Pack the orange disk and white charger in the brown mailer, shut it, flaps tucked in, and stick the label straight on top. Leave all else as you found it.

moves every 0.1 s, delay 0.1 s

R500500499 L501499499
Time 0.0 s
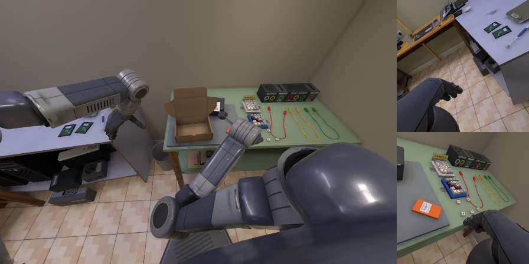C550 R548621334495599510577498564096t515488623i521606624m504606625r487607622l472604602e483606263 L427606342506599510598492519096t515512623i521394624m504394625r487393622l472396602e409535279 E475550

R500497499 L501496499
R501490499e500491501 L500490499e500492501
R501483499e501482500 L500483499e500483501
R501481499e501480499 L501481499e500481501
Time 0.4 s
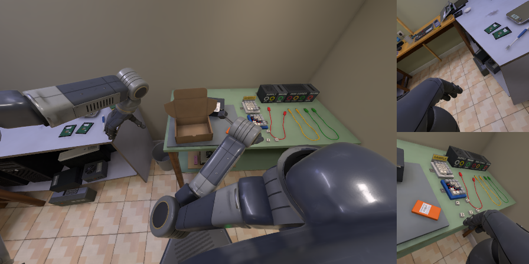C550 R548621334495599510577498564096t515488623i521606624m504606625r487607622l472604602e483607263 L427606342506599510598492519096t515512623i521394624m504394625r487393622l472396602e409536279 E475550

R500485499e500485499 L501486498e501486501
Re500493500 L500493499
R500498500
hold
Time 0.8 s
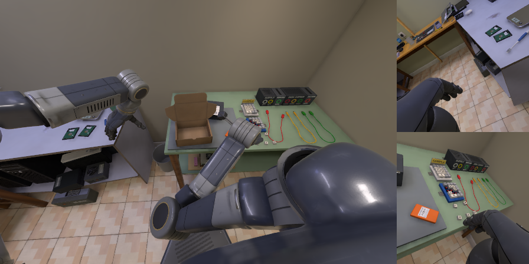C550 R548621334495599510577498564096t515488623i521606624m504606625r487607622l472604602e483606263 L427606342506599510598493519096t515512623i521394624m504394625r487393622l472396602e409535279 E475550

L501498499
hold
hold
L501500499500501500500
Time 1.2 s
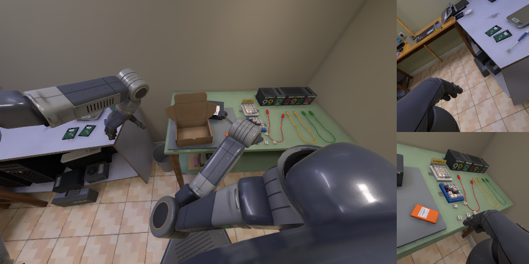C550 R548621334495599510577498564096t515488623i521606624m504606625r487607622l472604602e483606263 L427606342506599510598492519096t515512623i521394624m504394625r487393622l472396602e409534279 E475550

R501500499 L502502499499502498500
L505505499497504496500
L507507499496507494500e494511501
L510509499495511492500e491515500
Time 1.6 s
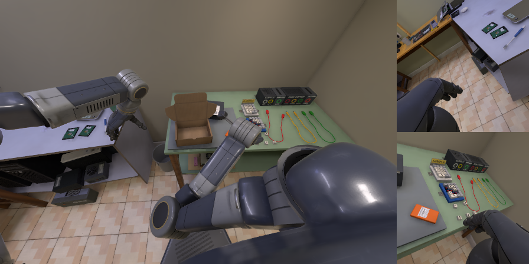C550 R548621334495599510577498564096t515488623i521606624m504606625r487607622l472604602e483606263 L429608342510599507598489515096t515512623i521394624m504394625r487393622l472396602e409535279 E475550

L512511498495513490500e490516499
L513512498494515488500e489518498
L514511499494518486500e487523497
L515510500496520484500e486525496
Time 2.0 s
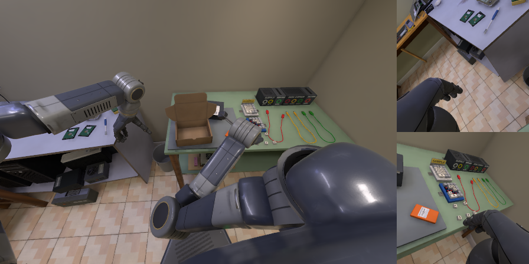C550 R548621334495599510577498564096t515488623i521606624m504606625r487607622l472604602e483606263 L434613341526596494596473496096t515512623i521394624m504394625r487393622l472396602e404542279 E475550

L515508499497521482500e486527495
L515506500499523482500e486529493
L512503501502524481500e485531490
L509500502504525481500e486533488
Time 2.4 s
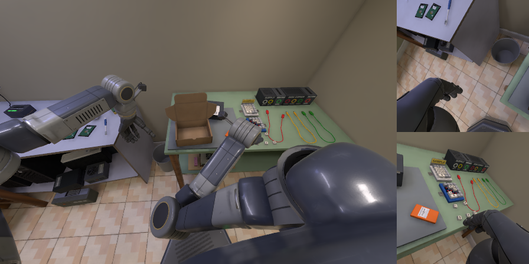C550 R548621334495599510577498564096t515488623i521606624m504606625r487607622l472604602e483606263 L442616341546586478579449467096t515512623i521394624m504394625r487393622l472396602e398554276 E475550

Re500499500 L505498503507525481500e487535487
L501495504511524482500e488535484
L495493505515522483500e489536481
L489492505518521484500e492537481
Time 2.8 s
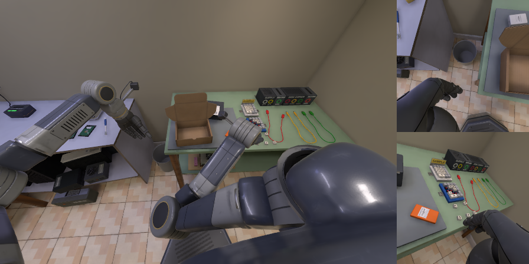C550 R548621334495599510577498564096t515488623i521606624m504606625r487607622l472604602e483606263 L443614342559574469545438436096t515512623i521394624m504394625r487393622l472396602e392568270 E475550

L483491506521519486500e494536480
L477491506523516489500e497536479
L472492505524513492500e499534479
L467493503525511494500e501531479
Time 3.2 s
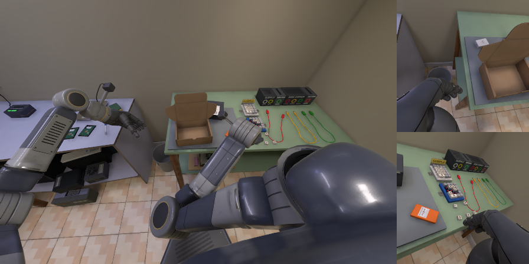C550 R548621334495599510577498564096t515488623i521606624m504606625r487607622l472604602e483606263 L435610346566571476513457411096t515512623i521394624m504394625r487393622l472396602e389584262 E475550

L464495501526508497500e503530479
L461497500525505499500e505528480
L460499498523502501500e507526482
L460501496522500503500e507524483
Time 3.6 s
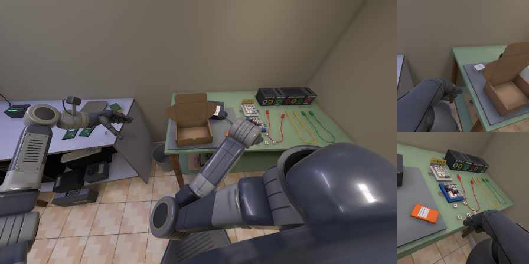C550 R548621334495599510577498564096t515488623i521606624m504606625r487607622l472604602e483606263 L418609347567574496502493400096t515512623i521394624m504394625r487393622l472396602e390598252 E475550

L461503494520499504500e508521484
L463504493517498505500e508517486
L466504492515497506500e508515488
L471504491512496506500e507513490
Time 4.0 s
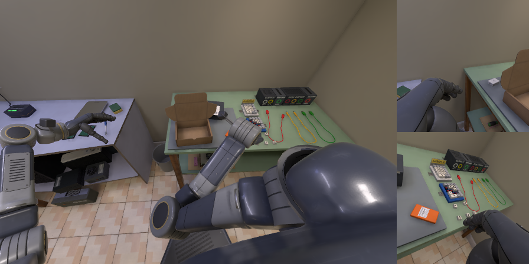C550 R548621334495599510577498564096t515488623i521606624m504606625r487607622l472604602e483606263 L400610346562576520504522403096t515512623i521394624m504394625r487393622l472396602e394607245 E475550

L476504492510496505500e506510492
L482503493508497504500e505507494
L487503494505498503500e503505496
L493501496503499502500e502503499
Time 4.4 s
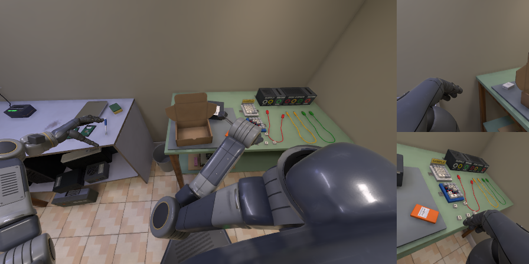C550 R548621334495599510577498564096t515488623i521606624m504606625r487607622l472604602e483606263 L390612343556576534507536407096t515512623i521394624m504394625r487393622l472396602e397612240 E475550

L498500499
hold
hold
hold
hold
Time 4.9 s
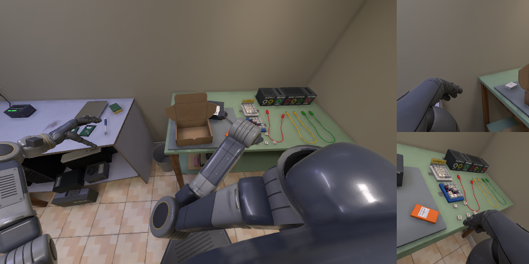C550 R548621334495599510577498564096t515488623i521606624m504606625r487607622l472604602e483606263 L388613343555576535507538408096t515512623i521394624m504394625r487393622l472396602e397613240 E475550

hold
L502498498
L503498498
hold
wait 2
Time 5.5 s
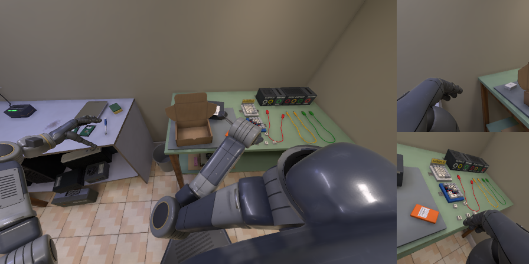C550 R548621334495599510577498564096t515488623i521606624m504606625r487607622l472604602e483606263 L389612343555576535507538408096t515512623i521394624m504394625r487393622l472396602e398613240 E475550

B502500498
B509498491
B521495479
B532492467
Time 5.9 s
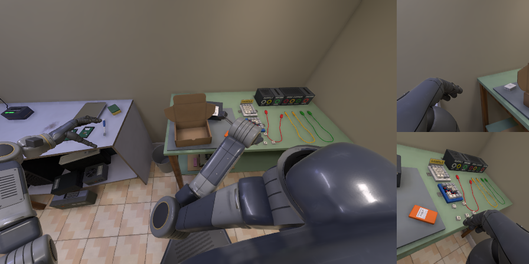C550 R548621335495599510577497564096t515488623i521606624m504606625r487607622l472604602e483607264 L388612343555576536507538408096t515512623i521394624m504394625r487393622l472396602e398613240 E475550

B541490458
B547488452
B550487450
B549488450
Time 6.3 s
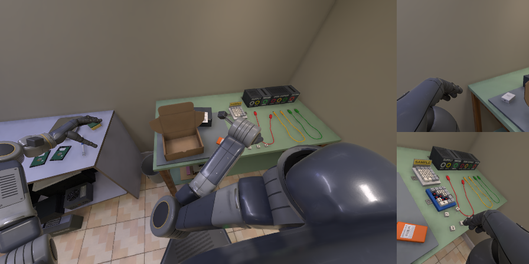C550 R548621335495599510577498564096t515488623i521606624m504606625r487607622l472604602e483606260 L389613343555576535507537408096t515512623i521394624m504394625r487393622l472396602e398613235 E475550

B545489454
B538490461
L501498497 B529493471
B517496482
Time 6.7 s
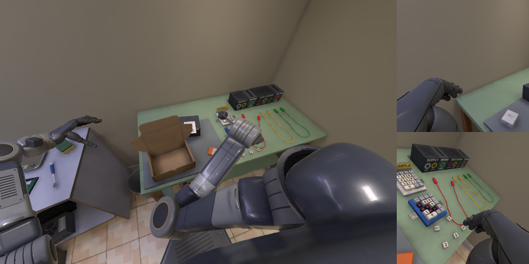C550 R549621334495599510577498564096t515488623i521606624m504606625r487607622l472604602e483606260 L389613342555576535507537407096t515512623i521394624m504394625r487393622l472396602e398613236 E475550

hold
hold
hold
hold
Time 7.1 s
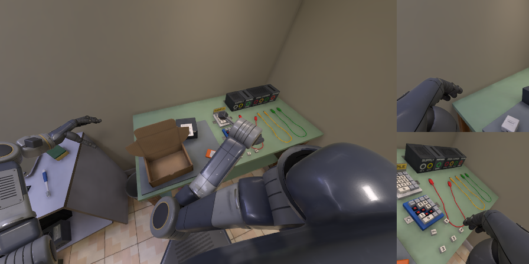C550 R548621334495599510577498564096t515488623i521606624m504606625r487607622l472604602e483606262 L389612342555576535507538408096t515512623i521394624m504394625r487393622l472396602e398613239 E475550

hold
hold
hold
hold
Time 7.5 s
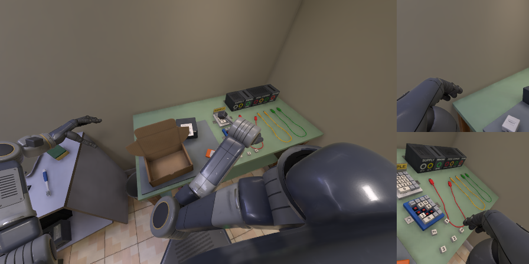C550 R548621334495599510577498564096t515488623i521606624m504606625r487607622l472604602e483606262 L388613343555576535507537408096t515512623i521394624m504394625r487393622l472396602e398613239 E475550

hold
hold
hold
R501500502
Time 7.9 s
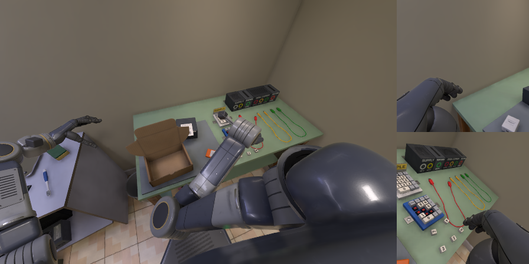C550 R548621334495599510577498564096t515488623i521606624m504606625r487607622l472604602e483606263 L388612343555576535507538408096t515512623i521394624m504394625r487393622l472396602e397613240 E475550

R499498505501498501500
R498496510503497501500
R497495515504496501500e504505508
R495493519506494502500e506507511
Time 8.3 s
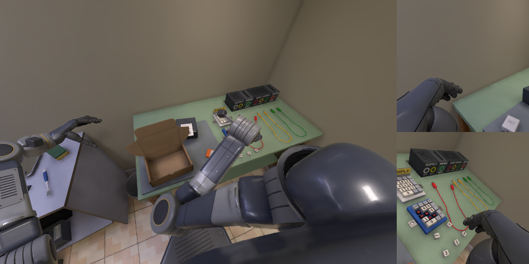C550 R547620338494599513575497566096t515488623i521606624m504606625r487607622l472604602e483606265 L388612343555576535507538408096t515512623i521394624m504394625r487393622l472396602e397613240 E475550

R493491523507492502500e506506514
R491489527508490501500e507506516
R490487531508488501500e509508520
R489485533509487501500e511508521
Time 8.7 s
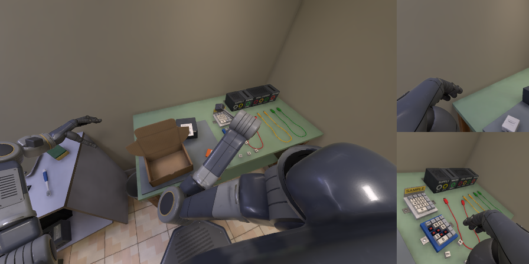C550 R543616349489597521566491575096t515488623i521606624m504606625r487607622l472604602e486609270 L388612343555576535507538408096t515512623i521394624m504394625r487393622l472396602e398613240 E475550

R489482534510486500500e513509522
R488481534511484499500e515510522
R486480534511482498500e518510522
R485480533511481497500e521511522
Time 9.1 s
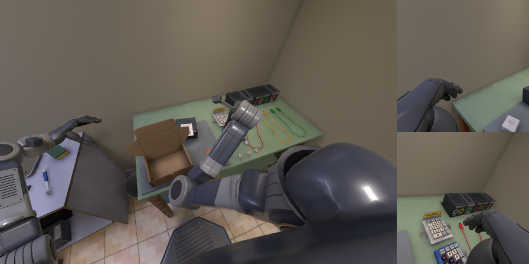C550 R537608365484593532547478586096t515488623i521606624m504606625r487607622l472604602e491613281 L388612343555576535507538408096t515512623i521394624m504394625r487393622l472396602e397613240 E475550

R484482531511480496500e524512521
R484484529511479496500e527512520
R483487526510478495500e529512519
R483492521509477494500e532512516
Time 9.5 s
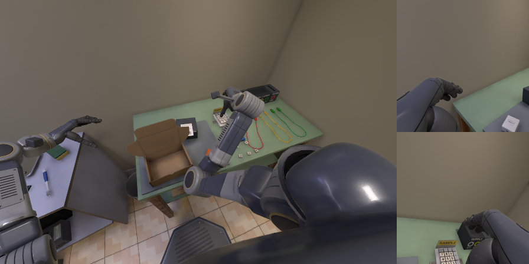C550 R530600379479589540517462591096t515488623i521606624m504606625r487607622l472604602e502617290 L388612343555576535507538408096t515512623i521394624m504394625r487393622l472396602e398613240 E475550

R483497517508476495500e534512513
R484502512507476495500e535512511
R485507508506476496500e536512508
R486511503505475497500e536510505
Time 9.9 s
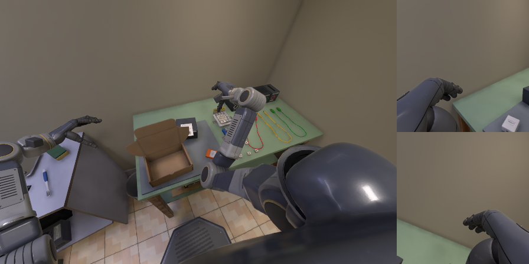C550 R522599386473587541485454587096t515488623i521606624m504606625r487607622l472604602e516622297 L388612343555576535507538408096t515512623i521394624m504394625r487393622l472396602e397613240 E475550

R488512498504476498500e535508502
R490511494504477499500e534506502
R492508492505477499500e532504502
R493504490505477499500e532501504
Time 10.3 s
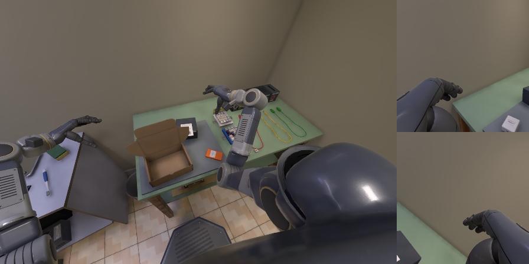C550 R516605385462586534450450570096t515488623i521606624m504606625r487607622l472604602e531626298 L388612343555576535507538408096t515512623i521394624m504394625r487393622l472396602e397613240 E475550

R494501487505477498500e532499505
R497500485506478497500e531498505
R500501484505480496500e531497505
R503503483504481496500e532495504
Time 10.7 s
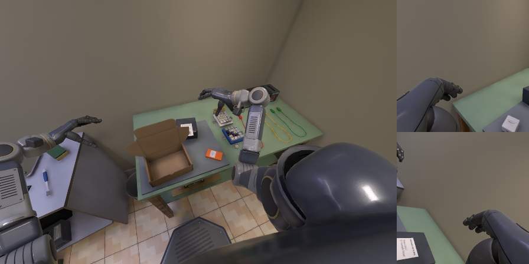C550 R513606379455585527427448545096t515488623i521606624m504606625r487607622l472604602e545626300 L388612343555576535507538408096t515512623i521394624m504394625r487393622l472396602e397613239 E475550

R507505482503482496500e532494502
R510508481502482496500e531493499
R512510480501483497500e530493497
R513512480500485497500e529494495
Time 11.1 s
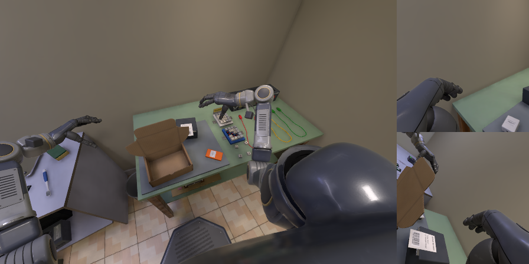C550 R516609371455587518415451521096t515488623i521606624m504606625r487607622l472604602e559624300 L388612343555576535507538408096t515512623i521394624m504394625r487393622l472396602e397613240 E475550

R515512480499487498500e527494494
R516512479498488499500e526494492
R517512479498489500500e524493491
R517512481497490501500e522493491
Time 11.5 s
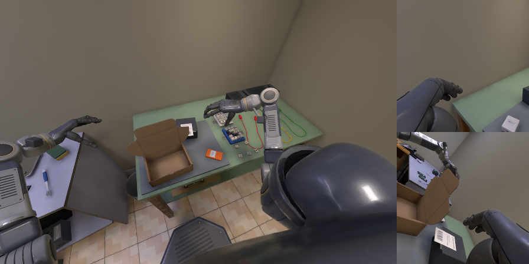C550 R523615362454588508411454504096t515488623i521606624m504606625r487607622l472604602e571621297 L388612343555576535507538408096t515512623i521394624m504394625r487393622l472396602e397613240 E475550

R516511481497491501500e520494491
R515509482497493501500e517495491
R514508483497494502500e515495491
R512507485497495502500e513495491
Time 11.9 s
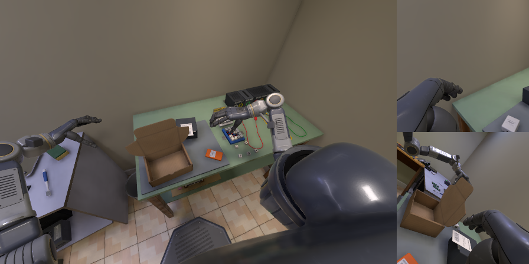C550 R529619355452588500412452496096t515488623i521606624m504606625r487607622l472604602e580619292 L388612343555576535507538408096t515512623i521394624m504394625r487393622l472396602e397613240 E475550

R511506487497496502500e511495493
R509505489498497502500e509496494
R507504491498498501500e506497496
R505502494499498501500e504498498
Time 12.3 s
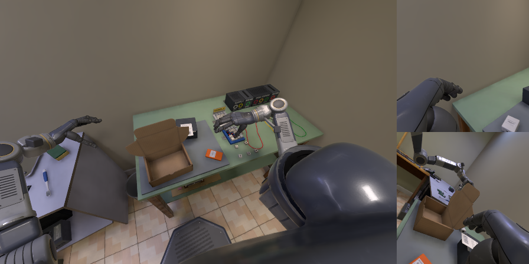C550 R534622349449586493414449492096t515488623i521606624m504606625r487607622l472604602e585617288 L388612343555576535507538408096t515512623i521394624m504394625r487393622l472396602e397613240 E475550

R503501496e503498499
hold
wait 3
R500499498
hold
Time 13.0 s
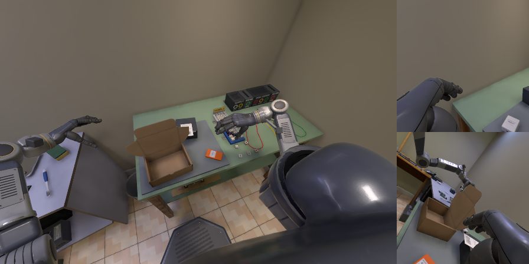C550 R535623348449586491415448491096t515488623i521606624m504606625r487607622l472604602e586617286 L388612343555576535507538408096t515512623i521394624m504394625r487393622l472396602e397613240 E475550

R500499498
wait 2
E501500
E515505
R500499499 E542514
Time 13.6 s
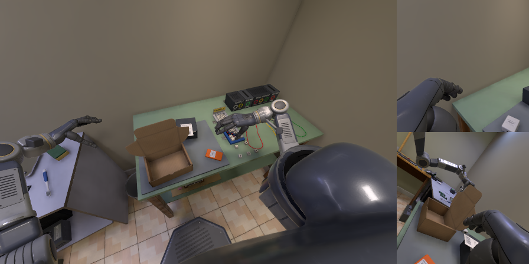C550 R535623347449586491415448491096t515488623i521606624m504606625r487607622l472604602e586617286 L388612343555576535507538408096t515512623i521394624m504394625r487393622l472396602e397613240 E475550

E572524
E589530
E585528
E560520
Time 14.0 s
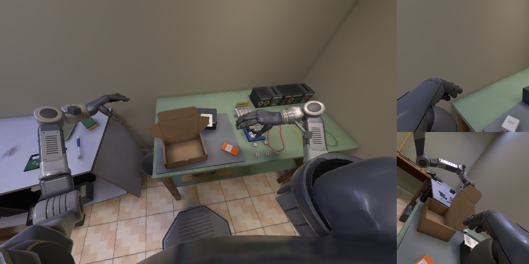C555 R562621336448586504415448513096t515488623i521606624m504606625r487607622l472604602e597616264 L419611368562576521484538409096t515512623i521394624m504394625r487393622l472396602e402612265 E489555

hold
hold
hold
hold
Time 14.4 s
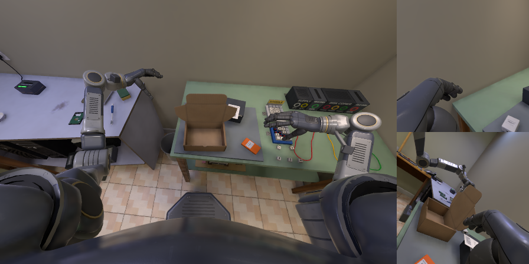C559 R582620322450586515420448530096t515488623i521606624m504606625r487607622l472604602e602614245 L448610382565576508466538414096t515512623i521394624m504394625r487393622l472396602e411610286 E501558

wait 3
Li499500500m500504500
Li498500500m500524497r500516501l500505502
Li496500500m501550480r500544493l502529507
Li495500500m502554456r502561465l506557491
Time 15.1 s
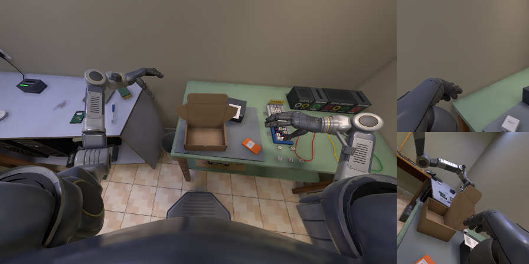C559 R582620322450586515420448530096t515488623i521606624m504606625r487607622l472604602e602614244 L449610382565576507466538414096t515512623i520394624m504403625r487398622l472397603e412610286 E501559

Lm502532458r503546448l507557463
Lm501511475r502517459l504531455
Lr501503483l500506469
Lm500501495r500500497l500500490
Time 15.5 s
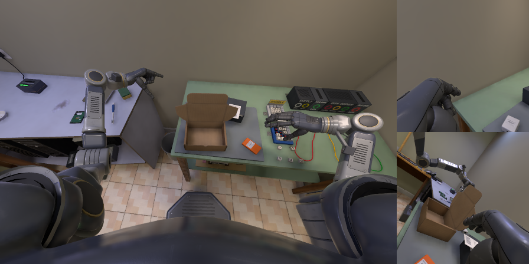C559 R582620322450586515420448530096t515488623i521606624m504606625r487607622l472604602e602614244 L449610382565576507466538414071t515512623i515396624m506455579r490460573l479462572e412610286 E501559

Lr500500495l501499496
Ri499500500m500496500
Ri497500500m500476497r500484501l500495502 Lr500500498l501500498
Ri496500500m501450480r500456492l502471507 Lr500500499l500500499
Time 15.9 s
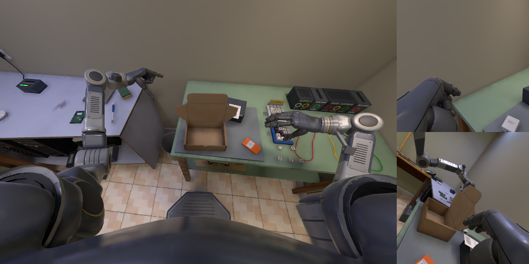C559 R582620322450586515420448530096t515488623i521606624m504605625r487607622l472604602e602614244 L449610382565576507466538414071t515512623i515396624m506456575r490459567l479461560e412610286 E501559

Ri496500500m502446456r502439465l506443491
Ri497500500m502468458r503454448l507443463
Rm501489475r502481459l504470455
Rl500494469
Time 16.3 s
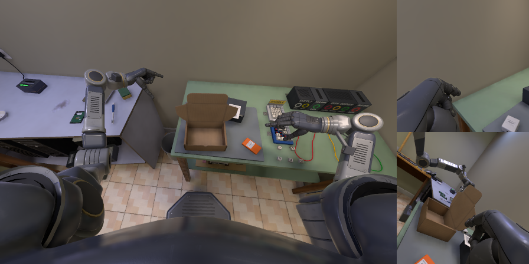C559 R582620322450586515420448530073t515488623i516605624m506546585r489542588l478545592e602614244 L449610382565576507466538414071t515512623i515396624m506456574r490459566l479461559e412610286 E501559

Rm500499495l500500491
Rt500502501i500498501r500501496l501500496 L501500499t500498501i500502501
R498502499502497499500t500510501i500489501 L510505500497498501500t500489501i500511501
R496505499505492497500t500512501i500488501r500500498 L523513501494496503500t500488501i500512501
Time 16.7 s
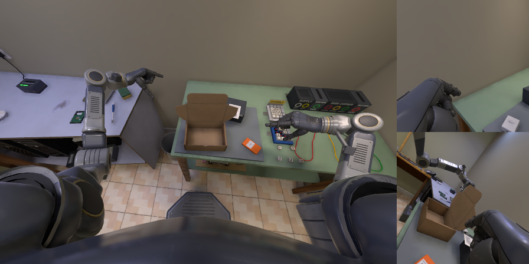C559 R582620322450586515420448530071t515488623i515604624m506544575r490540568l478538562e602614244 L449610382565576507466538414070t515512623i515397625m506456574r490459566l479461559e412610286 E501559

R495508498508489495500t500511501i500495500l500500499e505496504 L534520503491494505500t500487501i500511500
R494509498510488494500t500504501i500499500e509492501 L541523504490493506500i500503500
R494509498510487494500t500508501i500488501m500500498r500500498l500500498e511490501 L543525503489492506500i500503500
R493509498510486495500t500496498i500498500m500500499r500500499l501500500e511489502 L543525503489492506500t500498498
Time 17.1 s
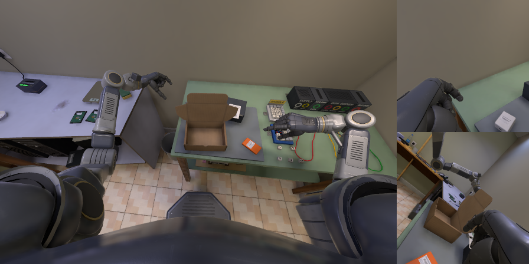C559 R581623322454587517413452512052t515501626i515593626m506544575r490540566l479539560e603612245 L463618384559581502471524407048t515496626i515411626m506456574r490459566l479461559e416612287 E501559

R493509498510486495500t500498499m500500501r500500501e508492504 L542525504489492506500t500498500i500510500m500500499
R493509499511487494500t500498498m500500501r500500501l500500501e506493504 L542525504489492506500t500501500i500501500m500500499
R493509499511487494500t500504500i500495500e508491503 L541524504490492506500t500499500m501500500
R493509498510487494500t501518501i501481500m500500497r500500497l500500498e507492504 L538522503490493505500m500500501
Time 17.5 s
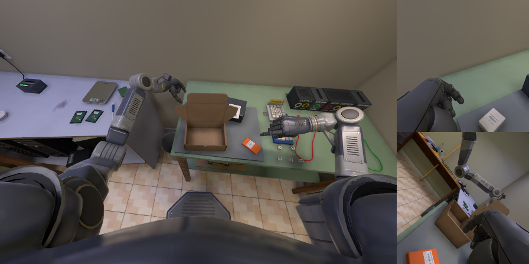C559 R578627322457588522410459486052t515500625i515591626m506544574r490540566l479539560e607609246 L481630385552585495481505402043t515495625i515417626m506456574r490459566l479461559e422611293 E501559

R493509497510487494500t499500500i500502500m501500500r500501500l500500499e503496505 L531518502492494504500
R493510498510486495500t499495499m500500501r500500501e504495505 L523514501494495503500
R493510498510486495500l500500501e507491504 L512507501497497502500
R493509498510487494500e506492504 L504502500
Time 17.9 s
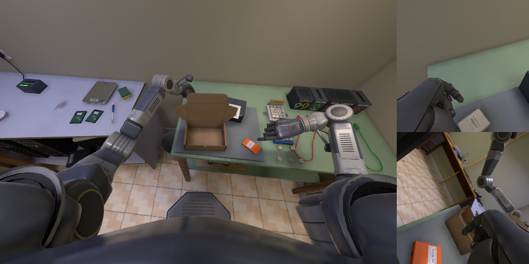C559 R575632321460588527412471463046t515505625i515588626m507544574r490540566l478539559e609606247 L495638386547588488490492401044t515494625i515413626m506456575r490459566l479461559e430608299 E501559

R493509498510487494500e503496504
R492509498510487494500
R493509498510487494500
R494508498509488495500
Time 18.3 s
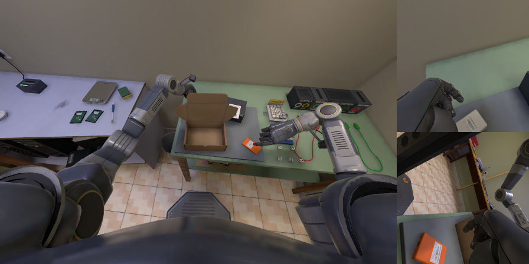C559 R573636321461587531418484444051t515502624i515591626m506544574r490540566l478539560e611604249 L496639387546588488491491401044t515494625i515413626m506456575r490459566l479461559e431608300 E501559

R495507498508490496500
R495505498506492497500
R497503499503496498500
R499500499501499499500
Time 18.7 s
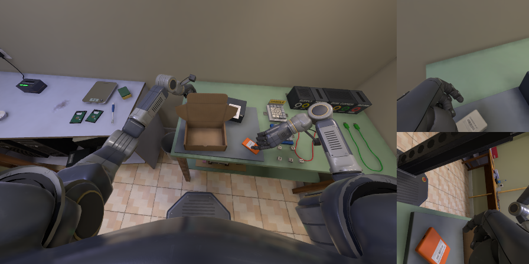C559 R570640321462585537429499429051t515501624i515591626m506544574r490540566l478539560e610605249 L496639387546588488491491401044t515494625i515413626m506456575r490459566l479461559e431608300 E501559

R499499499
hold
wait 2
L498499499
L497500499
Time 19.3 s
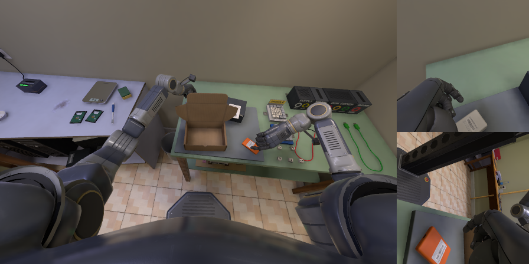C559 R570640321462585537430500429051t515501624i515591626m506544574r490540566l478539560e610605249 L496639387546588488491491401044t515494625i515413626m506456575r490459566l479461559e431608300 E501559

hold
hold
hold
R499511500t500505500i499496499 L503511498t500497500i500504500
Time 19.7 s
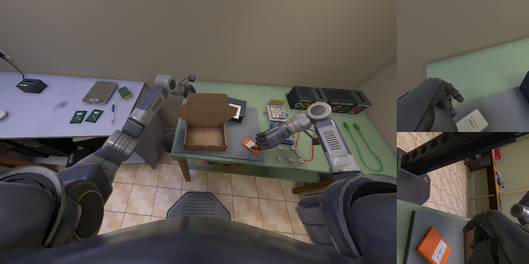C559 R570640321462585537430500429051t515501624i515591626m506544574r490540566l478539560e610605249 L496639387546588488491491401044t515494625i515413626m506456575r490459566l479461559e431608300 E501559

R498523502500499500500 L505522498
R497526502t500503500i500499500e495504504 L505526498t500496500
R498523501t500502500i500499500e496503502 L503524499t500497500i500503500m500500499
R498519500e497504501 L501520498500501500500t500486499i501514499m500500497r500500498l500500498
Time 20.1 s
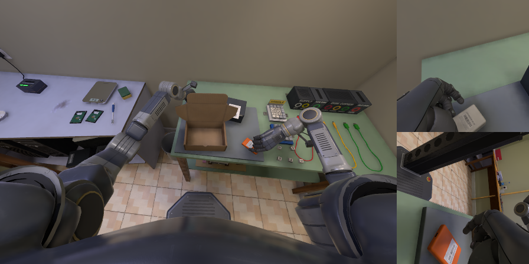C559 R570649322462585536431499428046t515506624i515588625m506544574r490540566l478539560e608607250 L498648386546588488491491401039t515490625i515417626m506456575r490459566l479461559e433610298 E501559

R499513499 L499514498t500498500i500503500m500500499r500501500l501500500
R499506499 L499506499t499503500i499496500m500500501r500500501l500500501
R499501499 Li499492500
Lt500503500
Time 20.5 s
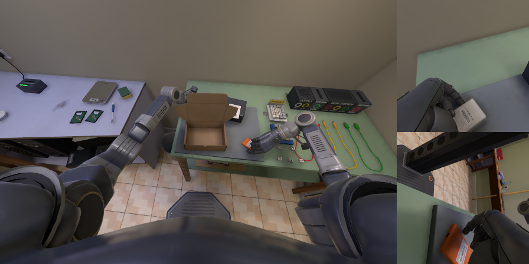C559 R569654322462585536431500428044t515507624i515587625m506544574r490540566l478539560e607608250 L498653386546588487490491401034t515487625i515420626m506456574r490460566l479461560e434611297 E501559

hold
Rt500504500i500494500 Lt500495500i500504500
Rt500512500i500487500 Lt500487500i500512500
Rt500512500 Li500512500
Rt501503500i501497500r500500499 Lt500497500i500503500
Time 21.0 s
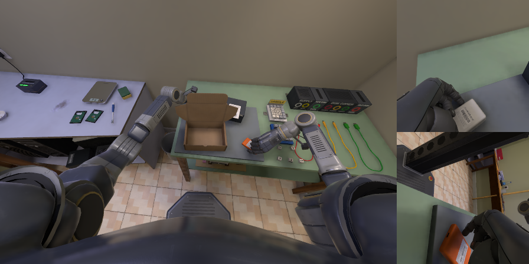C559 R569654322462585536431500428040t515509624i515583625m506544574r490540566l478539560e607608250 L498653386546588487490491401033t515486625i515419625m506456574r490460566l478461560e434611297 E501559

Rt501505500i501494500m500500498r500501498l501500498 Lt500493498i501507498m500500498r500500498l501500498
Rt501512498i502487498m500500497r500500497 Lt501486497i502514497m500500497r500500497
Rt501515498i502485498m500500497r500500497l501501497 Lt501484497i502516497m500500497r500500497l501500497
Rt501518497i502482497m500500497r500500497 Lt502483497i502517497m500500497r500500497
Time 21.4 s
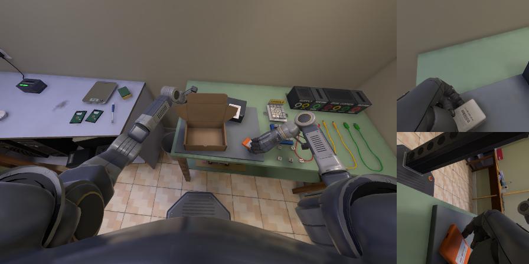C559 R569654322462585536431500428031t515515624i515577625m506544573r490540564l479539558e607608250 L498653386546588487490491401024t515480624i515425625m506456572r490460565l479461558e434611297 E501559

Rt501518497i501482497m500500497r500500497l501500498 Lt502482496m500500497r500500497l501500497
Rm500500497r500500497l500500498 Lm500500497r500500497
Rm500500497r500500497l500500498 Lm500500497r500500497l500500498
R499497499 L499497499i502518496m500500497r500500497l500500498
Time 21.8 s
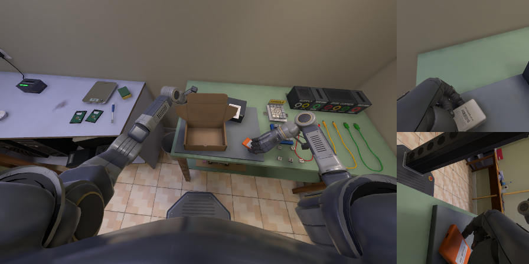C559 R569654322462585536431500428030t515515624i515577625m506544569r490540561l479540555e607608250 L498653386546588487490491401023t515479624i515426625m506456569r490460561l479461555e434611297 E501559

R498486499m500500497r500501497l500501498 L498487499
R495473500500502500500 L496477497m500500497r500499498l500499498
R486470501500505500500m500500497l500501498 L490478493
R476472502500509500500 L483484488
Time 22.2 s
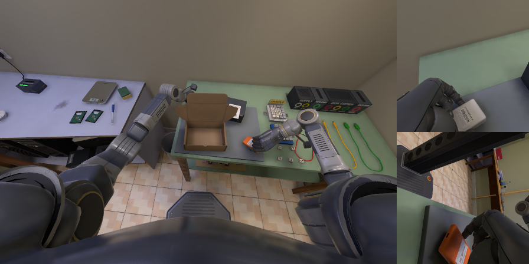C559 R569650322462585537430500428030t515515624i515577625m506544566r490541558l479540553e608607250 L498650386546588487490491401023t515479624i516426625m506456566r490460558l479461553e433610297 E501559

R464474504500513500500m500501498r500501499l500501499e495505498 L474492482500501500500m500499499r499499499l500499499
R456476506501516500500e493507500 L466498476500502500500
R451479507501518500500e490510503 L461500472500502500500
R449482508500519500500r499501499e488511507 L459500469500502500500i501518496r500499499l500499499
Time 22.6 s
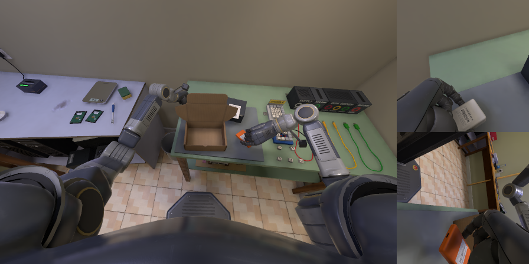C559 R555637325470585543418500443030t515515624i515577625m506545563r490542557l478542551e606609249 L487645379546588487489491401024t515479624i516426625m506455563r490458557l478459551e426615290 E501559

R448486508500519501500e487510512 L462498466499503500500
R447490508500518501500 L466495463499504500500
R447494509500518500500 L472490459500504500500e493512467
R447496509501518500500 L479486455500504500500
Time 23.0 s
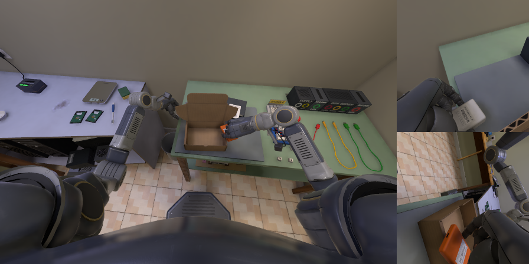C559 R533631329483585549405500468030t515515624i515577625m506545563r490542556l478542551e601614254 L471644365545588485486491401024t515479624i514426625m506455563r490458556l478458551e421622275 E501559

R448496508501518500500 L487482453499505500500
R451498508501517500500 L495480454499505500500
R460504507501513501500 L501479457499505500500
R472510505501509501500 L504481462499504500500
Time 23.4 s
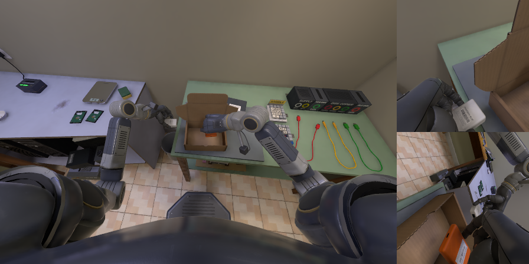C559 R514630333496585552400500491030t515516624i515577625m506545563r490542556l478542551e592617267 L464638348544588484481492402024t515479624i514426625m506455563r490458556l478458551e423627261 E501559

R486515502501506500500 L505484470499503500500
R495517500 L505488478499503500500
R499511500 L503493487
hold
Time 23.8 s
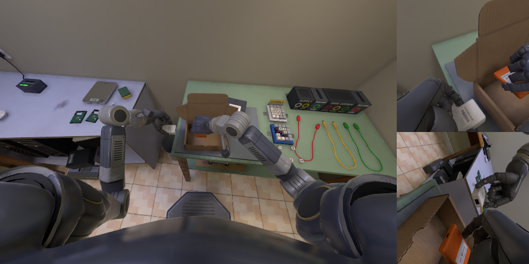C559 R503636335502585553400500503030t515516624i515577625m506545563r490542556l478542551e585620268 L466630332543588481476491403024t515479624i514426625m506455563r490458556l478458551e427630255 E501559

hold
hold
hold
hold
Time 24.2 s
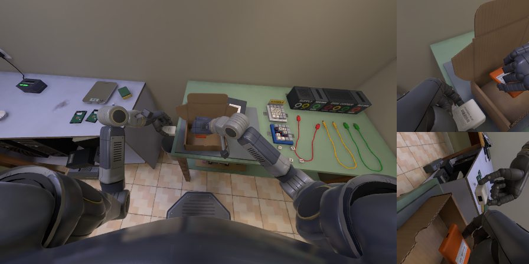C559 R503637335502585553400500503030t515516624i515577625m506545563r490542556l478542551e585621267 L466630331543588480475491404024t515479624i514426625m506455563r490458556l478458551e428630255 E501559

R501499498
L501499499
R501499499
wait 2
R501514500
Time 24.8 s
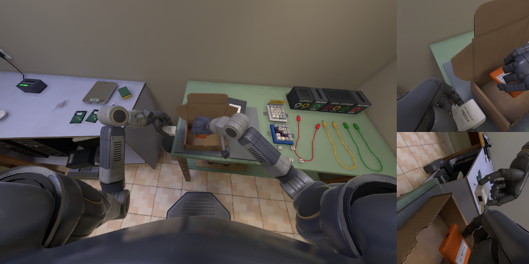C559 R503637335502585553400500503030t515516624i515577625m506545563r490542556l478542551e585621267 L466630331543588480475490404024t515479624i514426625m506455563r490458556l478458551e427630255 E501559

R501527501
R500530501
R500527500
R500521500
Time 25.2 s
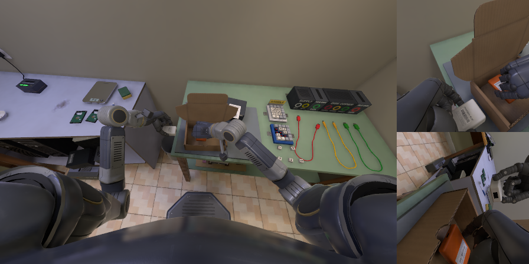C559 R503648336502585553400500503030t515516624i515577625m506545563r490542556l478542551e584623262 L466630331543588480475491404024t515479624i514426625m506455563r490458556l478458551e427630255 E501559

R500514499t499518497r500501500
R501507499
hold
hold
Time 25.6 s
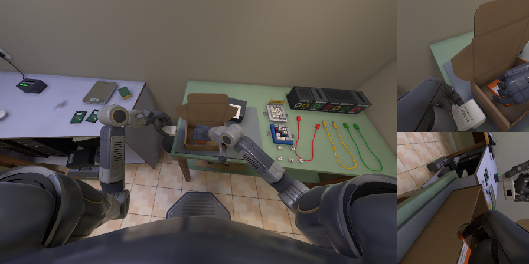C559 R504653336502585553400500503030t514516624i515577625m506545563r490543556l478542551e583624259 L466630331543588480475491404024t515479624i514426625m506455563r490458556l478458551e427630255 E501559

R500500499t501513498i502486498
Rt500504500i500495500
Rt500499500i500501500
Rt500498500i500502500
Rt500497500i500503500
Rt500496500i500504500
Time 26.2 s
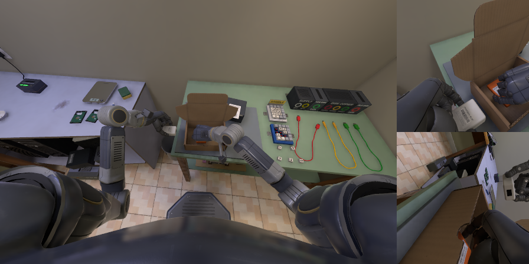C559 R504654337502585553400500503034t514513624i515579625m506545563r490543556l478542551e583624259 L466630331543588480475491404024t515479624i514426625m506455563r490458556l478458551e427630255 E501559

Rt500495500i500506500m500499505r500498503l501498502
Rt501496500m500499506r500499503l500499503
Rt501498500m500500506r500498506l500498505
Rm500500506r500500504l500500504
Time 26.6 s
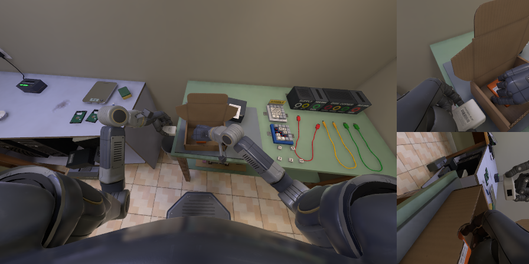C559 R504654337502585553400500503041t514508624i515585625m506544568r490542559l478540554e583624259 L466630331543588480475491404024t515479624i514426625m506455563r490458556l478458551e427630255 E501559

Rm500500505r500500502
Rr500500502l501500502
Rm500500502r500500502
Rr500500502
Rr500500502l500500501
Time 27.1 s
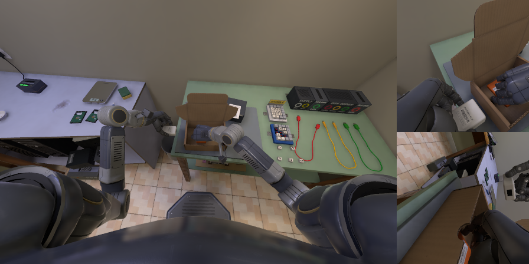C559 R504654336502585553400500503042t515508624i515585625m506544574r490541564l479540558e583624259 L466630331543588480475491404024t515479624i514426625m506455563r490458556l478458551e427630255 E501559

R500497499l500500501
R500483498r500499501
R500467496r500499501
R502458492
R504458489499502502500 L503499499
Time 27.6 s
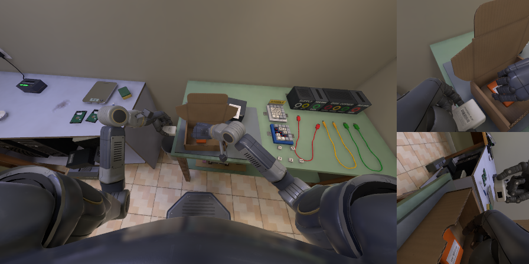C559 R504646336502585553400500503042t515508624i515585625m506544574r490540566l478540559e584623262 L466630331543588480475491404024t515479624i514426625m506455563r490458556l478458551e427630255 E501559

R510465491499505505500 L515499499
R516473495499507508500 L529499499
R522479499498510510500 L541499500e499498509
R526482502498512512500e501505475 L547498500e497497515
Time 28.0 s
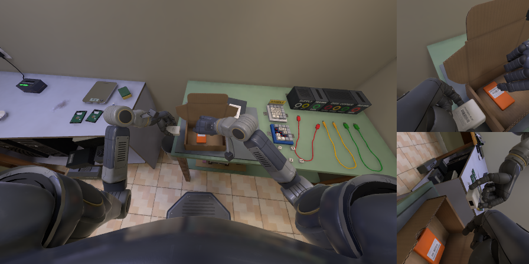C559 R508631333499585552401493509042t515508624i515585625m506544574r490540566l478540559e586623261 L472630331543588480475490404024t515479624i514426625m506455563r490458556l478458551e429630256 E501559

R528482503498512513500 L549498500501501500500
R528482502498512514500 L549498500
R528483502498513514500 L548498500
R528483502498513513500 L548499500
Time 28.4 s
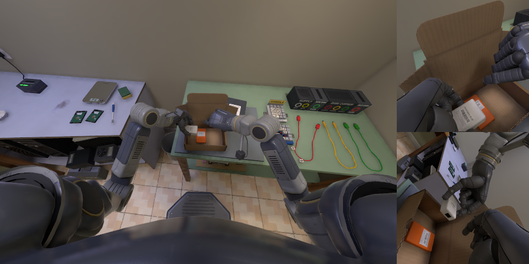C559 R519623334491586550407474528042t515508624i515585625m506544574r490540566l478540559e584625249 L493629332543588480474491404024t515479624i514426625m506455563r490458556l478458551e428628265 E501559

R528483502498512513500 L546500500t501484496i503518496r500499500
R527483502498512513500 L542501500e508491527
R527483503498513513500 L533505500500500499500
R526484504498513513500 L522510500
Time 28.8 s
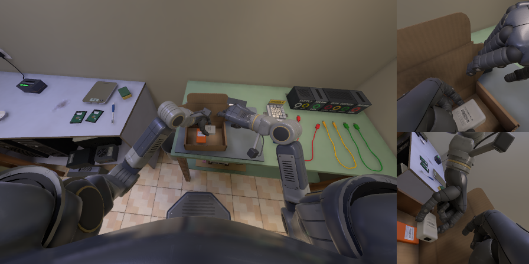C559 R531616335483585550421458545042t515508624i515585625m506544574r490540566l478540559e579628241 L514630332543588480474491404024t514479624i515426625m506455563r490457556l478458551e431624277 E501559

R524486505498513513500 L511514499
R522488508498513514500 L504515499
R521491512498513514500 L500510499
R518493515498512513500
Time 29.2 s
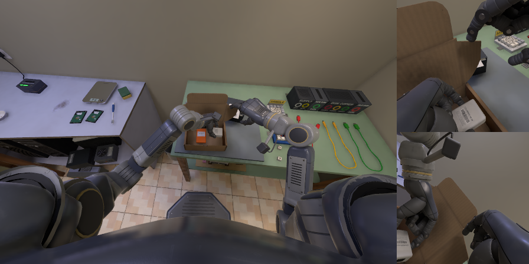C559 R542609338475582551442445560042t515508624i515585625m506544574r490540566l478540559e574630238 L520635332543588480474491404024t514479624i515426625m506455563r490457556l478458551e433625277 E501559

R515496519498512513500
R512499522498513513500
R508501524498513513500 Lt503483497
R505501525499513513500
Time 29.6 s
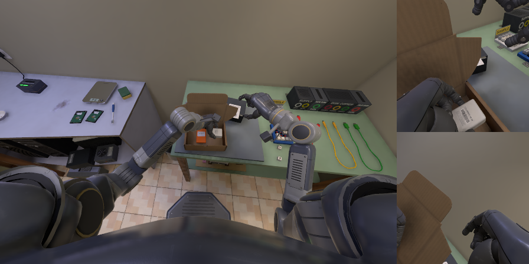C559 R548607345469579553464438570042t515508624i515585625m506544574r490540566l478540559e573630240 L520636332543588480474491404024t514479624i515426625m506455563r490457556l478458551e433625276 E501559

R503502525499513513500
R500503525498513513500
R498503524498513513500
R497503522499512512500
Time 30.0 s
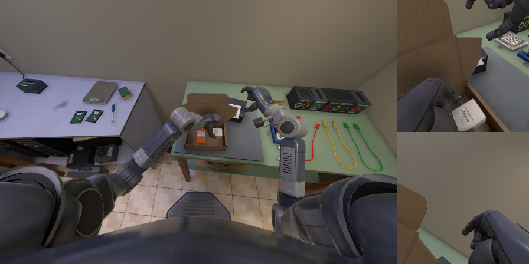C559 R550609358464573558494436577042t515508624i515585625m506544574r490540566l478540559e572630244 L520636332543588480474491404024t515479624i515426625m506455563r490457556l478458551e433625276 E501559

R497502518499509510500
R497501513499507507500
R498500506500504504500
hold
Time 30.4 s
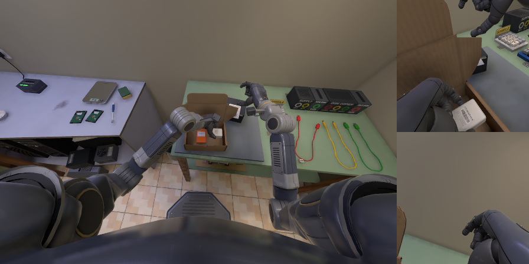C559 R549610367462569562515439578042t515508624i515585625m506544574r490540566l478540559e572630248 L520636332543588480474491404024t515479624i515426625m506455563r490457556l478458551e433625276 E501559

R500499499
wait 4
R499500499 L499499499
hold
L499499499
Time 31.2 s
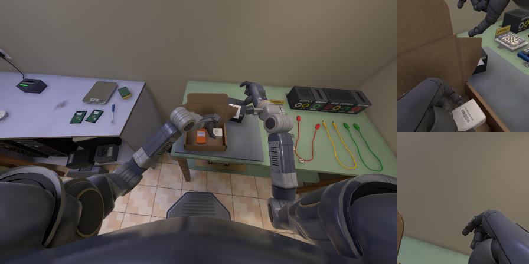C559 R549610368461568562517439577042t515508624i515585625m506544574r490540566l478540559e571630248 L520636332543588480474491404024t515479624i515426625m506455563r490457556l478458551e433625276 E501559

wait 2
L499513501
L499527502
L500531501
L500527500
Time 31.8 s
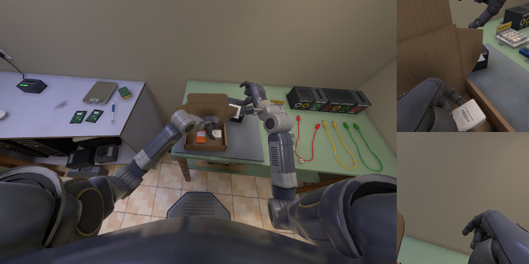C559 R549610368461568562517439577042t515508624i515585625m506544574r490540566l478540559e571630248 L520642333543588479474491404024t515479624i515426625m506455563r490457556l478458551e434627272 E501559

L500521499
L499514499
L499507500
hold
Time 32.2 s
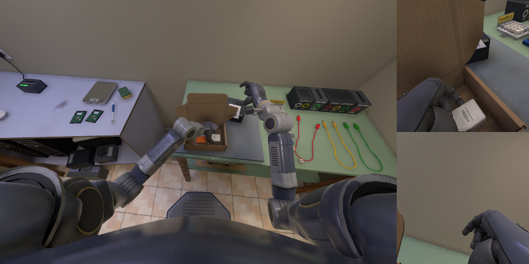C559 R549610368461568562517439577042t515508624i515585625m506544574r490540566l478540559e571630248 L520652333543588479473491404024t515479624i515426625m506455563r490457556l478458551e435629267 E501559

hold
Lt502487498i501513498
Lt501496499i500504499
Lt500501500i500499500
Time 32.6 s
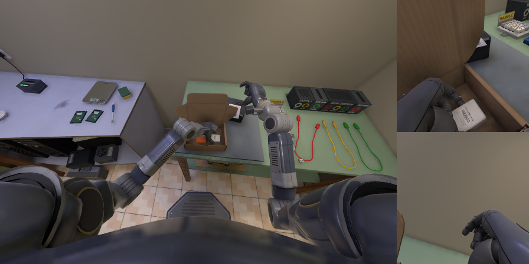C559 R549610368461568562517439577042t515508624i515585625m506544574r490540566l478540559e571630248 L520653333543588480474491404025t515480624i515426625m506455563r490457556l478458551e435629267 E501559

Lt500502500i500498500
Lt500503500i500497500
Lt500504500i500496500
Lt500505500i500496500m500501505r500502503l500502504
Li500497500m500502507r500503504l500501503
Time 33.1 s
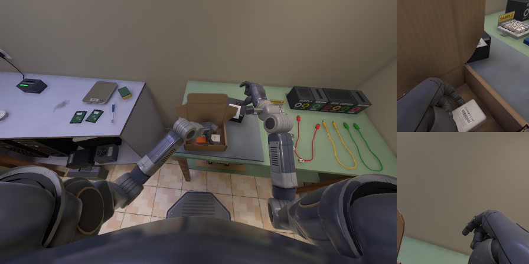C559 R549610368461568562517439577042t515508624i515585625m506544574r490540566l478540559e571630248 L520653333543588480474491404031t515485624i515421625m506455563r490457556l478458551e435629267 E501559

Lm500501507r500502506l501502506
Lm500500506l501500503
Ll500500503
Lr500500502l500500502
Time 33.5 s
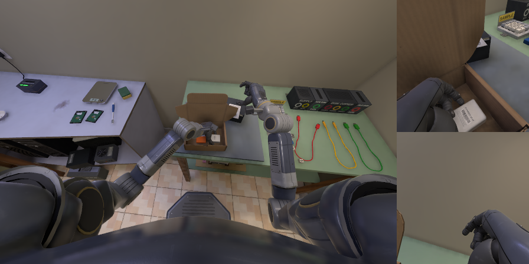C559 R549610368461568562517439577042t515508624i515585625m506544574r490540566l478540559e571630248 L520653333543588480474491404034t515487624i515419625m506457572r490460562l478460556e435629267 E501559

Lm500500501r500500502
Lr500500502
Lr500500502l501500501
Rt500503500i500498500 L499497499t500502500i500498500e497498505
Rt500508500i501493500m500500499r500500499 L499484499
Rt500502500i500498500m500499500r500500501 L498469499l500501501
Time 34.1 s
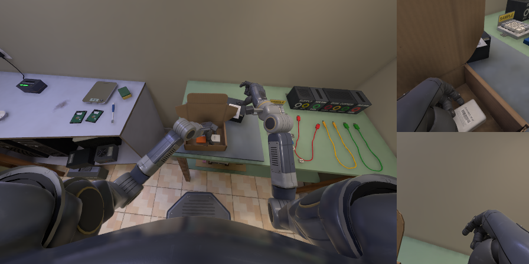C559 R549610368461568562517439577041t515508624i515585625m506544574r490540566l478540559e571630248 L520652333543588480474491404035t515488624i515419625m506457574r490460566l479460559e434629268 E501559

Rt501509499i501491499m500500499r500500499 L494461499
Rt500498500i500502500m500500501r500500501 L488460499501500500500
L479463498505498500500
L469467497508496499500
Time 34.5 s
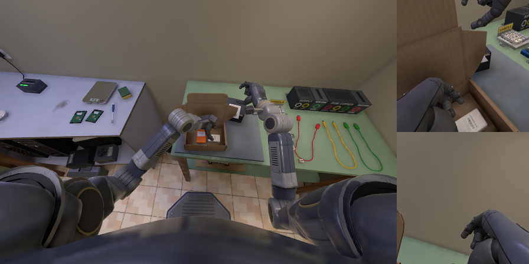C559 R549610368461568562517439577030t515515624i515578625m506544574r490540566l478540559e571630248 L517637333543588481474492404037t515489624i515417625m506457574r490460566l479461560e433626274 E501559

L461471495511495499500e494508471
L456474495512493499500
L455474498512493499500
L456474501512494499500
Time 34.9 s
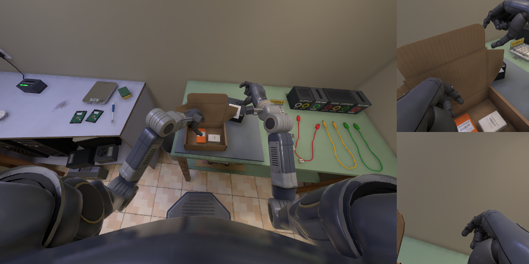C559 R549610368461568562517439577037t515511624i515582625m506544575r490540567l478540559e571630248 L501624333546589498482507402037t515489624i515417625m506457574r490460566l479461560e431629262 E501559

L456475505511495499500
L457476508509495499500
L459476511508496499500
L462478515508496499500
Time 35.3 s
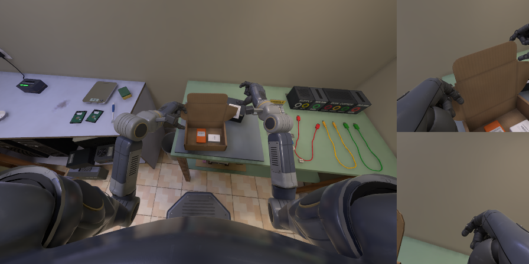C559 R549610368461568562517439577037t515511624i515582625m506544575r490540567l478540559e571630248 L482613336547587517491523403037t515489624i515417625m506457574r490460566l479461560e434632252 E501559

L470484520509495499500
L479490525511495499500e493498501
L488497531512494499500
L496503536514492499500
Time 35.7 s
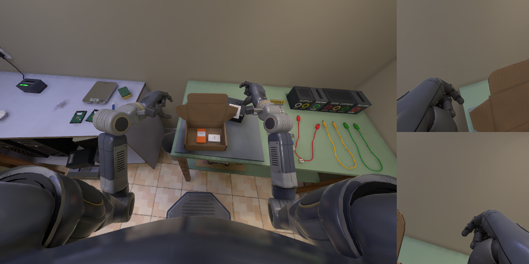C559 R549610368462568562517439577037t515511624i515582625m506544575r490540567l478540559e571630248 L469606345546583531497537407037t515489624i515417625m506457574r490460566l479461560e431631254 E501559

L504508539515492499500
L509511538514493499500
L509511531512494498500
L507508523509495498500
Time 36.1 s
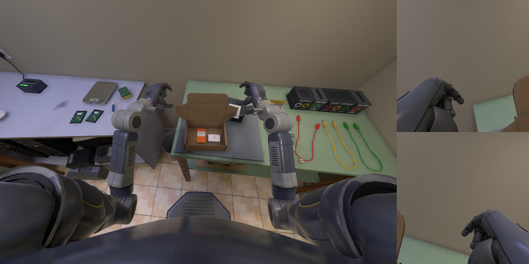C559 R549610368462568562517439577037t515511624i515582625m506544575r490540567l478540559e571630248 L469608363543574552508555417037t515489624i515417625m506457574r490460566l479461560e433631253 E501559

L505504512
L502501502502499500500
hold
hold
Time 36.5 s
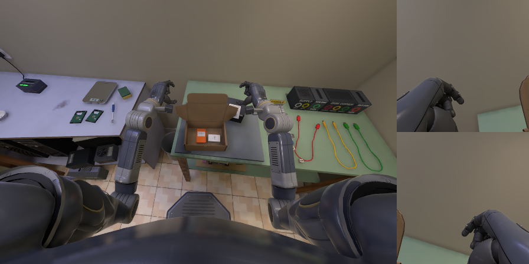C559 R549610368462568562517439577037t515511624i515582625m506544575r490540567l478540559e571630248 L471610370542568560512561422037t515489624i515417625m506457574r490460566l479461560e434631253 E501559

hold
hold
L501500499
hold
hold
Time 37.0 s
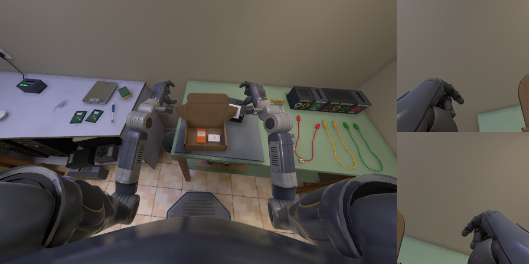C559 R549610368461568562517439577037t515511624i515582625m506544575r490540567l478540559e571630248 L471610370542568560512561422037t515489624i515417625m506457574r490460566l479461560e435631253 E501559

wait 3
Le506501500
R500500498 L500500498
R499500493 L501501493
R499501487 L500501489
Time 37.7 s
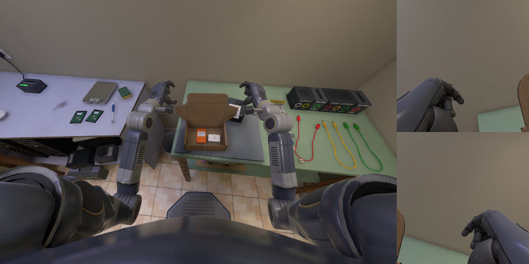C559 R549610368462568562517439577037t515511624i515582625m506544575r490540567l478540559e571630248 L471610369542568560512561422037t515489624i515417625m506457574r490460566l479461560e437632253 E501559

R498502483 L501501486
R498502483500501500500 L501501484
R499502482500502500500 L500501482500499500500
R500501481501503500500 L499501481501497500500
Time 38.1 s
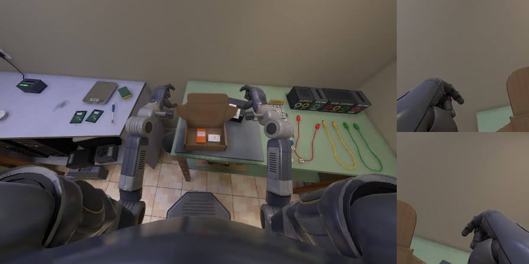C559 R548611362462568563517439577037t515511624i515582625m506544575r490540567l478540559e563632243 L472611364542568560512561422037t515489624i515417625m506457574r490460566l479461560e441633247 E501559

R500502480502505501500 L498502480502494499500
R499504479502508501500e430491482 L499505479502492498500t501500500
R496506478503510501500 L502507478502490499500
R492507479503511501500 L506508479502489499500
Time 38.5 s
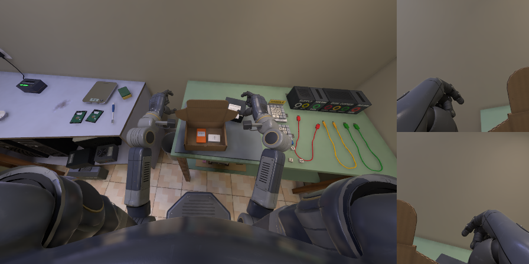C559 R548612354467566567524437574036t514512624i515582625m506544575r490540567l478540559e538631235 L471612356537566565520563425036t514488624i515417625m506457574r490460566l479461560e454632234 E501559

R486508482 L513506482t503503500
R481507487499500501500t505496501 L520506486501500499500
R479506493499494501500t507494501 L522506491501506500500t506505500
R480504497500490500500t507495500 L519506495500510500500t505505500
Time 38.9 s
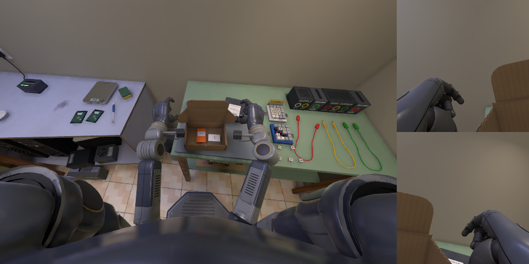C559 R544614347472564571531436570034t511514624i515582625m506544575r490540567l478540559e519623227 L475614349532564570527564428035t513487624i515417625m506457574r490460566l479461560e465626222 E501559

R483503499501486499500t506496500 L514504498500513501500
R488502500501484499500 L511502499501515501500
R491501500501483499500 L509501499501517501500
R493501500501484499500 L507501499501517501500t502503501
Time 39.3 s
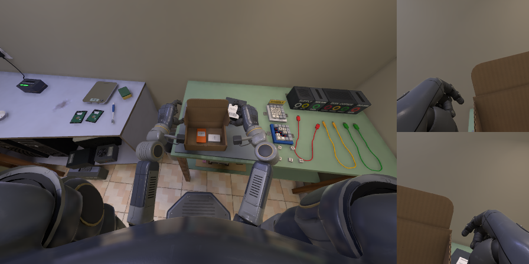C559 R537616345460564565516435574038t516510624i515582625m506544575r490540567l478540559e528626226 L482616347543565563512565425037t516489624i515417625m506457574r490460566l479461560e456629223 E501559

R495501499501484499500t503499500r500500499 L506500499502516501500
R495501499502484498500t502499500 L506500499502516501500
R495500499503484498500t502500500 L506500498502516501500
R495500498503484499500 L505500498503516501500
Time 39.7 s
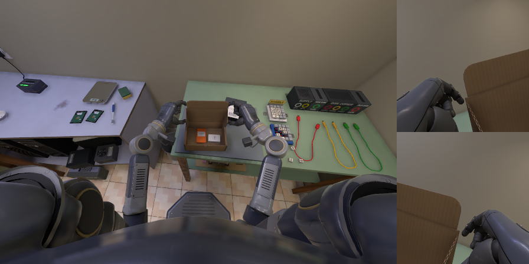C559 R534616345447565555496433574039t516510624i515582625m506544575r490540566l478540559e539631232 L484617346556565551491566426039t515491625i515417625m506457574r490460566l479461560e451631230 E501559

R496500498503484499500t502500500 L504499498504516501500t502501500
R496501497503484499500t502500500 L504499497504516501500t502500500
R496501497504485499500 L504500496504515501500
R496500496505485498500 L503501496505515501500
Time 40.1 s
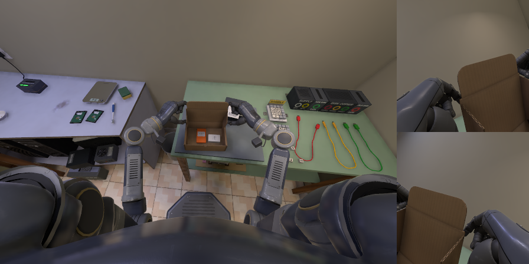C559 R532616344437564545479431569038t516510624i515582625m506544575r490540566l478540559e550633238 L487617345565564541475569433039t515491625i515417625m506457574r490460566l479461560e449632238 E501559

R496501494506485498500 L503501494506515501500t503499499
R496502493506485498500 L503502493506515502500
R496503491507486498500t502500500 L503503491507514502500t503499500
R497505490509487498500 L503504489509513502500
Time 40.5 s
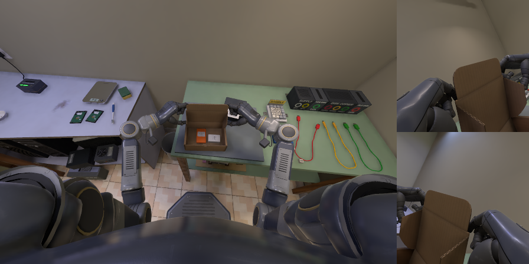C559 R530617341429563533460426555038t515510624i515582625m506544575r490540566l478540559e559632244 L488617343572563529457574448038t514490624i515417625m506457574r490460566l479461560e446633246 E501559

R497508488510488497500 L503507488510512502500
R497511487511489496500 L503511487511511503500
R497513488511491496500 L502514488511510504500
R497513490510492496500t501499501 L502514490510508504500t503499500
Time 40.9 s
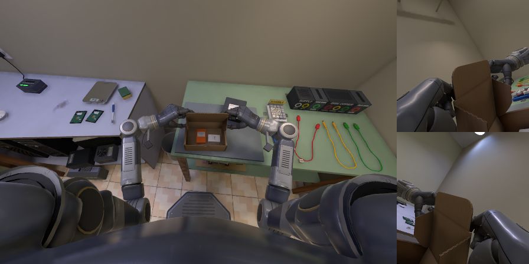C559 R529621337427562529448422534037t516511624i515582625m506544575r490540566l478540559e562632246 L489621338575561525446578469038t515490624i515417625m506457574r490460566l479461560e445633248 E501559

R498512493508493497500 L502513493508506503500
R498510495506495498500e506499501 L502510495506505502500
R499506498503497499500 L501506497503503501500t501500500
Rt499500500 L501502498501501500500t500500501
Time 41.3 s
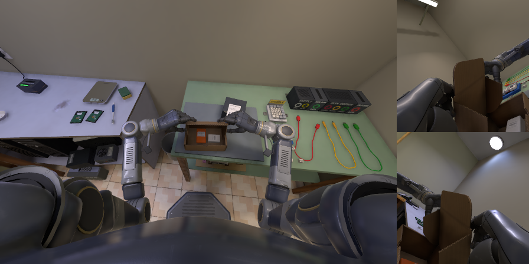C559 R528625333427562529441421518038t516510625i515582625m506544575r490540566l478540559e563632246 L490626335575562525440579485037t517489624i515417625m506457574r490460566l479461560e445633249 E501559

R499500499 L500501499
Lt499500500
L499500501t499501500i500504500
R499502500t500501500 L491495505t499501500i500512500
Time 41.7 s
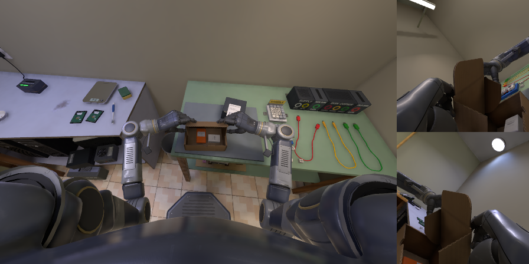C559 R528626333427562529441421517038t515510625i515582625m506544575r490540566l478540559e564632246 L490626334575562525440579487037t517489625i515417625m506457574r490460566l479461560e445633249 E501559

R499503500 L482489508501499499500t499501500i500512500
Rt500502500i500496500m500500499 L481483505502498497500i500512500
Rt500505499i500491499m500500497r500500498l501500499 L485479498503498495500t499501500i500512500
R499500500501498498500r500500497l500500498 L489473490505496492500t500485498i501512497m500500499r500500499l500500499
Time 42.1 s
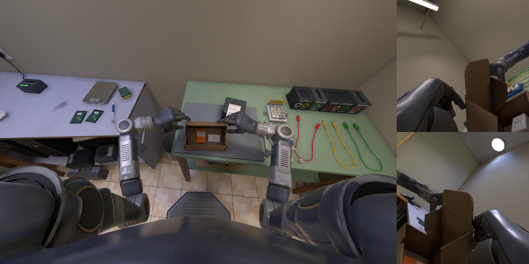C559 R528627333427562529441421517037t515511625i515583625m506544574r490540566l478540559e564632246 L484622337576560526441580487031t516490625i515430625m506457574r490460566l479461560e444633252 E501559

R500500501502495496500t500506500i501491500m500500497r500500497l500500497 L490468484506494488500t500497500i500503500m500500501r500500501l501500500
R501499501502494495500m500500497r500500497 L491464481507494487500t500491500i500501501r500500501
R501499501501494495500t499504500i501494500m500500497r500500497l501501498 L492463481508494487500t500489500
R501499502501494495500t498502500i501495500m500500497r500501498 L495466482508494487500t500487500
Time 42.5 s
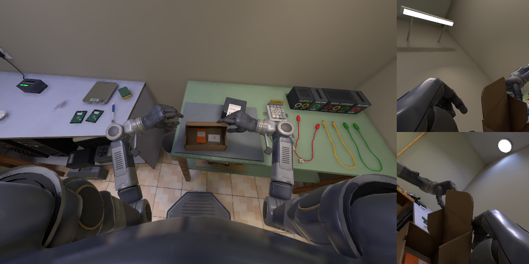C559 R528626334428564526436424512034t516513625i514581625m506544570r490540562l478540556e568631249 L480608332581545537455589490020t515483624i515438625m506457574r490460566l479461560e447633246 E501559

R501499502502494494500t498501500i501496500m500500499l500500499 L500471484507494488500i501504499
R500499501502494494500t498500500m500500501r500501501l500499501 L508478487506495490500t501485495i503517493m500500498r500500498l500499498
R500498501502494495500t500499500i500497500m500500502 L517484490505496491500t500498500i500499500m500499500r500500499l499500500
R501498501502494495500i501500500m500500502r500500502l500500502 L528490493505497491500t500495499i500502499m500500499l499500500
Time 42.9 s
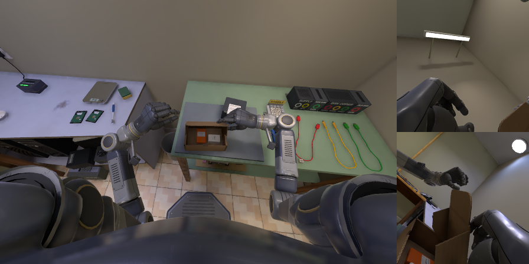C559 R529626335431570521430429505034t514514625i515581626m506544568r490541561l478540555e574629254 L480594325584526548472596497001t516467623i517446624m506457574r490460566l479461559e452632236 E501559

R501498501501494495500t501497500i501502500m500500505r500500502l500500502 L537495495505497492500t501488496i501509496m500500497r500500498l500500498
R500498501501494495500r500500502 L542499496505496493500t500502501i499494501m500500501r500500501l501500500
R500498501502494495500r500500502l500500502 L542501496504496493500t499506502i498490503m500500501
R500498501502494495500r500500502 L535506496503497494500m500500502
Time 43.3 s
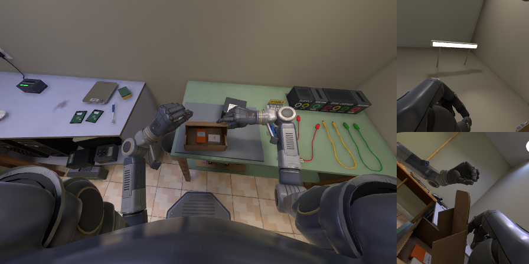C559 R529625335435574516424435497037t515512625i515583625m506543573r490541563l478540557e578626259 L495591324583512554484599503000t516461622i517448622m506457572r490460565l479461558e453630227 E501559

R500498501502494495500 L526511496502498496500l500500501
R499498501502494495500r500499501 L516515496
R499498501501495495500l501499501 L508518496501500499500
R499498500501497497500 L503512497
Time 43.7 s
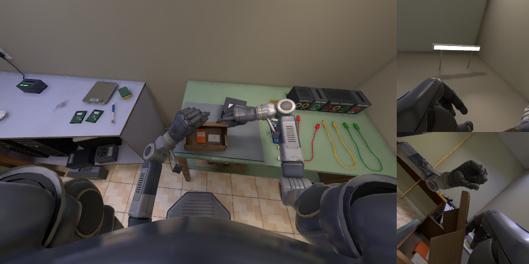C559 R530625336439578513421440488038t515511625i515584625m506544574r490541565l478540559e582623265 L507595322582506557490599505004t515467624i516440625m506456574r490460566l479461560e452629223 E501559

Ri500499500
Ri500499500 Lt500503501
Lt500504501
R499500502i501499500
R495502514500499499500 Lt500505501
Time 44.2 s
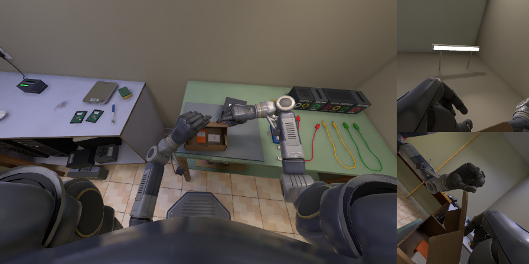C559 R530625337441580512419443486038t515511625i515583625m506544574r490540566l479539560e583622267 L508598322582505557490599506002t515465624i516440625m506456574r490460566l479461560e452629222 E501559

R491504526501498497500
R484506528501497497500 Lt500505501
R477508523 Lt500506501
R468510517e492494518 Lt499506502
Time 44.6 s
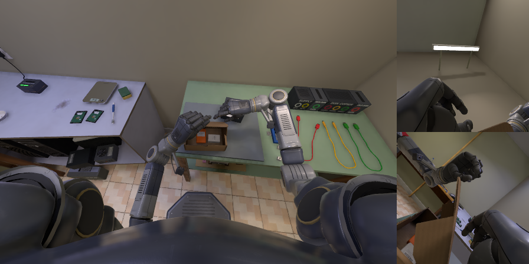C559 R526627346443582510418445483037t515511625i516582625m506544574r490540566l479539560e584617276 L508598322582505557490599506002t515465624i516440625m506456574r490460566l479461560e452629222 E501559

R461513513
R460514510 Lt499506501
R463513508 L500502500
R471511502501500500500 L500505499503501497500
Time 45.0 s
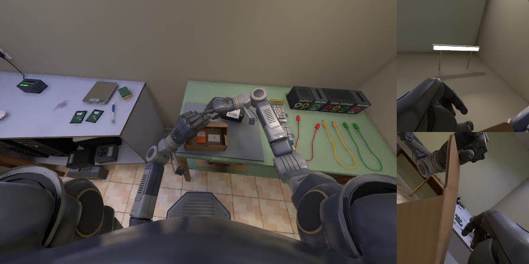C559 R510632352443582510418445482037t515511625i516582625m506544574r490540566l479539560e579616283 L508598322582505557490599506004t515467625i516440625m506456574r490460566l479461560e452629222 E501559

R479510496 L499508497506502495500t499506501
R489506495 L499511497507502494500
L499513498507503494500t499508501
Ri499500500 L499520498507504496500t498510502
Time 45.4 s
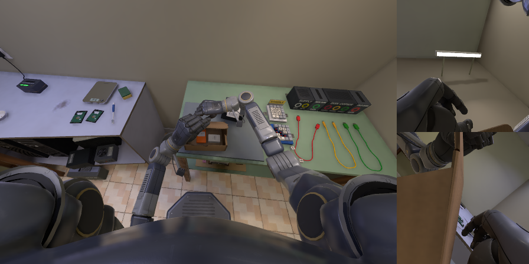C559 R501636352443582510418446482038t515511625i516582625m506544574r490540566l479539560e575617284 L508600320583496555497599513000t516463624i516440625m506456574r490460566l479461560e453629224 E501559

R501501500 L500526498506505500500t498513502
L501528501503506503500t497515503
L501524502500506505500t497514502
L500518503499506507500t497510501
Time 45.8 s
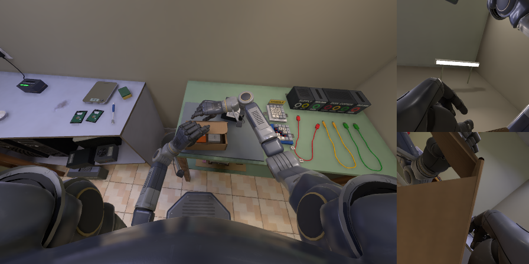C559 R501636352443582510418445482038t513510624i515582625m506544574r490540566l479539560e575617284 L507609318587491549499598520004t516467625i516440625m506456574r490460566l479461560e451630228 E501559

L500513502499506509500
L499511503499505509500t498504500
L499510503498504508500t498502500
L499507502499502505500t499501500
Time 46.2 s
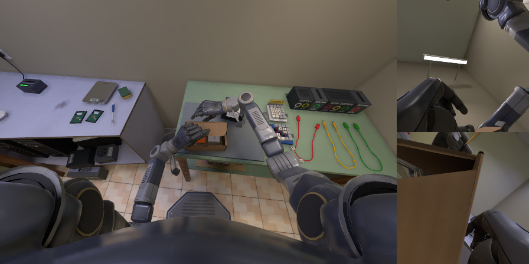C559 R501637352443582510418445482038t515510625i515582625m506544574r490540566l479539560e575617284 L508616319591502542489598519010t514473625i516440625m506456574r490460566l479461560e450631232 E501559

Lt499501500
hold
Lt499502500
Rt500501500 L500498500499500501500t500507500i500494500
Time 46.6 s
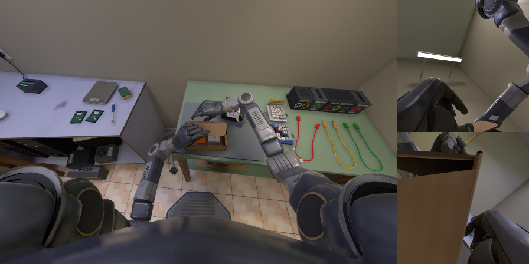C559 R501637352443582510418445482038t515510625i515582625m506544574r490540566l479539560e575617283 L508618320591507540485597518007t514469625i516440625m506456574r490460566l479461560e450632233 E501559

L502491500496500504500t500518499i500486500
L504484501493499508500t500528498i500479500
L505481503491498512500t499530497i499482500
L506482505490498513500t498525497
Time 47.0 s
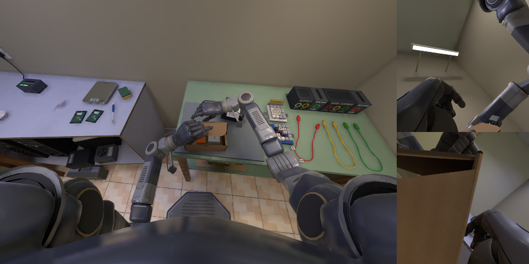C559 R501636352443582510418445482038t515511625i515582625m506544574r490540566l479539560e575617284 L509613320590518539476597511031t516486624i515422625m506456574r490460566l479461560e450631231 E501559

L506486506489498513500t499517498i500496500
L505490507489497514500t498509499
L504494506489496514500t497504500
L504498504490495514500t496501500
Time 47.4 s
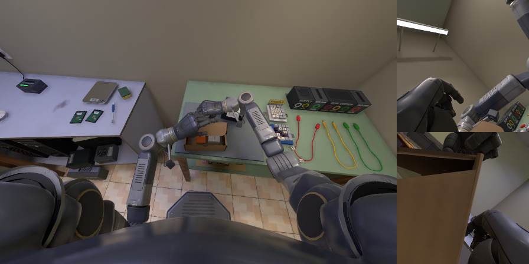C559 R501637352443582510418445482037t515511625i515582625m506544574r490540566l479539560e574617284 L512609323582543537456590493052t519502622i515415625m506456574r490460566l479461560e449631232 E501559

L505500504490495514500t496498500
L505501505490495513500t496497500
L504502504490494513500t496496500
L504502504490493513500t496495500
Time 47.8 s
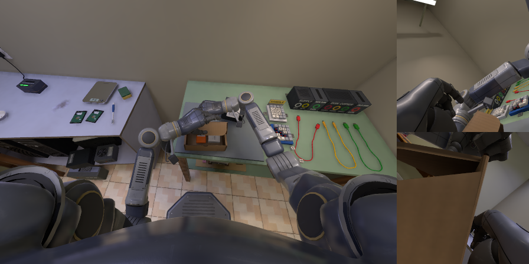C559 R501636352443582510418445482037t515511625i515582625m506544574r490540566l479539560e575617284 L513610325569564534440577476047t518498623i515415625m506456574r490460566l479461560e447632237 E501559

L505503504490493513500t495497500
L504504504490493513500t496497500
L504504504490494513500
L504505505490494513500t497498500
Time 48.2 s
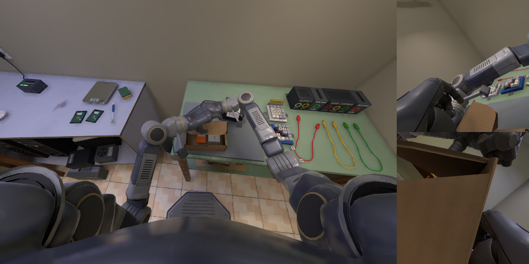C559 R501636352443582510418445482037t515511625i515582625m506544574r490540566l479539560e575617284 L515612326551581529430559459042t515493623i515415625m506456574r490460566l479461560e445633246 E501559

L503506505490494514500t498498500
L503506504490494514500t498498500
L503506504490495514500t499498500
L503508504490495514500t499499501
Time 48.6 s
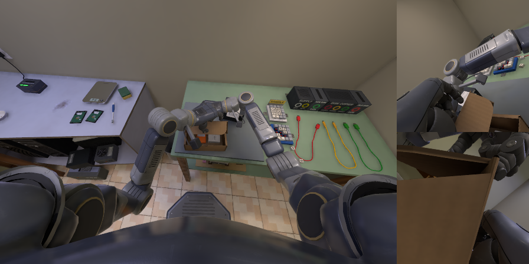C559 R501637352443582510418445482037t515511625i515582625m506544574r490540566l479539560e575617283 L515614328530593519425535445039t515490623i515415625m506456574r490460566l479461560e444631262 E501559

L502511503491495512500
L501514501493495510500t500500501
L500518498495495507500
L499520496498496503500t499499500
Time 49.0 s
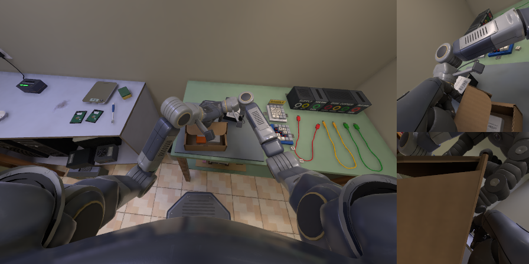C559 R501637352443582510418445482037t515511625i515582625m506544574r490540566l479539560e574617283 L516619329512599509425515435040t517490624i515414625m506456574r490460566l479461560e446627275 E501559

L498519496500497499500t499499500i500502500
L498518496502497496500
L497519497504497495500i500503500
Rt501500500 L497519497505497494500t498498501
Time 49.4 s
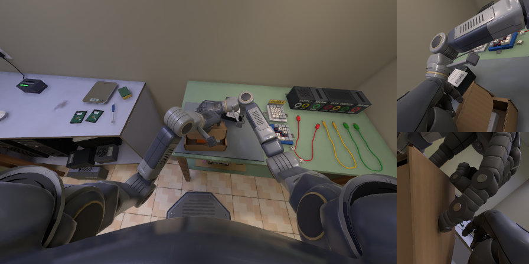C559 R501637352443582510418445482037t514511625i515582625m506544574r490540566l479539560e575617283 L515625328513599509429516431041t518491624i515414625m506456574r490460566l479461560e446630268 E501559

L497517497505498494500t498497501i500502501
L498515497504499495500
L498513498503499496500
L498512498502498498500t497497500
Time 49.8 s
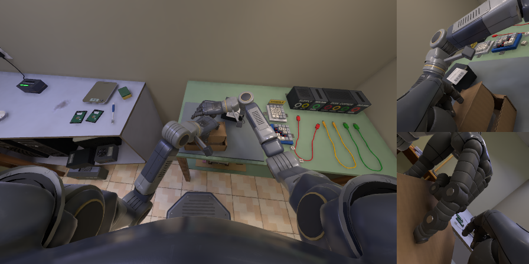C559 R501636352443582510418445482038t515511625i515582625m506544574r490540566l479539560e575617284 L515632327521596516433526430042t519493624i515416626m506456574r490460566l479461560e445633253 E501559

L500510497499494502500t497493500i500506500m500500499r500500499l500500499
L503507495495488506500t497492500i500508500m500500497r500500497l500500498
L505508495493484507500
L505509495492483507500t498491500m500500497r500500497l500499498
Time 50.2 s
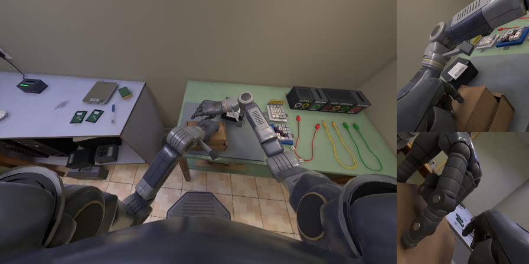C559 R501636352443582510418445482038t515511625i515582625m506544574r490540566l479539560e575617284 L516635325515597516442522422042t517493625i515415626m506456572r490460564l479461558e445633251 E501559

L504511495492482506500t499491499i501509499r500499498l500499498
Rt501500499 L504511495494482504500t499491499i500510499m500500497r500499498l500499498
Rt501500500 L503512495496484503500t500490499i500512499m500500497r500499498l500500498
L502512496497488502500t500490499i500513499m500500497r500500497l501499498
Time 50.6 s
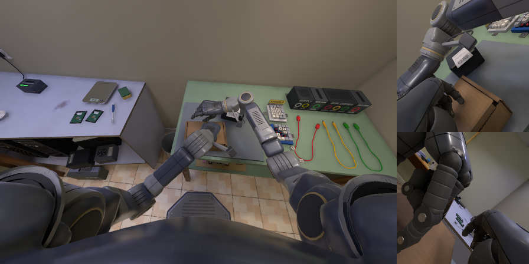C559 R500637352443582510418445482037t515511624i515582625m506544574r490540566l479539560e574617283 L518637323506599512463513408034t515486624i516418625m506456569r490459562l478460556e447632259 E501559

L501512497497493501500t501493500i500510500m500500497r500500497l501499498
L500511497t501496500i500508500m500500497l500499498
Lt502497500i500506500m500499499r499499499
Lt502498500m500500501r499499500l500501500
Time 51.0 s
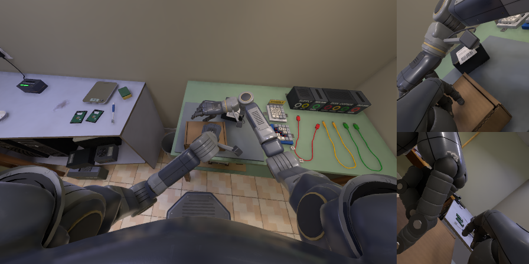C559 R501637352443582510418445482038t515510624i515582625m506544574r490540566l479539560e575617284 L519639323506599512472513405032t514485624i515419625m506456565r490459559l478459553e448631261 E501559

Lt501499500i500505500m500500503r500500502l501501502
Lt501500500i500504500m500500503r500501503
L498511498i500503500m500500503r500501503l501501502
L498512498m500500503r500500502l500501502
L498514498t501500500r500500502
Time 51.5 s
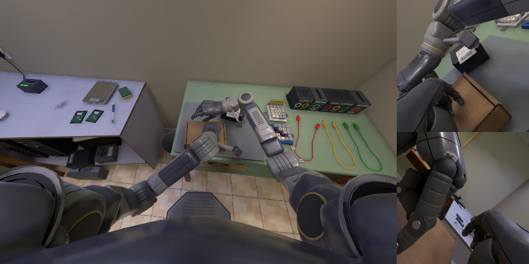C559 R501637352443582510418445482038t515510624i515582625m506544574r490540566l479539560e575617284 L519639323505599512472513405033t514486624i515419625m506456569r490459561l479460555e448631261 E501559

Lm500500502r500500502l500500502
Rt501501500
Li500503500m500500501
Lm500500501r500500501
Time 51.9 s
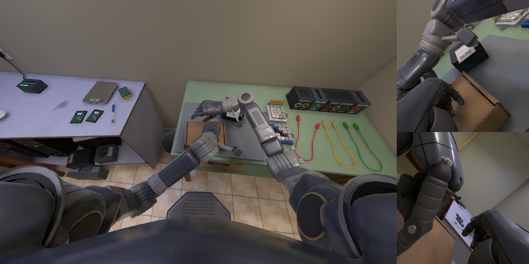C559 R501636352443582510418445482038t515511624i515582625m506544574r490540566l479539560e574617284 L518640323505599512472513405035t515488624i515419625m506456572r490459564l478461558e448632260 E501559

L500500500500500500500
hold
hold
hold
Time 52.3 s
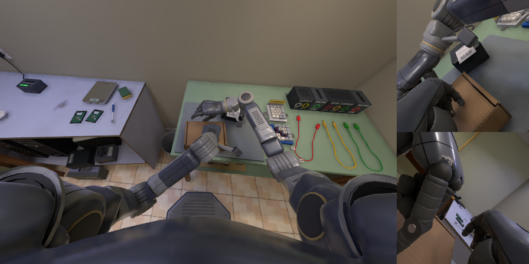C559 R501636352443582510418445482037t515511624i515582625m506544574r490540566l479539560e574617283 L519640323505599512472513405035t515489624i515421625m506456572r490459564l479461558e448632260 E501559

hold
L500499499500500500500
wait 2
L499500499
R500498499t500504500i500496500 Ll500500501
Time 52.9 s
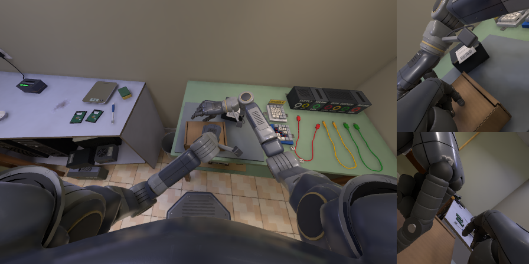C559 R501636352443582510418445482037t515511624i515582625m506544574r490540566l479539560e575617283 L519640323505599512472513405035t515488624i515422625m506456572r490459564l479461558e448631260 E501559

R502489498500501500500t500512500i500488500 Lt500499500i499498500m500500501r500500501
R505481498500503500500i500488500 Lt500503500i499494500
R513483496499506500500t500511500i500488500 Lt500505500i500492500m500500502l501500501
R523489493498509501500t500509500i500494500 Lt500505500r500500501
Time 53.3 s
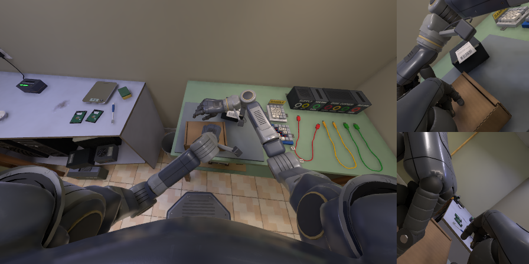C559 R502632352444582511418445484023t515520625i515573626m506544574r490540566l479539560e576617282 L518640323505599512472513405036t515489624i515419625m506456573r490459565l478461559e448632260 E501559

R533494490497513501500t500503500i500495500 Li500497500
R541496488497516501500t500503500
R544496487497517502500t500505498i501492498m500500499l500500499 Li500499500
R545496487497518502500t500502500i500499500m500500501l500501500e497514462 L500499499
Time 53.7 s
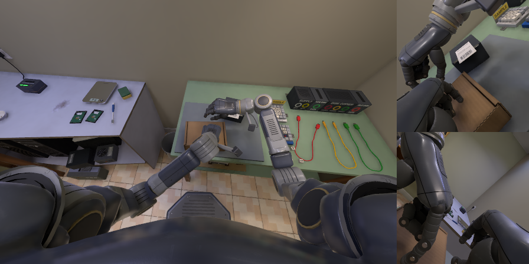C559 R516629348445581519417444502013t515527625i515566626m506544574r490540566l479539560e578623270 L518640323505599512472513405044t515494624i515413625m506456575r490459566l479461560e448632260 E501559

R545496487496518501500l500501500e494511466 L501494500499500501500
R544496487496518501500m500500501l500500501e490510470 L503489501500500501500
R544497488496518501500 L509487506505500500500
R544497487496518501500 L516489512510499500500
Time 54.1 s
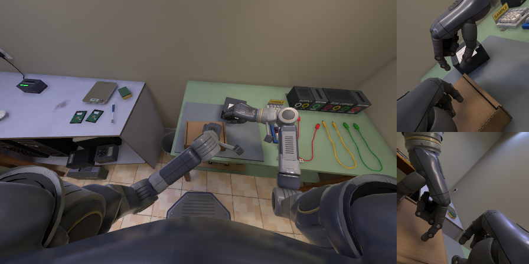C559 R536627343450581530423442527010t515529624i515565626m506543575r490540566l479539560e574629254 L519637324504599512472512405045t515494624i515413625m506456575r490459566l479461560e449631263 E501559

R545496487497518501500 L523490519514498500500
R544495488497517501500 L528490523517498499500
R543496488497517501500 L528492524518499499500
R540496489497516501500 L526496523519499499500
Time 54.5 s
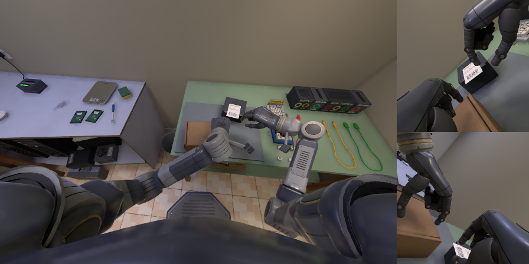C559 R556626338457582539435443550011t515529625i515565626m506543575r490540566l479539560e568631246 L529632332504595531474531408045t515494624i515413625m506456575r490459566l479461560e453629270 E501559

R532497491497513501500 L523501521519498498500
R522497493498509500500 L520505519519498498500
R511499496499505500500 L515510517518498499500
R503499498 L510514514517498499500
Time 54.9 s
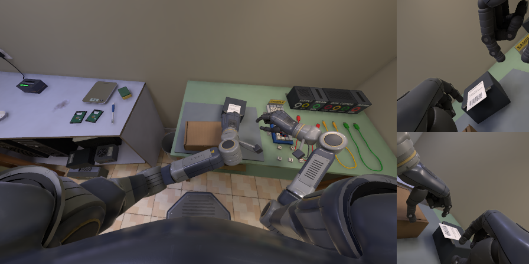C559 R571625335464583543447444564011t515529625i515565626m506543575r490540566l479539560e565632244 L540632343504583556477555420045t515494624i515413625m506456575r490459566l479461560e457627274 E501559

L507513511514499499500
L504510507510500499500
L502505503505500499500
L500502500
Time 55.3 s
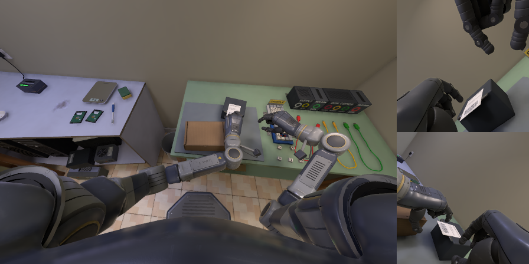C559 R572624334465583544448444565011t515529625i515565626m506543575r490540566l479539560e565632244 L543637349504569572479571433045t515494624i515413625m506456575r490459566l479461560e459626275 E501559

hold
hold
L498499499
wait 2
R498499499
hold
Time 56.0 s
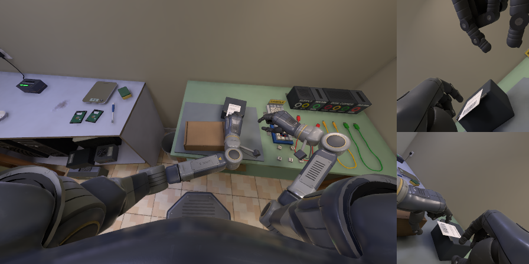C559 R572624334465583544448444565011t515529625i515565626m506543575r490540566l479539560e565632244 L544638349504569573479572433045t515494624i515413625m506456575r490459566l479461560e459626275 E501559

hold
hold
L501499510t500491500i500509500
L502499520t500487500i500513500
L502499521t500488500i500512500
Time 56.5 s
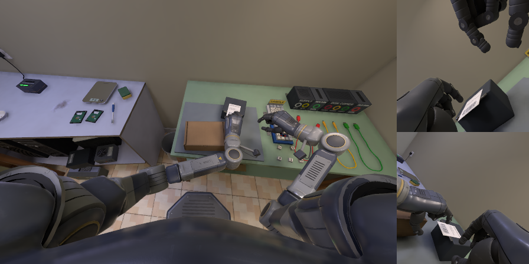C559 R572624334465583544448444565011t515529625i515565626m506543575r490540566l479539560e565632244 L544638351504569573479572433042t515492624i515415625m506456575r490459566l479461560e459625276 E501559

L501500515t500490500i500512500
L500499507t500492500i500511500
R499499499 Lt500492500i500505500
Lt500501500i500502500
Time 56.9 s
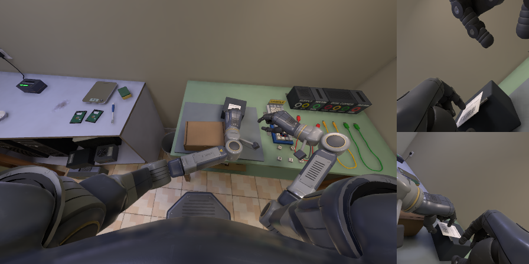C559 R572624334465583544448444565011t515529625i515565626m506543575r490540566l479539560e565632244 L545638358504569573479572433019t515478624i515432625m506456575r490459566l479461560e461623280 E501559

L499499499t501492498i502511497m500500498r500500499l500500499
Lt500498500i500502500m499500500r500501500l500501500
Lt500497501m500500501
Lt500496499i500503499m500500501
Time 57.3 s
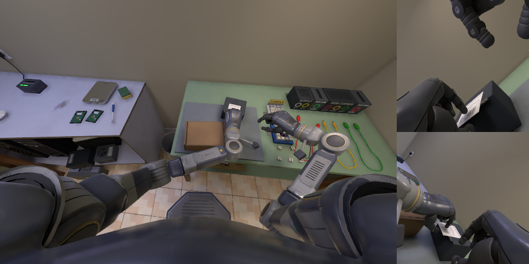C559 R572624335465583544448444565011t515529625i515565626m506543575r490540566l479539560e565632244 L545638358504569573479572433009t515471623i516439624m506456573r490460566l479461559e461623280 E501559

L498499499t501482495i502517494m500500497r500500497l500499498
Lt500501500i500498500m500500499r500499500l500499500
Li499491503m500500501r500500501
Lt499509503i498488504
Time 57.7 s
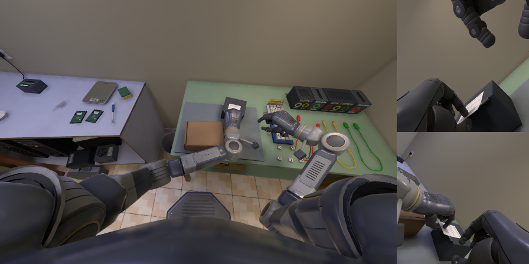C559 R572624335465583544448444565011t515529625i515565626m506543575r490540566l479539560e565632244 L545638358504569573479572433000t516463622i517445622m506456573r490460564l479461558e461624280 E501559

Lt500503501i499496501
Lt500495500i500506500
Lt500493500
Li501507500
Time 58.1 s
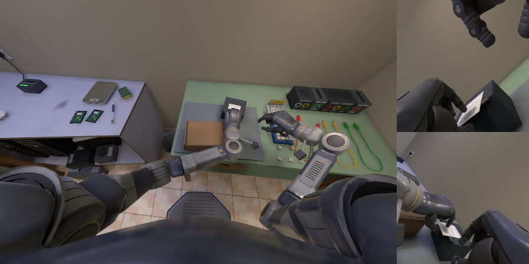C559 R572624335465583544448444565011t515529625i515565626m506543575r490540566l479539560e565632244 L545638358504569573479572433009t515470624i515436626m506456575r490460566l479461560e461624280 E501559

Lt500495500i501507500
Lt500495500i501507500
Lt500495500i500503500
Lt500497499i501506498m500500499
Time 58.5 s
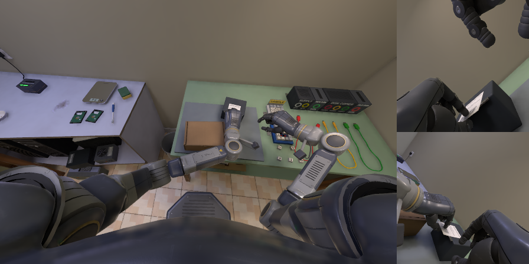C559 R572624335465583544448444565011t515529625i515565626m506543575r490540566l479539560e565632244 L545638358504569573479572433000t515464625i516444627m506456575r490460566l479461560e461624280 E501559

L499500500t501493497i502510496m500500498r500499498l500500499
Lt501489496i502513495m500500497r500500497l501500497
Lt501487495i502511495m500500497r500500497
Li502510496m500500497r500500497l501499497
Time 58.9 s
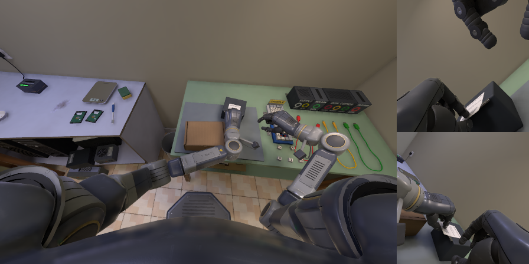C559 R572624335465583544448444565011t515529625i515565626m506543575r490540566l479539560e565632244 L545637358504568573480572434000t515463624i516447626m506456573r490460564l479461558e461623280 E501559

Lt501489496i502510496m500500497r500500497
Li502510496m500500497r500500497l500500498
Li501510496m500500497r500500497l500500498
hold
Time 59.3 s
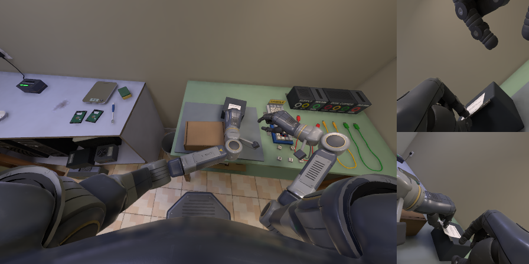C559 R572624335465583544448444565011t515529625i515565626m506543575r490540566l479539560e565632244 L545637358504568573480572434000t515462624i517448626m506456569r490460561l479460555e461623280 E501559

L499500498i502510496m500500497r500499497l500499498
L498495496
L498489494i502510496m500500497l500499498
L498482491i501510495m500499498r499499499
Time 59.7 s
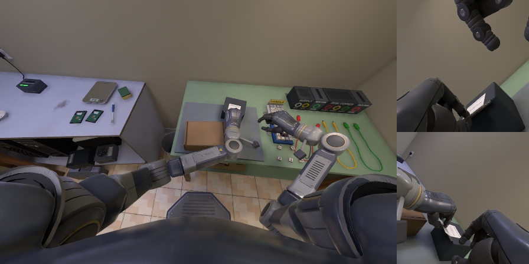C559 R572625334465583544448444565011t515529625i515565626m506543575r490540566l479539560e565632244 L544636358504568573480572434000t516461623i517448626m506456565r490459557l479459553e461623279 E501559

L497476491
L497474494t502493498i501508496m500499499r500499499
L496472494500501500500
L495470493500502500500
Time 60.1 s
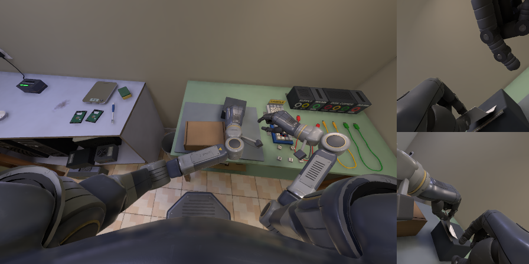C559 R572624335465583544448444565011t515529625i515565626m506543575r490540566l479539560e565632244 L544627355504569573479572433000t515458622i517448625m506455563r490458556l478458551e460624280 E501559

L492475492501505500500e490502500
L489485492501508500500
L486493492500511499500
L484497492500515499500
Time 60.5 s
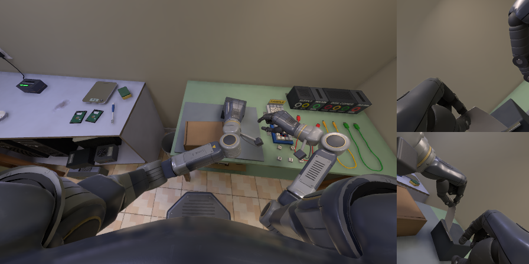C559 R572624335465583544448444565011t515529625i515565626m506543575r490540566l479539560e565632244 L542617353508568573476572435000t515458623i517448625m506455563r490458556l478458551e456625278 E501559

L482499491501517499500
L481500490501517499500
L481500490500517499500
L481499491500517499500
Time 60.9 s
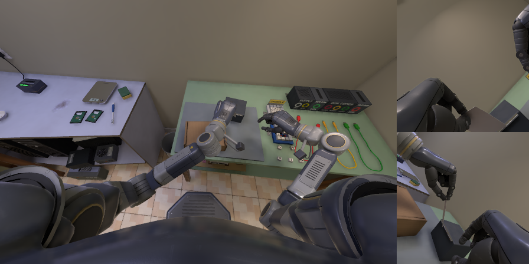C559 R572624335465583544448444565011t515529625i515565626m506543575r490540566l479539560e565632244 L535616349525568569462572442000t515458623i517448625m506455563r490458556l478458551e445630265 E501559

L483498492501517499500
L484498493501515499500
L484498494501514499500
L484497493501516499500e459489514
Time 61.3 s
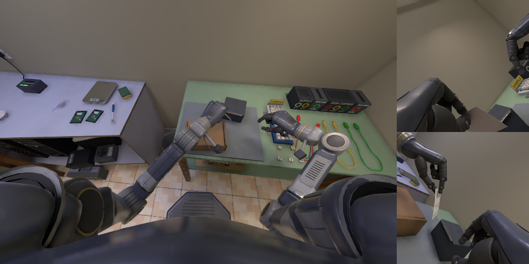C559 R572624335465583544448444565011t515529625i515565626m506543575r490540566l479539560e565632244 L528616345544567560449574455000t515458623i517448625m506455563r490458556l478458551e438632256 E501559

L482499492501517499500e439478530
R493499499 L482501492500515499500e435468536
R487499499 L486502494500512500500t503495499i502510496r499499500e442461538
R484499500 L490501494500511500500e446448545
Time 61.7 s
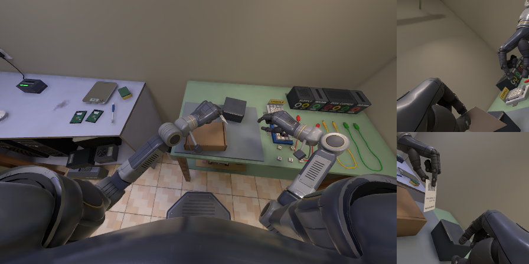C559 R571625335465583544448444565011t515529625i515565626m506543575r490540566l479539560e564632244 L522615341558565550442576469000t515458623i517448625m506455563r490458556l478458551e417624265 E501559

R484500500 L490501494499510500500
R483499500 L492502495499509500500
R482499499 L491500497500508500500e479410556
R481500499 L490498498501507500500e494422542
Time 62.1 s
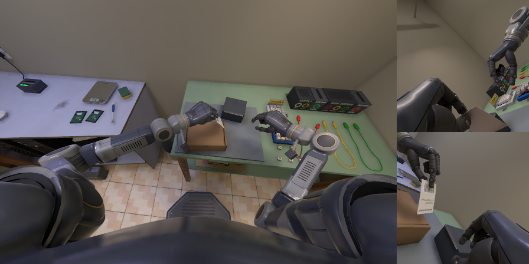C559 R564624335465583544448444565011t515529625i515565626m506543575r490540566l479539560e560632243 L518616339565565540438575478000t515458623i517448625m506455563r490457556l478458551e396596286 E501559

R481500500 L491497497500507499500e503441528
R475499500 L490498495500510499500e508448522
R465499500 L487499494501514499500e512448520
R460499500 L486500493501515499500
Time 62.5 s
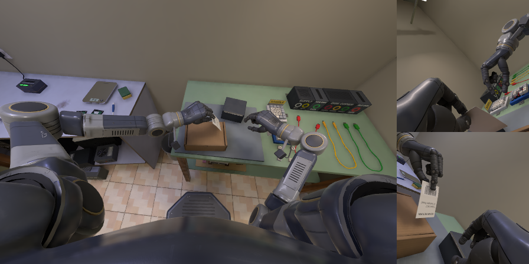C559 R555625335465583543448444565011t515529625i515565626m506543575r490540566l479539560e554633241 L514616338570564532436576486000t515458623i517448625m506455563r490457556l478458551e396567300 E501559

R461500500500499500500 L487502493500513499500
R468499500 L491507494500510500500e505496504
R475499500 L495514496500506500500e500511501
R484499499e493498496 L498513498500503500500e499515500
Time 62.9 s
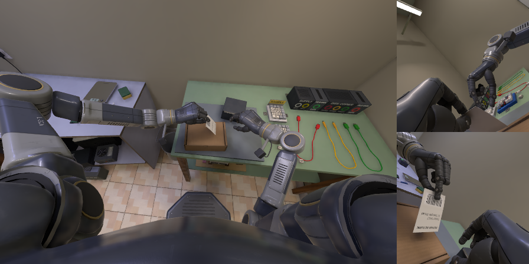C559 R539624336465583543447444564011t515529625i515565626m506543575r490540566l479539560e547632237 L509617335575563518436577499000t515458623i517448625m506455563r490457556l478458551e400556304 E501559

R493499499 L500507499
L500501499
hold
hold
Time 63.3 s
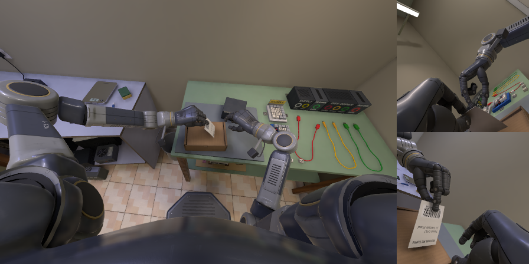C559 R534624336465583543448444564011t515529625i515565626m506543575r490540566l479539560e545632236 L508621334576563516436577501000t515458623i517448625m506455563r490457556l478458551e400560304 E501559

hold
R501500499
R502500499 L502499499
hold
Lt503496499i501511496
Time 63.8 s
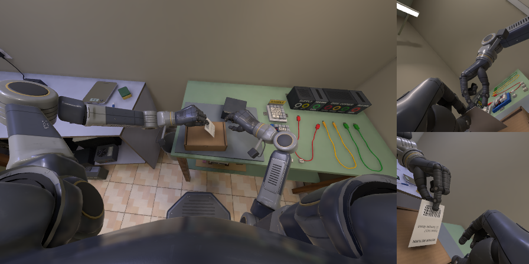C559 R535625336464583543448444564011t515529625i515565626m506543575r490540566l479539560e545632236 L508621334576563516436577501000t515458623i517448625m506455563r490457556l478458551e400560304 E501559

hold
hold
L500505500496496500500t504495498i502510496
L500509501493492500500
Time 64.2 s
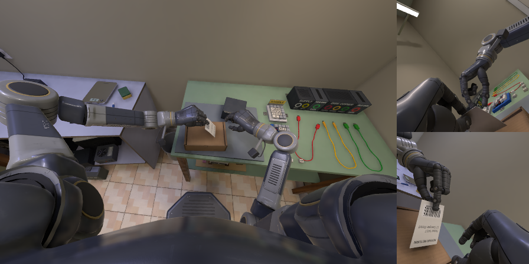C559 R535625336464583543448444564011t515529625i515565626m506543575r490540566l479539560e545632236 L508621334575564516436577500000t515459623i517448625m506455563r490457556l478458551e400560304 E501559

L499510500495494500500
L496511499
L493511499500499502500
R498501499 L492510500501500504500
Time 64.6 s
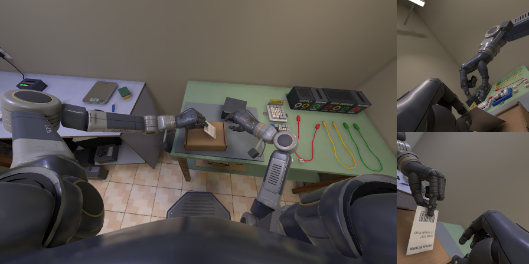C559 R535625336465583543448444564011t515529625i515565626m506543575r490540566l479539560e545632236 L507626335574565518436576490000t516459623i517449625m506455563r490457556l478458551e398565302 E501559

R486504498 L492510500501500506500
R472508498500501500500 L493511499500500506500
R463510498 L494511498500500506500e498501498
R461511499500501500500 L495510499500500506500e498502498
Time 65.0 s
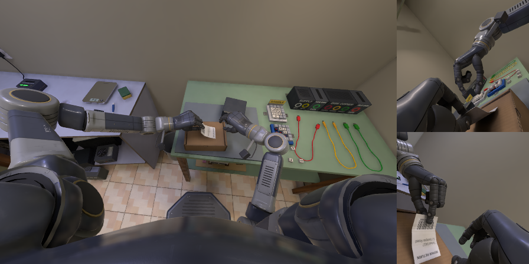C559 R528627336465583543448444565011t515529625i515565626m506543575r490540566l479539560e541631233 L504631335569570518431571491000t516459623i517449625m506455563r490457556l478458551e397564302 E501559

R469514499 L497508500500500506500
R479517499 L499507500500500505500
R489517499
R495514499e489496495
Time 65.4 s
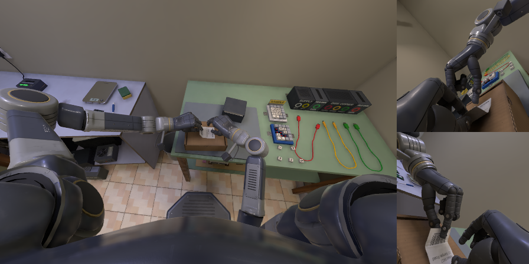C559 R514634336465583543448445565011t515529625i515565626m506543575r490540566l479539560e535629227 L502635335563576518425565491000t516459623i517449625m506455563r490457556l478458551e398563302 E501559

R499508499e492497497
Re498499499 L500500499
hold
Rt500497501
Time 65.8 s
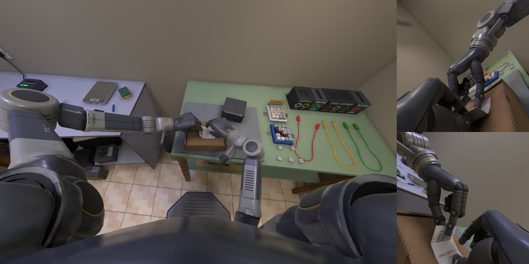C559 R513637336465583544449444565008t515531624i515565626m506543575r490540566l479539560e532628226 L502636335563576518425565491000t516459623i517449625m506455563r490457556l478458551e398564302 E501559

Lt503496499i501507497
R500501499t500496501 L501499499t501499500i500503499
Rt500495501 Lt500501500i500499500
Lt500502500i500498500
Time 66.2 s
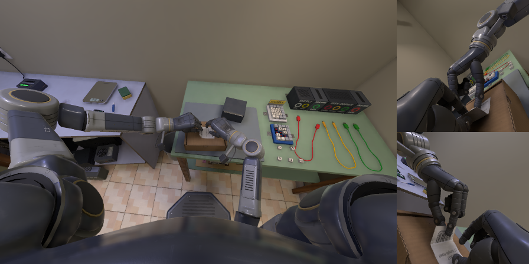C559 R513637336465583544449444565008t515531624i515565626m506543575r490540566l479539560e532628226 L502635335563576518425565491000t516460623i517448625m506455563r490457556l478458551e398564302 E501559

Rt501494501 Lt500503500i500497500
Lt500505500i499496500
Rt501493501 Lt500508501i499492500m500502503r500501502l500501501
Lt500510501i499493500m500501504r500502506l501502505
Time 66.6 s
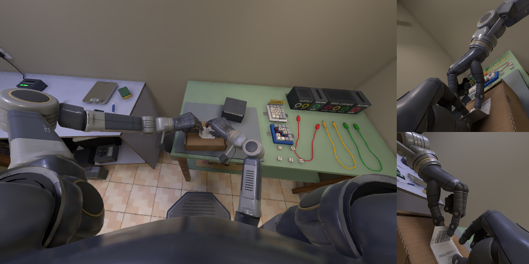C559 R513637336465583544449444565008t515531624i515565626m506543575r490540566l479539560e532628226 L502635335563576518425565491000t516463623i517445625m506455563r490457556l478459551e398564302 E501559

Lt500510501m500501507r500500505l500501504
Rt501493501 Lt500508501m500500504r500500503l500501502
Li499499500r500500502l500500502
Rt501492501 Lm500500502r500500502
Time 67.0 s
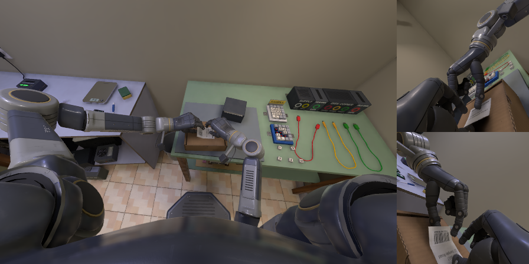C559 R513637336465583544449444565009t515530624i515565626m506543575r490540566l479539560e532628226 L502635335563576518425565491012t515474624i516438625m506456569r490459562l478460555e398564302 E501559

Lr500500502
Rt501492501 Lt501500500m500500502r500500502l501500502
Lt501499500m500500502
Rt501492502 Lt501498500m500500502
Lt501498501m500500502r500501501l500500501
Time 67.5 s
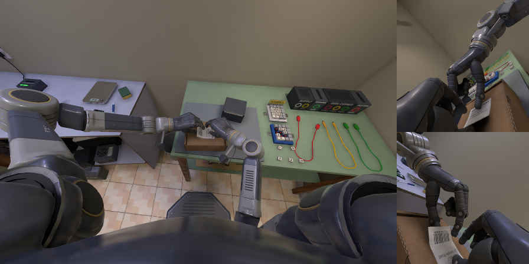C559 R513637336465583544449444565010t515530624i515565626m506543575r490540566l479539560e532628226 L502635335563576518425565491012t515474624i515438625m507457572r490459565l479460558e398564302 E501559

Rt501492502 Lt501498501m500500502
Rt501491502 L501500498t501498500r500501501
Lt501498500
Lt501498500
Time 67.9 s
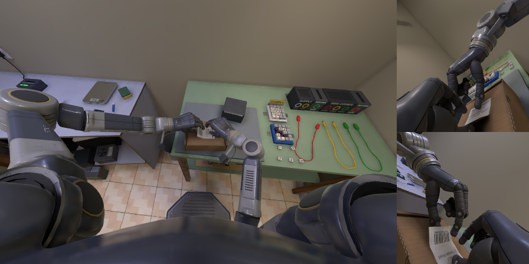C559 R513636336465583544449444565010t515530624i515565626m506543575r490540566l479539560e532628226 L502635335563576518425565491010t514472625i515438625m507457574r490460566l478461559e398564302 E501559

L502500499
hold
L500500499
L496500499
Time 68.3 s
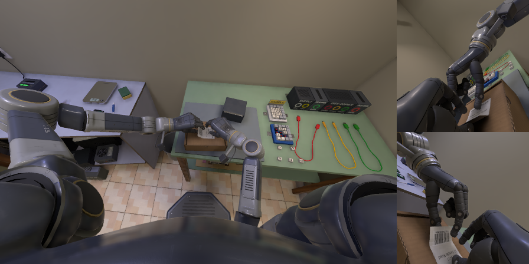C559 R513636336465583544449444565010t515530624i515565626m506543575r490540566l479539560e532628226 L502635335563576518425565491008t515470625i515438625m507457574r490460566l478460559e398564302 E501559

Rt502490501 L492500500
Rt501490501 L488499500
L486498499t500499499
L486498499
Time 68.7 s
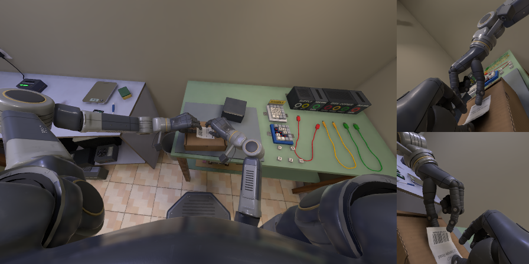C559 R513636336465583544449444565010t516529624i515565626m506543575r490540566l479539560e532628226 L498636335563575518425565491008t515470625i515438625m507457574r490460566l478460559e396563301 E501559

L490498500e494495495
L496499500e498499498
L500499499e499500499
Rt500490502 Le500500500
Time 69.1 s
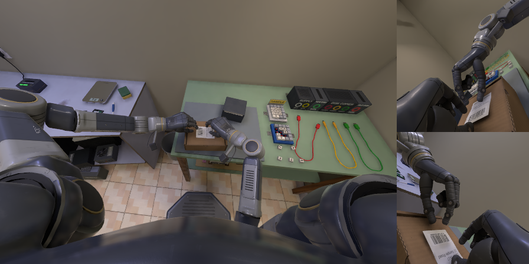C559 R513636336465583544449444565010t515529624i515565626m506543575r490540566l479539560e532628226 L494635335563576518425565491007t515469624i515438625m507457574r490460566l478460559e394561299 E501559

hold
hold
R501497499 L495496500e494499494
R499492499500499500500 L489492500e490496490
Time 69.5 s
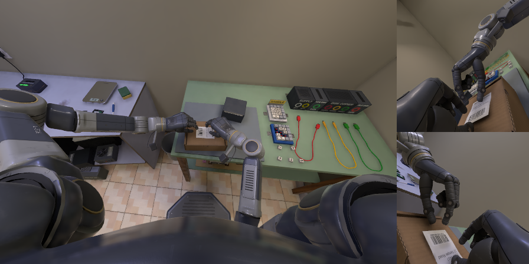C559 R513636336465583544449444565011t515528625i515565626m506543575r490540566l479539560e532628226 L494635335563576518425565491007t515469624i515438625m507457574r490460566l478460559e394561299 E501559

R489493499 L485488499e490489490
R479498499t500501500 L483485499e491483490
R483505498t500507499 L480481499e489485486
R494509498t500508499 L477480500e488482484
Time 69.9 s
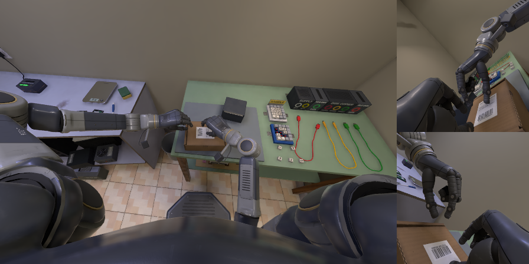C559 R507635336465583543448444565018t515521626i515565626m506543575r490540566l479539560e533628226 L487629335563576518425565491007t515469624i515438625m507457574r490460566l478460559e390557294 E501559

R500507499t500506499e500499498 L478479500e491480486
L481480500e492483486
R501497500 L484484500e491490484
R499490500t499498500 L488487500e493492487
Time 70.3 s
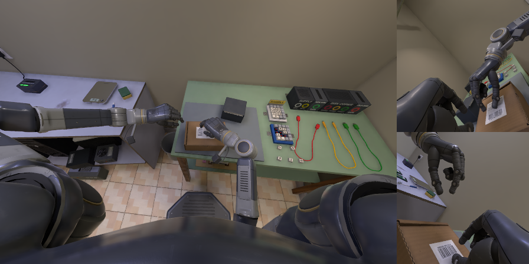C559 R506637336465583543448444565008t516531624i515565626m506543575r490540566l479539560e532628225 L477621336563576518425565491007t515469624i515438625m507457574r490460566l478460559e385549288 E501559

R487490500 L494492500
R477497499t500499500
R482505499
R494510499 L501500499
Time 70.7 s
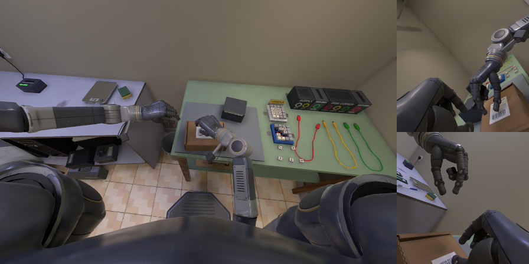C559 R500634336465583543448444565010t515529624i515565626m506543575r490540566l479539560e534628225 L475617336563576518425565491007t515469624i515438625m507457574r490460566l478460559e384547284 E501559

R500508499
R501504499
hold
Rt500497501
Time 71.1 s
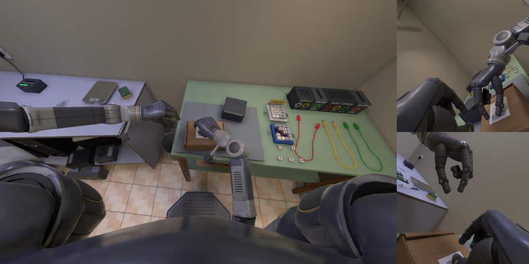C559 R499636336465583543448444565008t515531624i515565626m506543575r490540566l479539560e533628225 L475617336563576518425565491007t515469624i515438625m507457574r490460566l478460559e384547284 E501559

Rt500496501
Rt500495501
R501500500t500491501i500504500 Lt500505500i500494500
R501491499t500480501i500512500e500499503 Lt500514500i500486500
R504481499t500469500i500520500e502500506 Lt500521500i500479500
R511480498t500469499i500524500 Lt500525500i500475500
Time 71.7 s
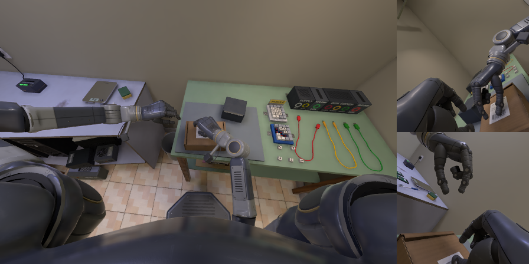C559 R499635336465583543448444565017t515524624i515569626m506543575r490540566l479539560e533628225 L475618336563576518425565491016t515475624i515431625m507457574r490460566l478460559e384547284 E501559

R519485497501499501500t500477499i500525499 Lt500526500i500475500
R530487496502498502500t500485499i500520498 Lt500520499i500482499
R539488495502498502500 Lt500513498i500489498
R544489494502498502500
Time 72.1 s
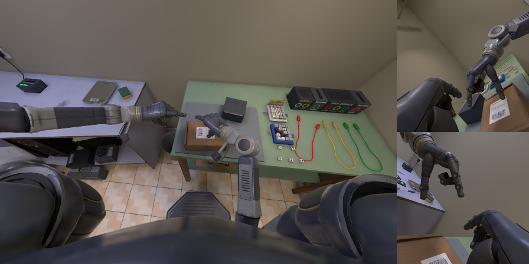C559 R507628335463582544448443563067t515490624i515601625m506543575r490540566l479539560e535629227 L475618336563576518425565491064t515506624i515399625m507457574r490460566l478460559e384547284 E501559

R547488494502497502500
R548487494502497502500
R547488494502498502500 Li500499500
R545489494502498502500
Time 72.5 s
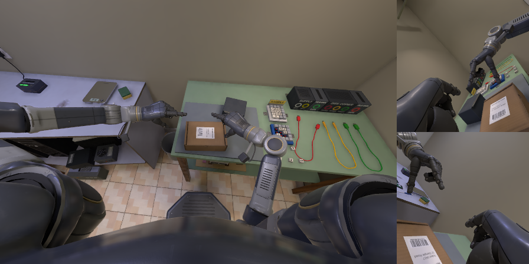C559 R527623333459579545447439559071t515488623i515605624m506543575r490540566l479539560e539631232 L475618336563576518425565491071t515512623i515395624m507457574r490460566l478460559e384547284 E501559

R541489495502498502500
R533491496501498501500
R524494496
R513497497500499500500
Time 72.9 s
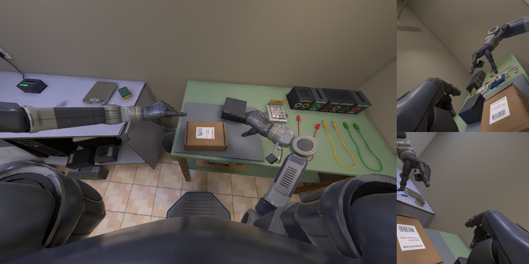C559 R544618331456577546447436556072t515488623i515605624m506543575r490540566l479539560e548633238 L475618336563576518425565491071t515512623i515396624m507457574r490460566l478460559e383547284 E501559

R504499499
hold
hold
hold
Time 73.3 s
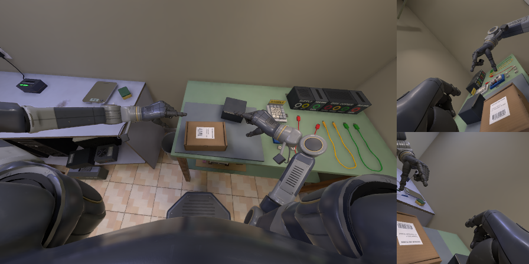C559 R547617330456577546447436556072t515488623i515605624m506543575r490540566l479539560e551633239 L475618336563576518425565491071t515512623i515396624m507457574r490460566l478460559e384547284 E501559

hold
hold
hold
hold
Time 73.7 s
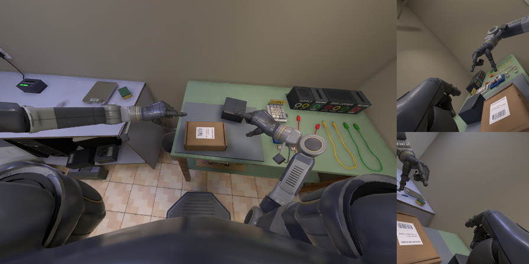C559 R547617331456577546447436556072t515488623i515605624m506543575r490540566l479539560e551633239 L475618336563576518425565491071t515512623i515396624m507457574r490460566l478460559e384547284 E501559

hold
hold
hold
hold
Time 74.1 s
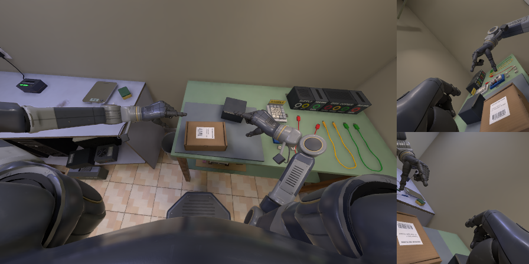C559 R547617331456577546447436556072t515488623i515605624m506543575r490540566l479539560e551633239 L475618336563576518425565491071t515512623i515396624m507457574r490460566l478460559e384547284 E501559

done
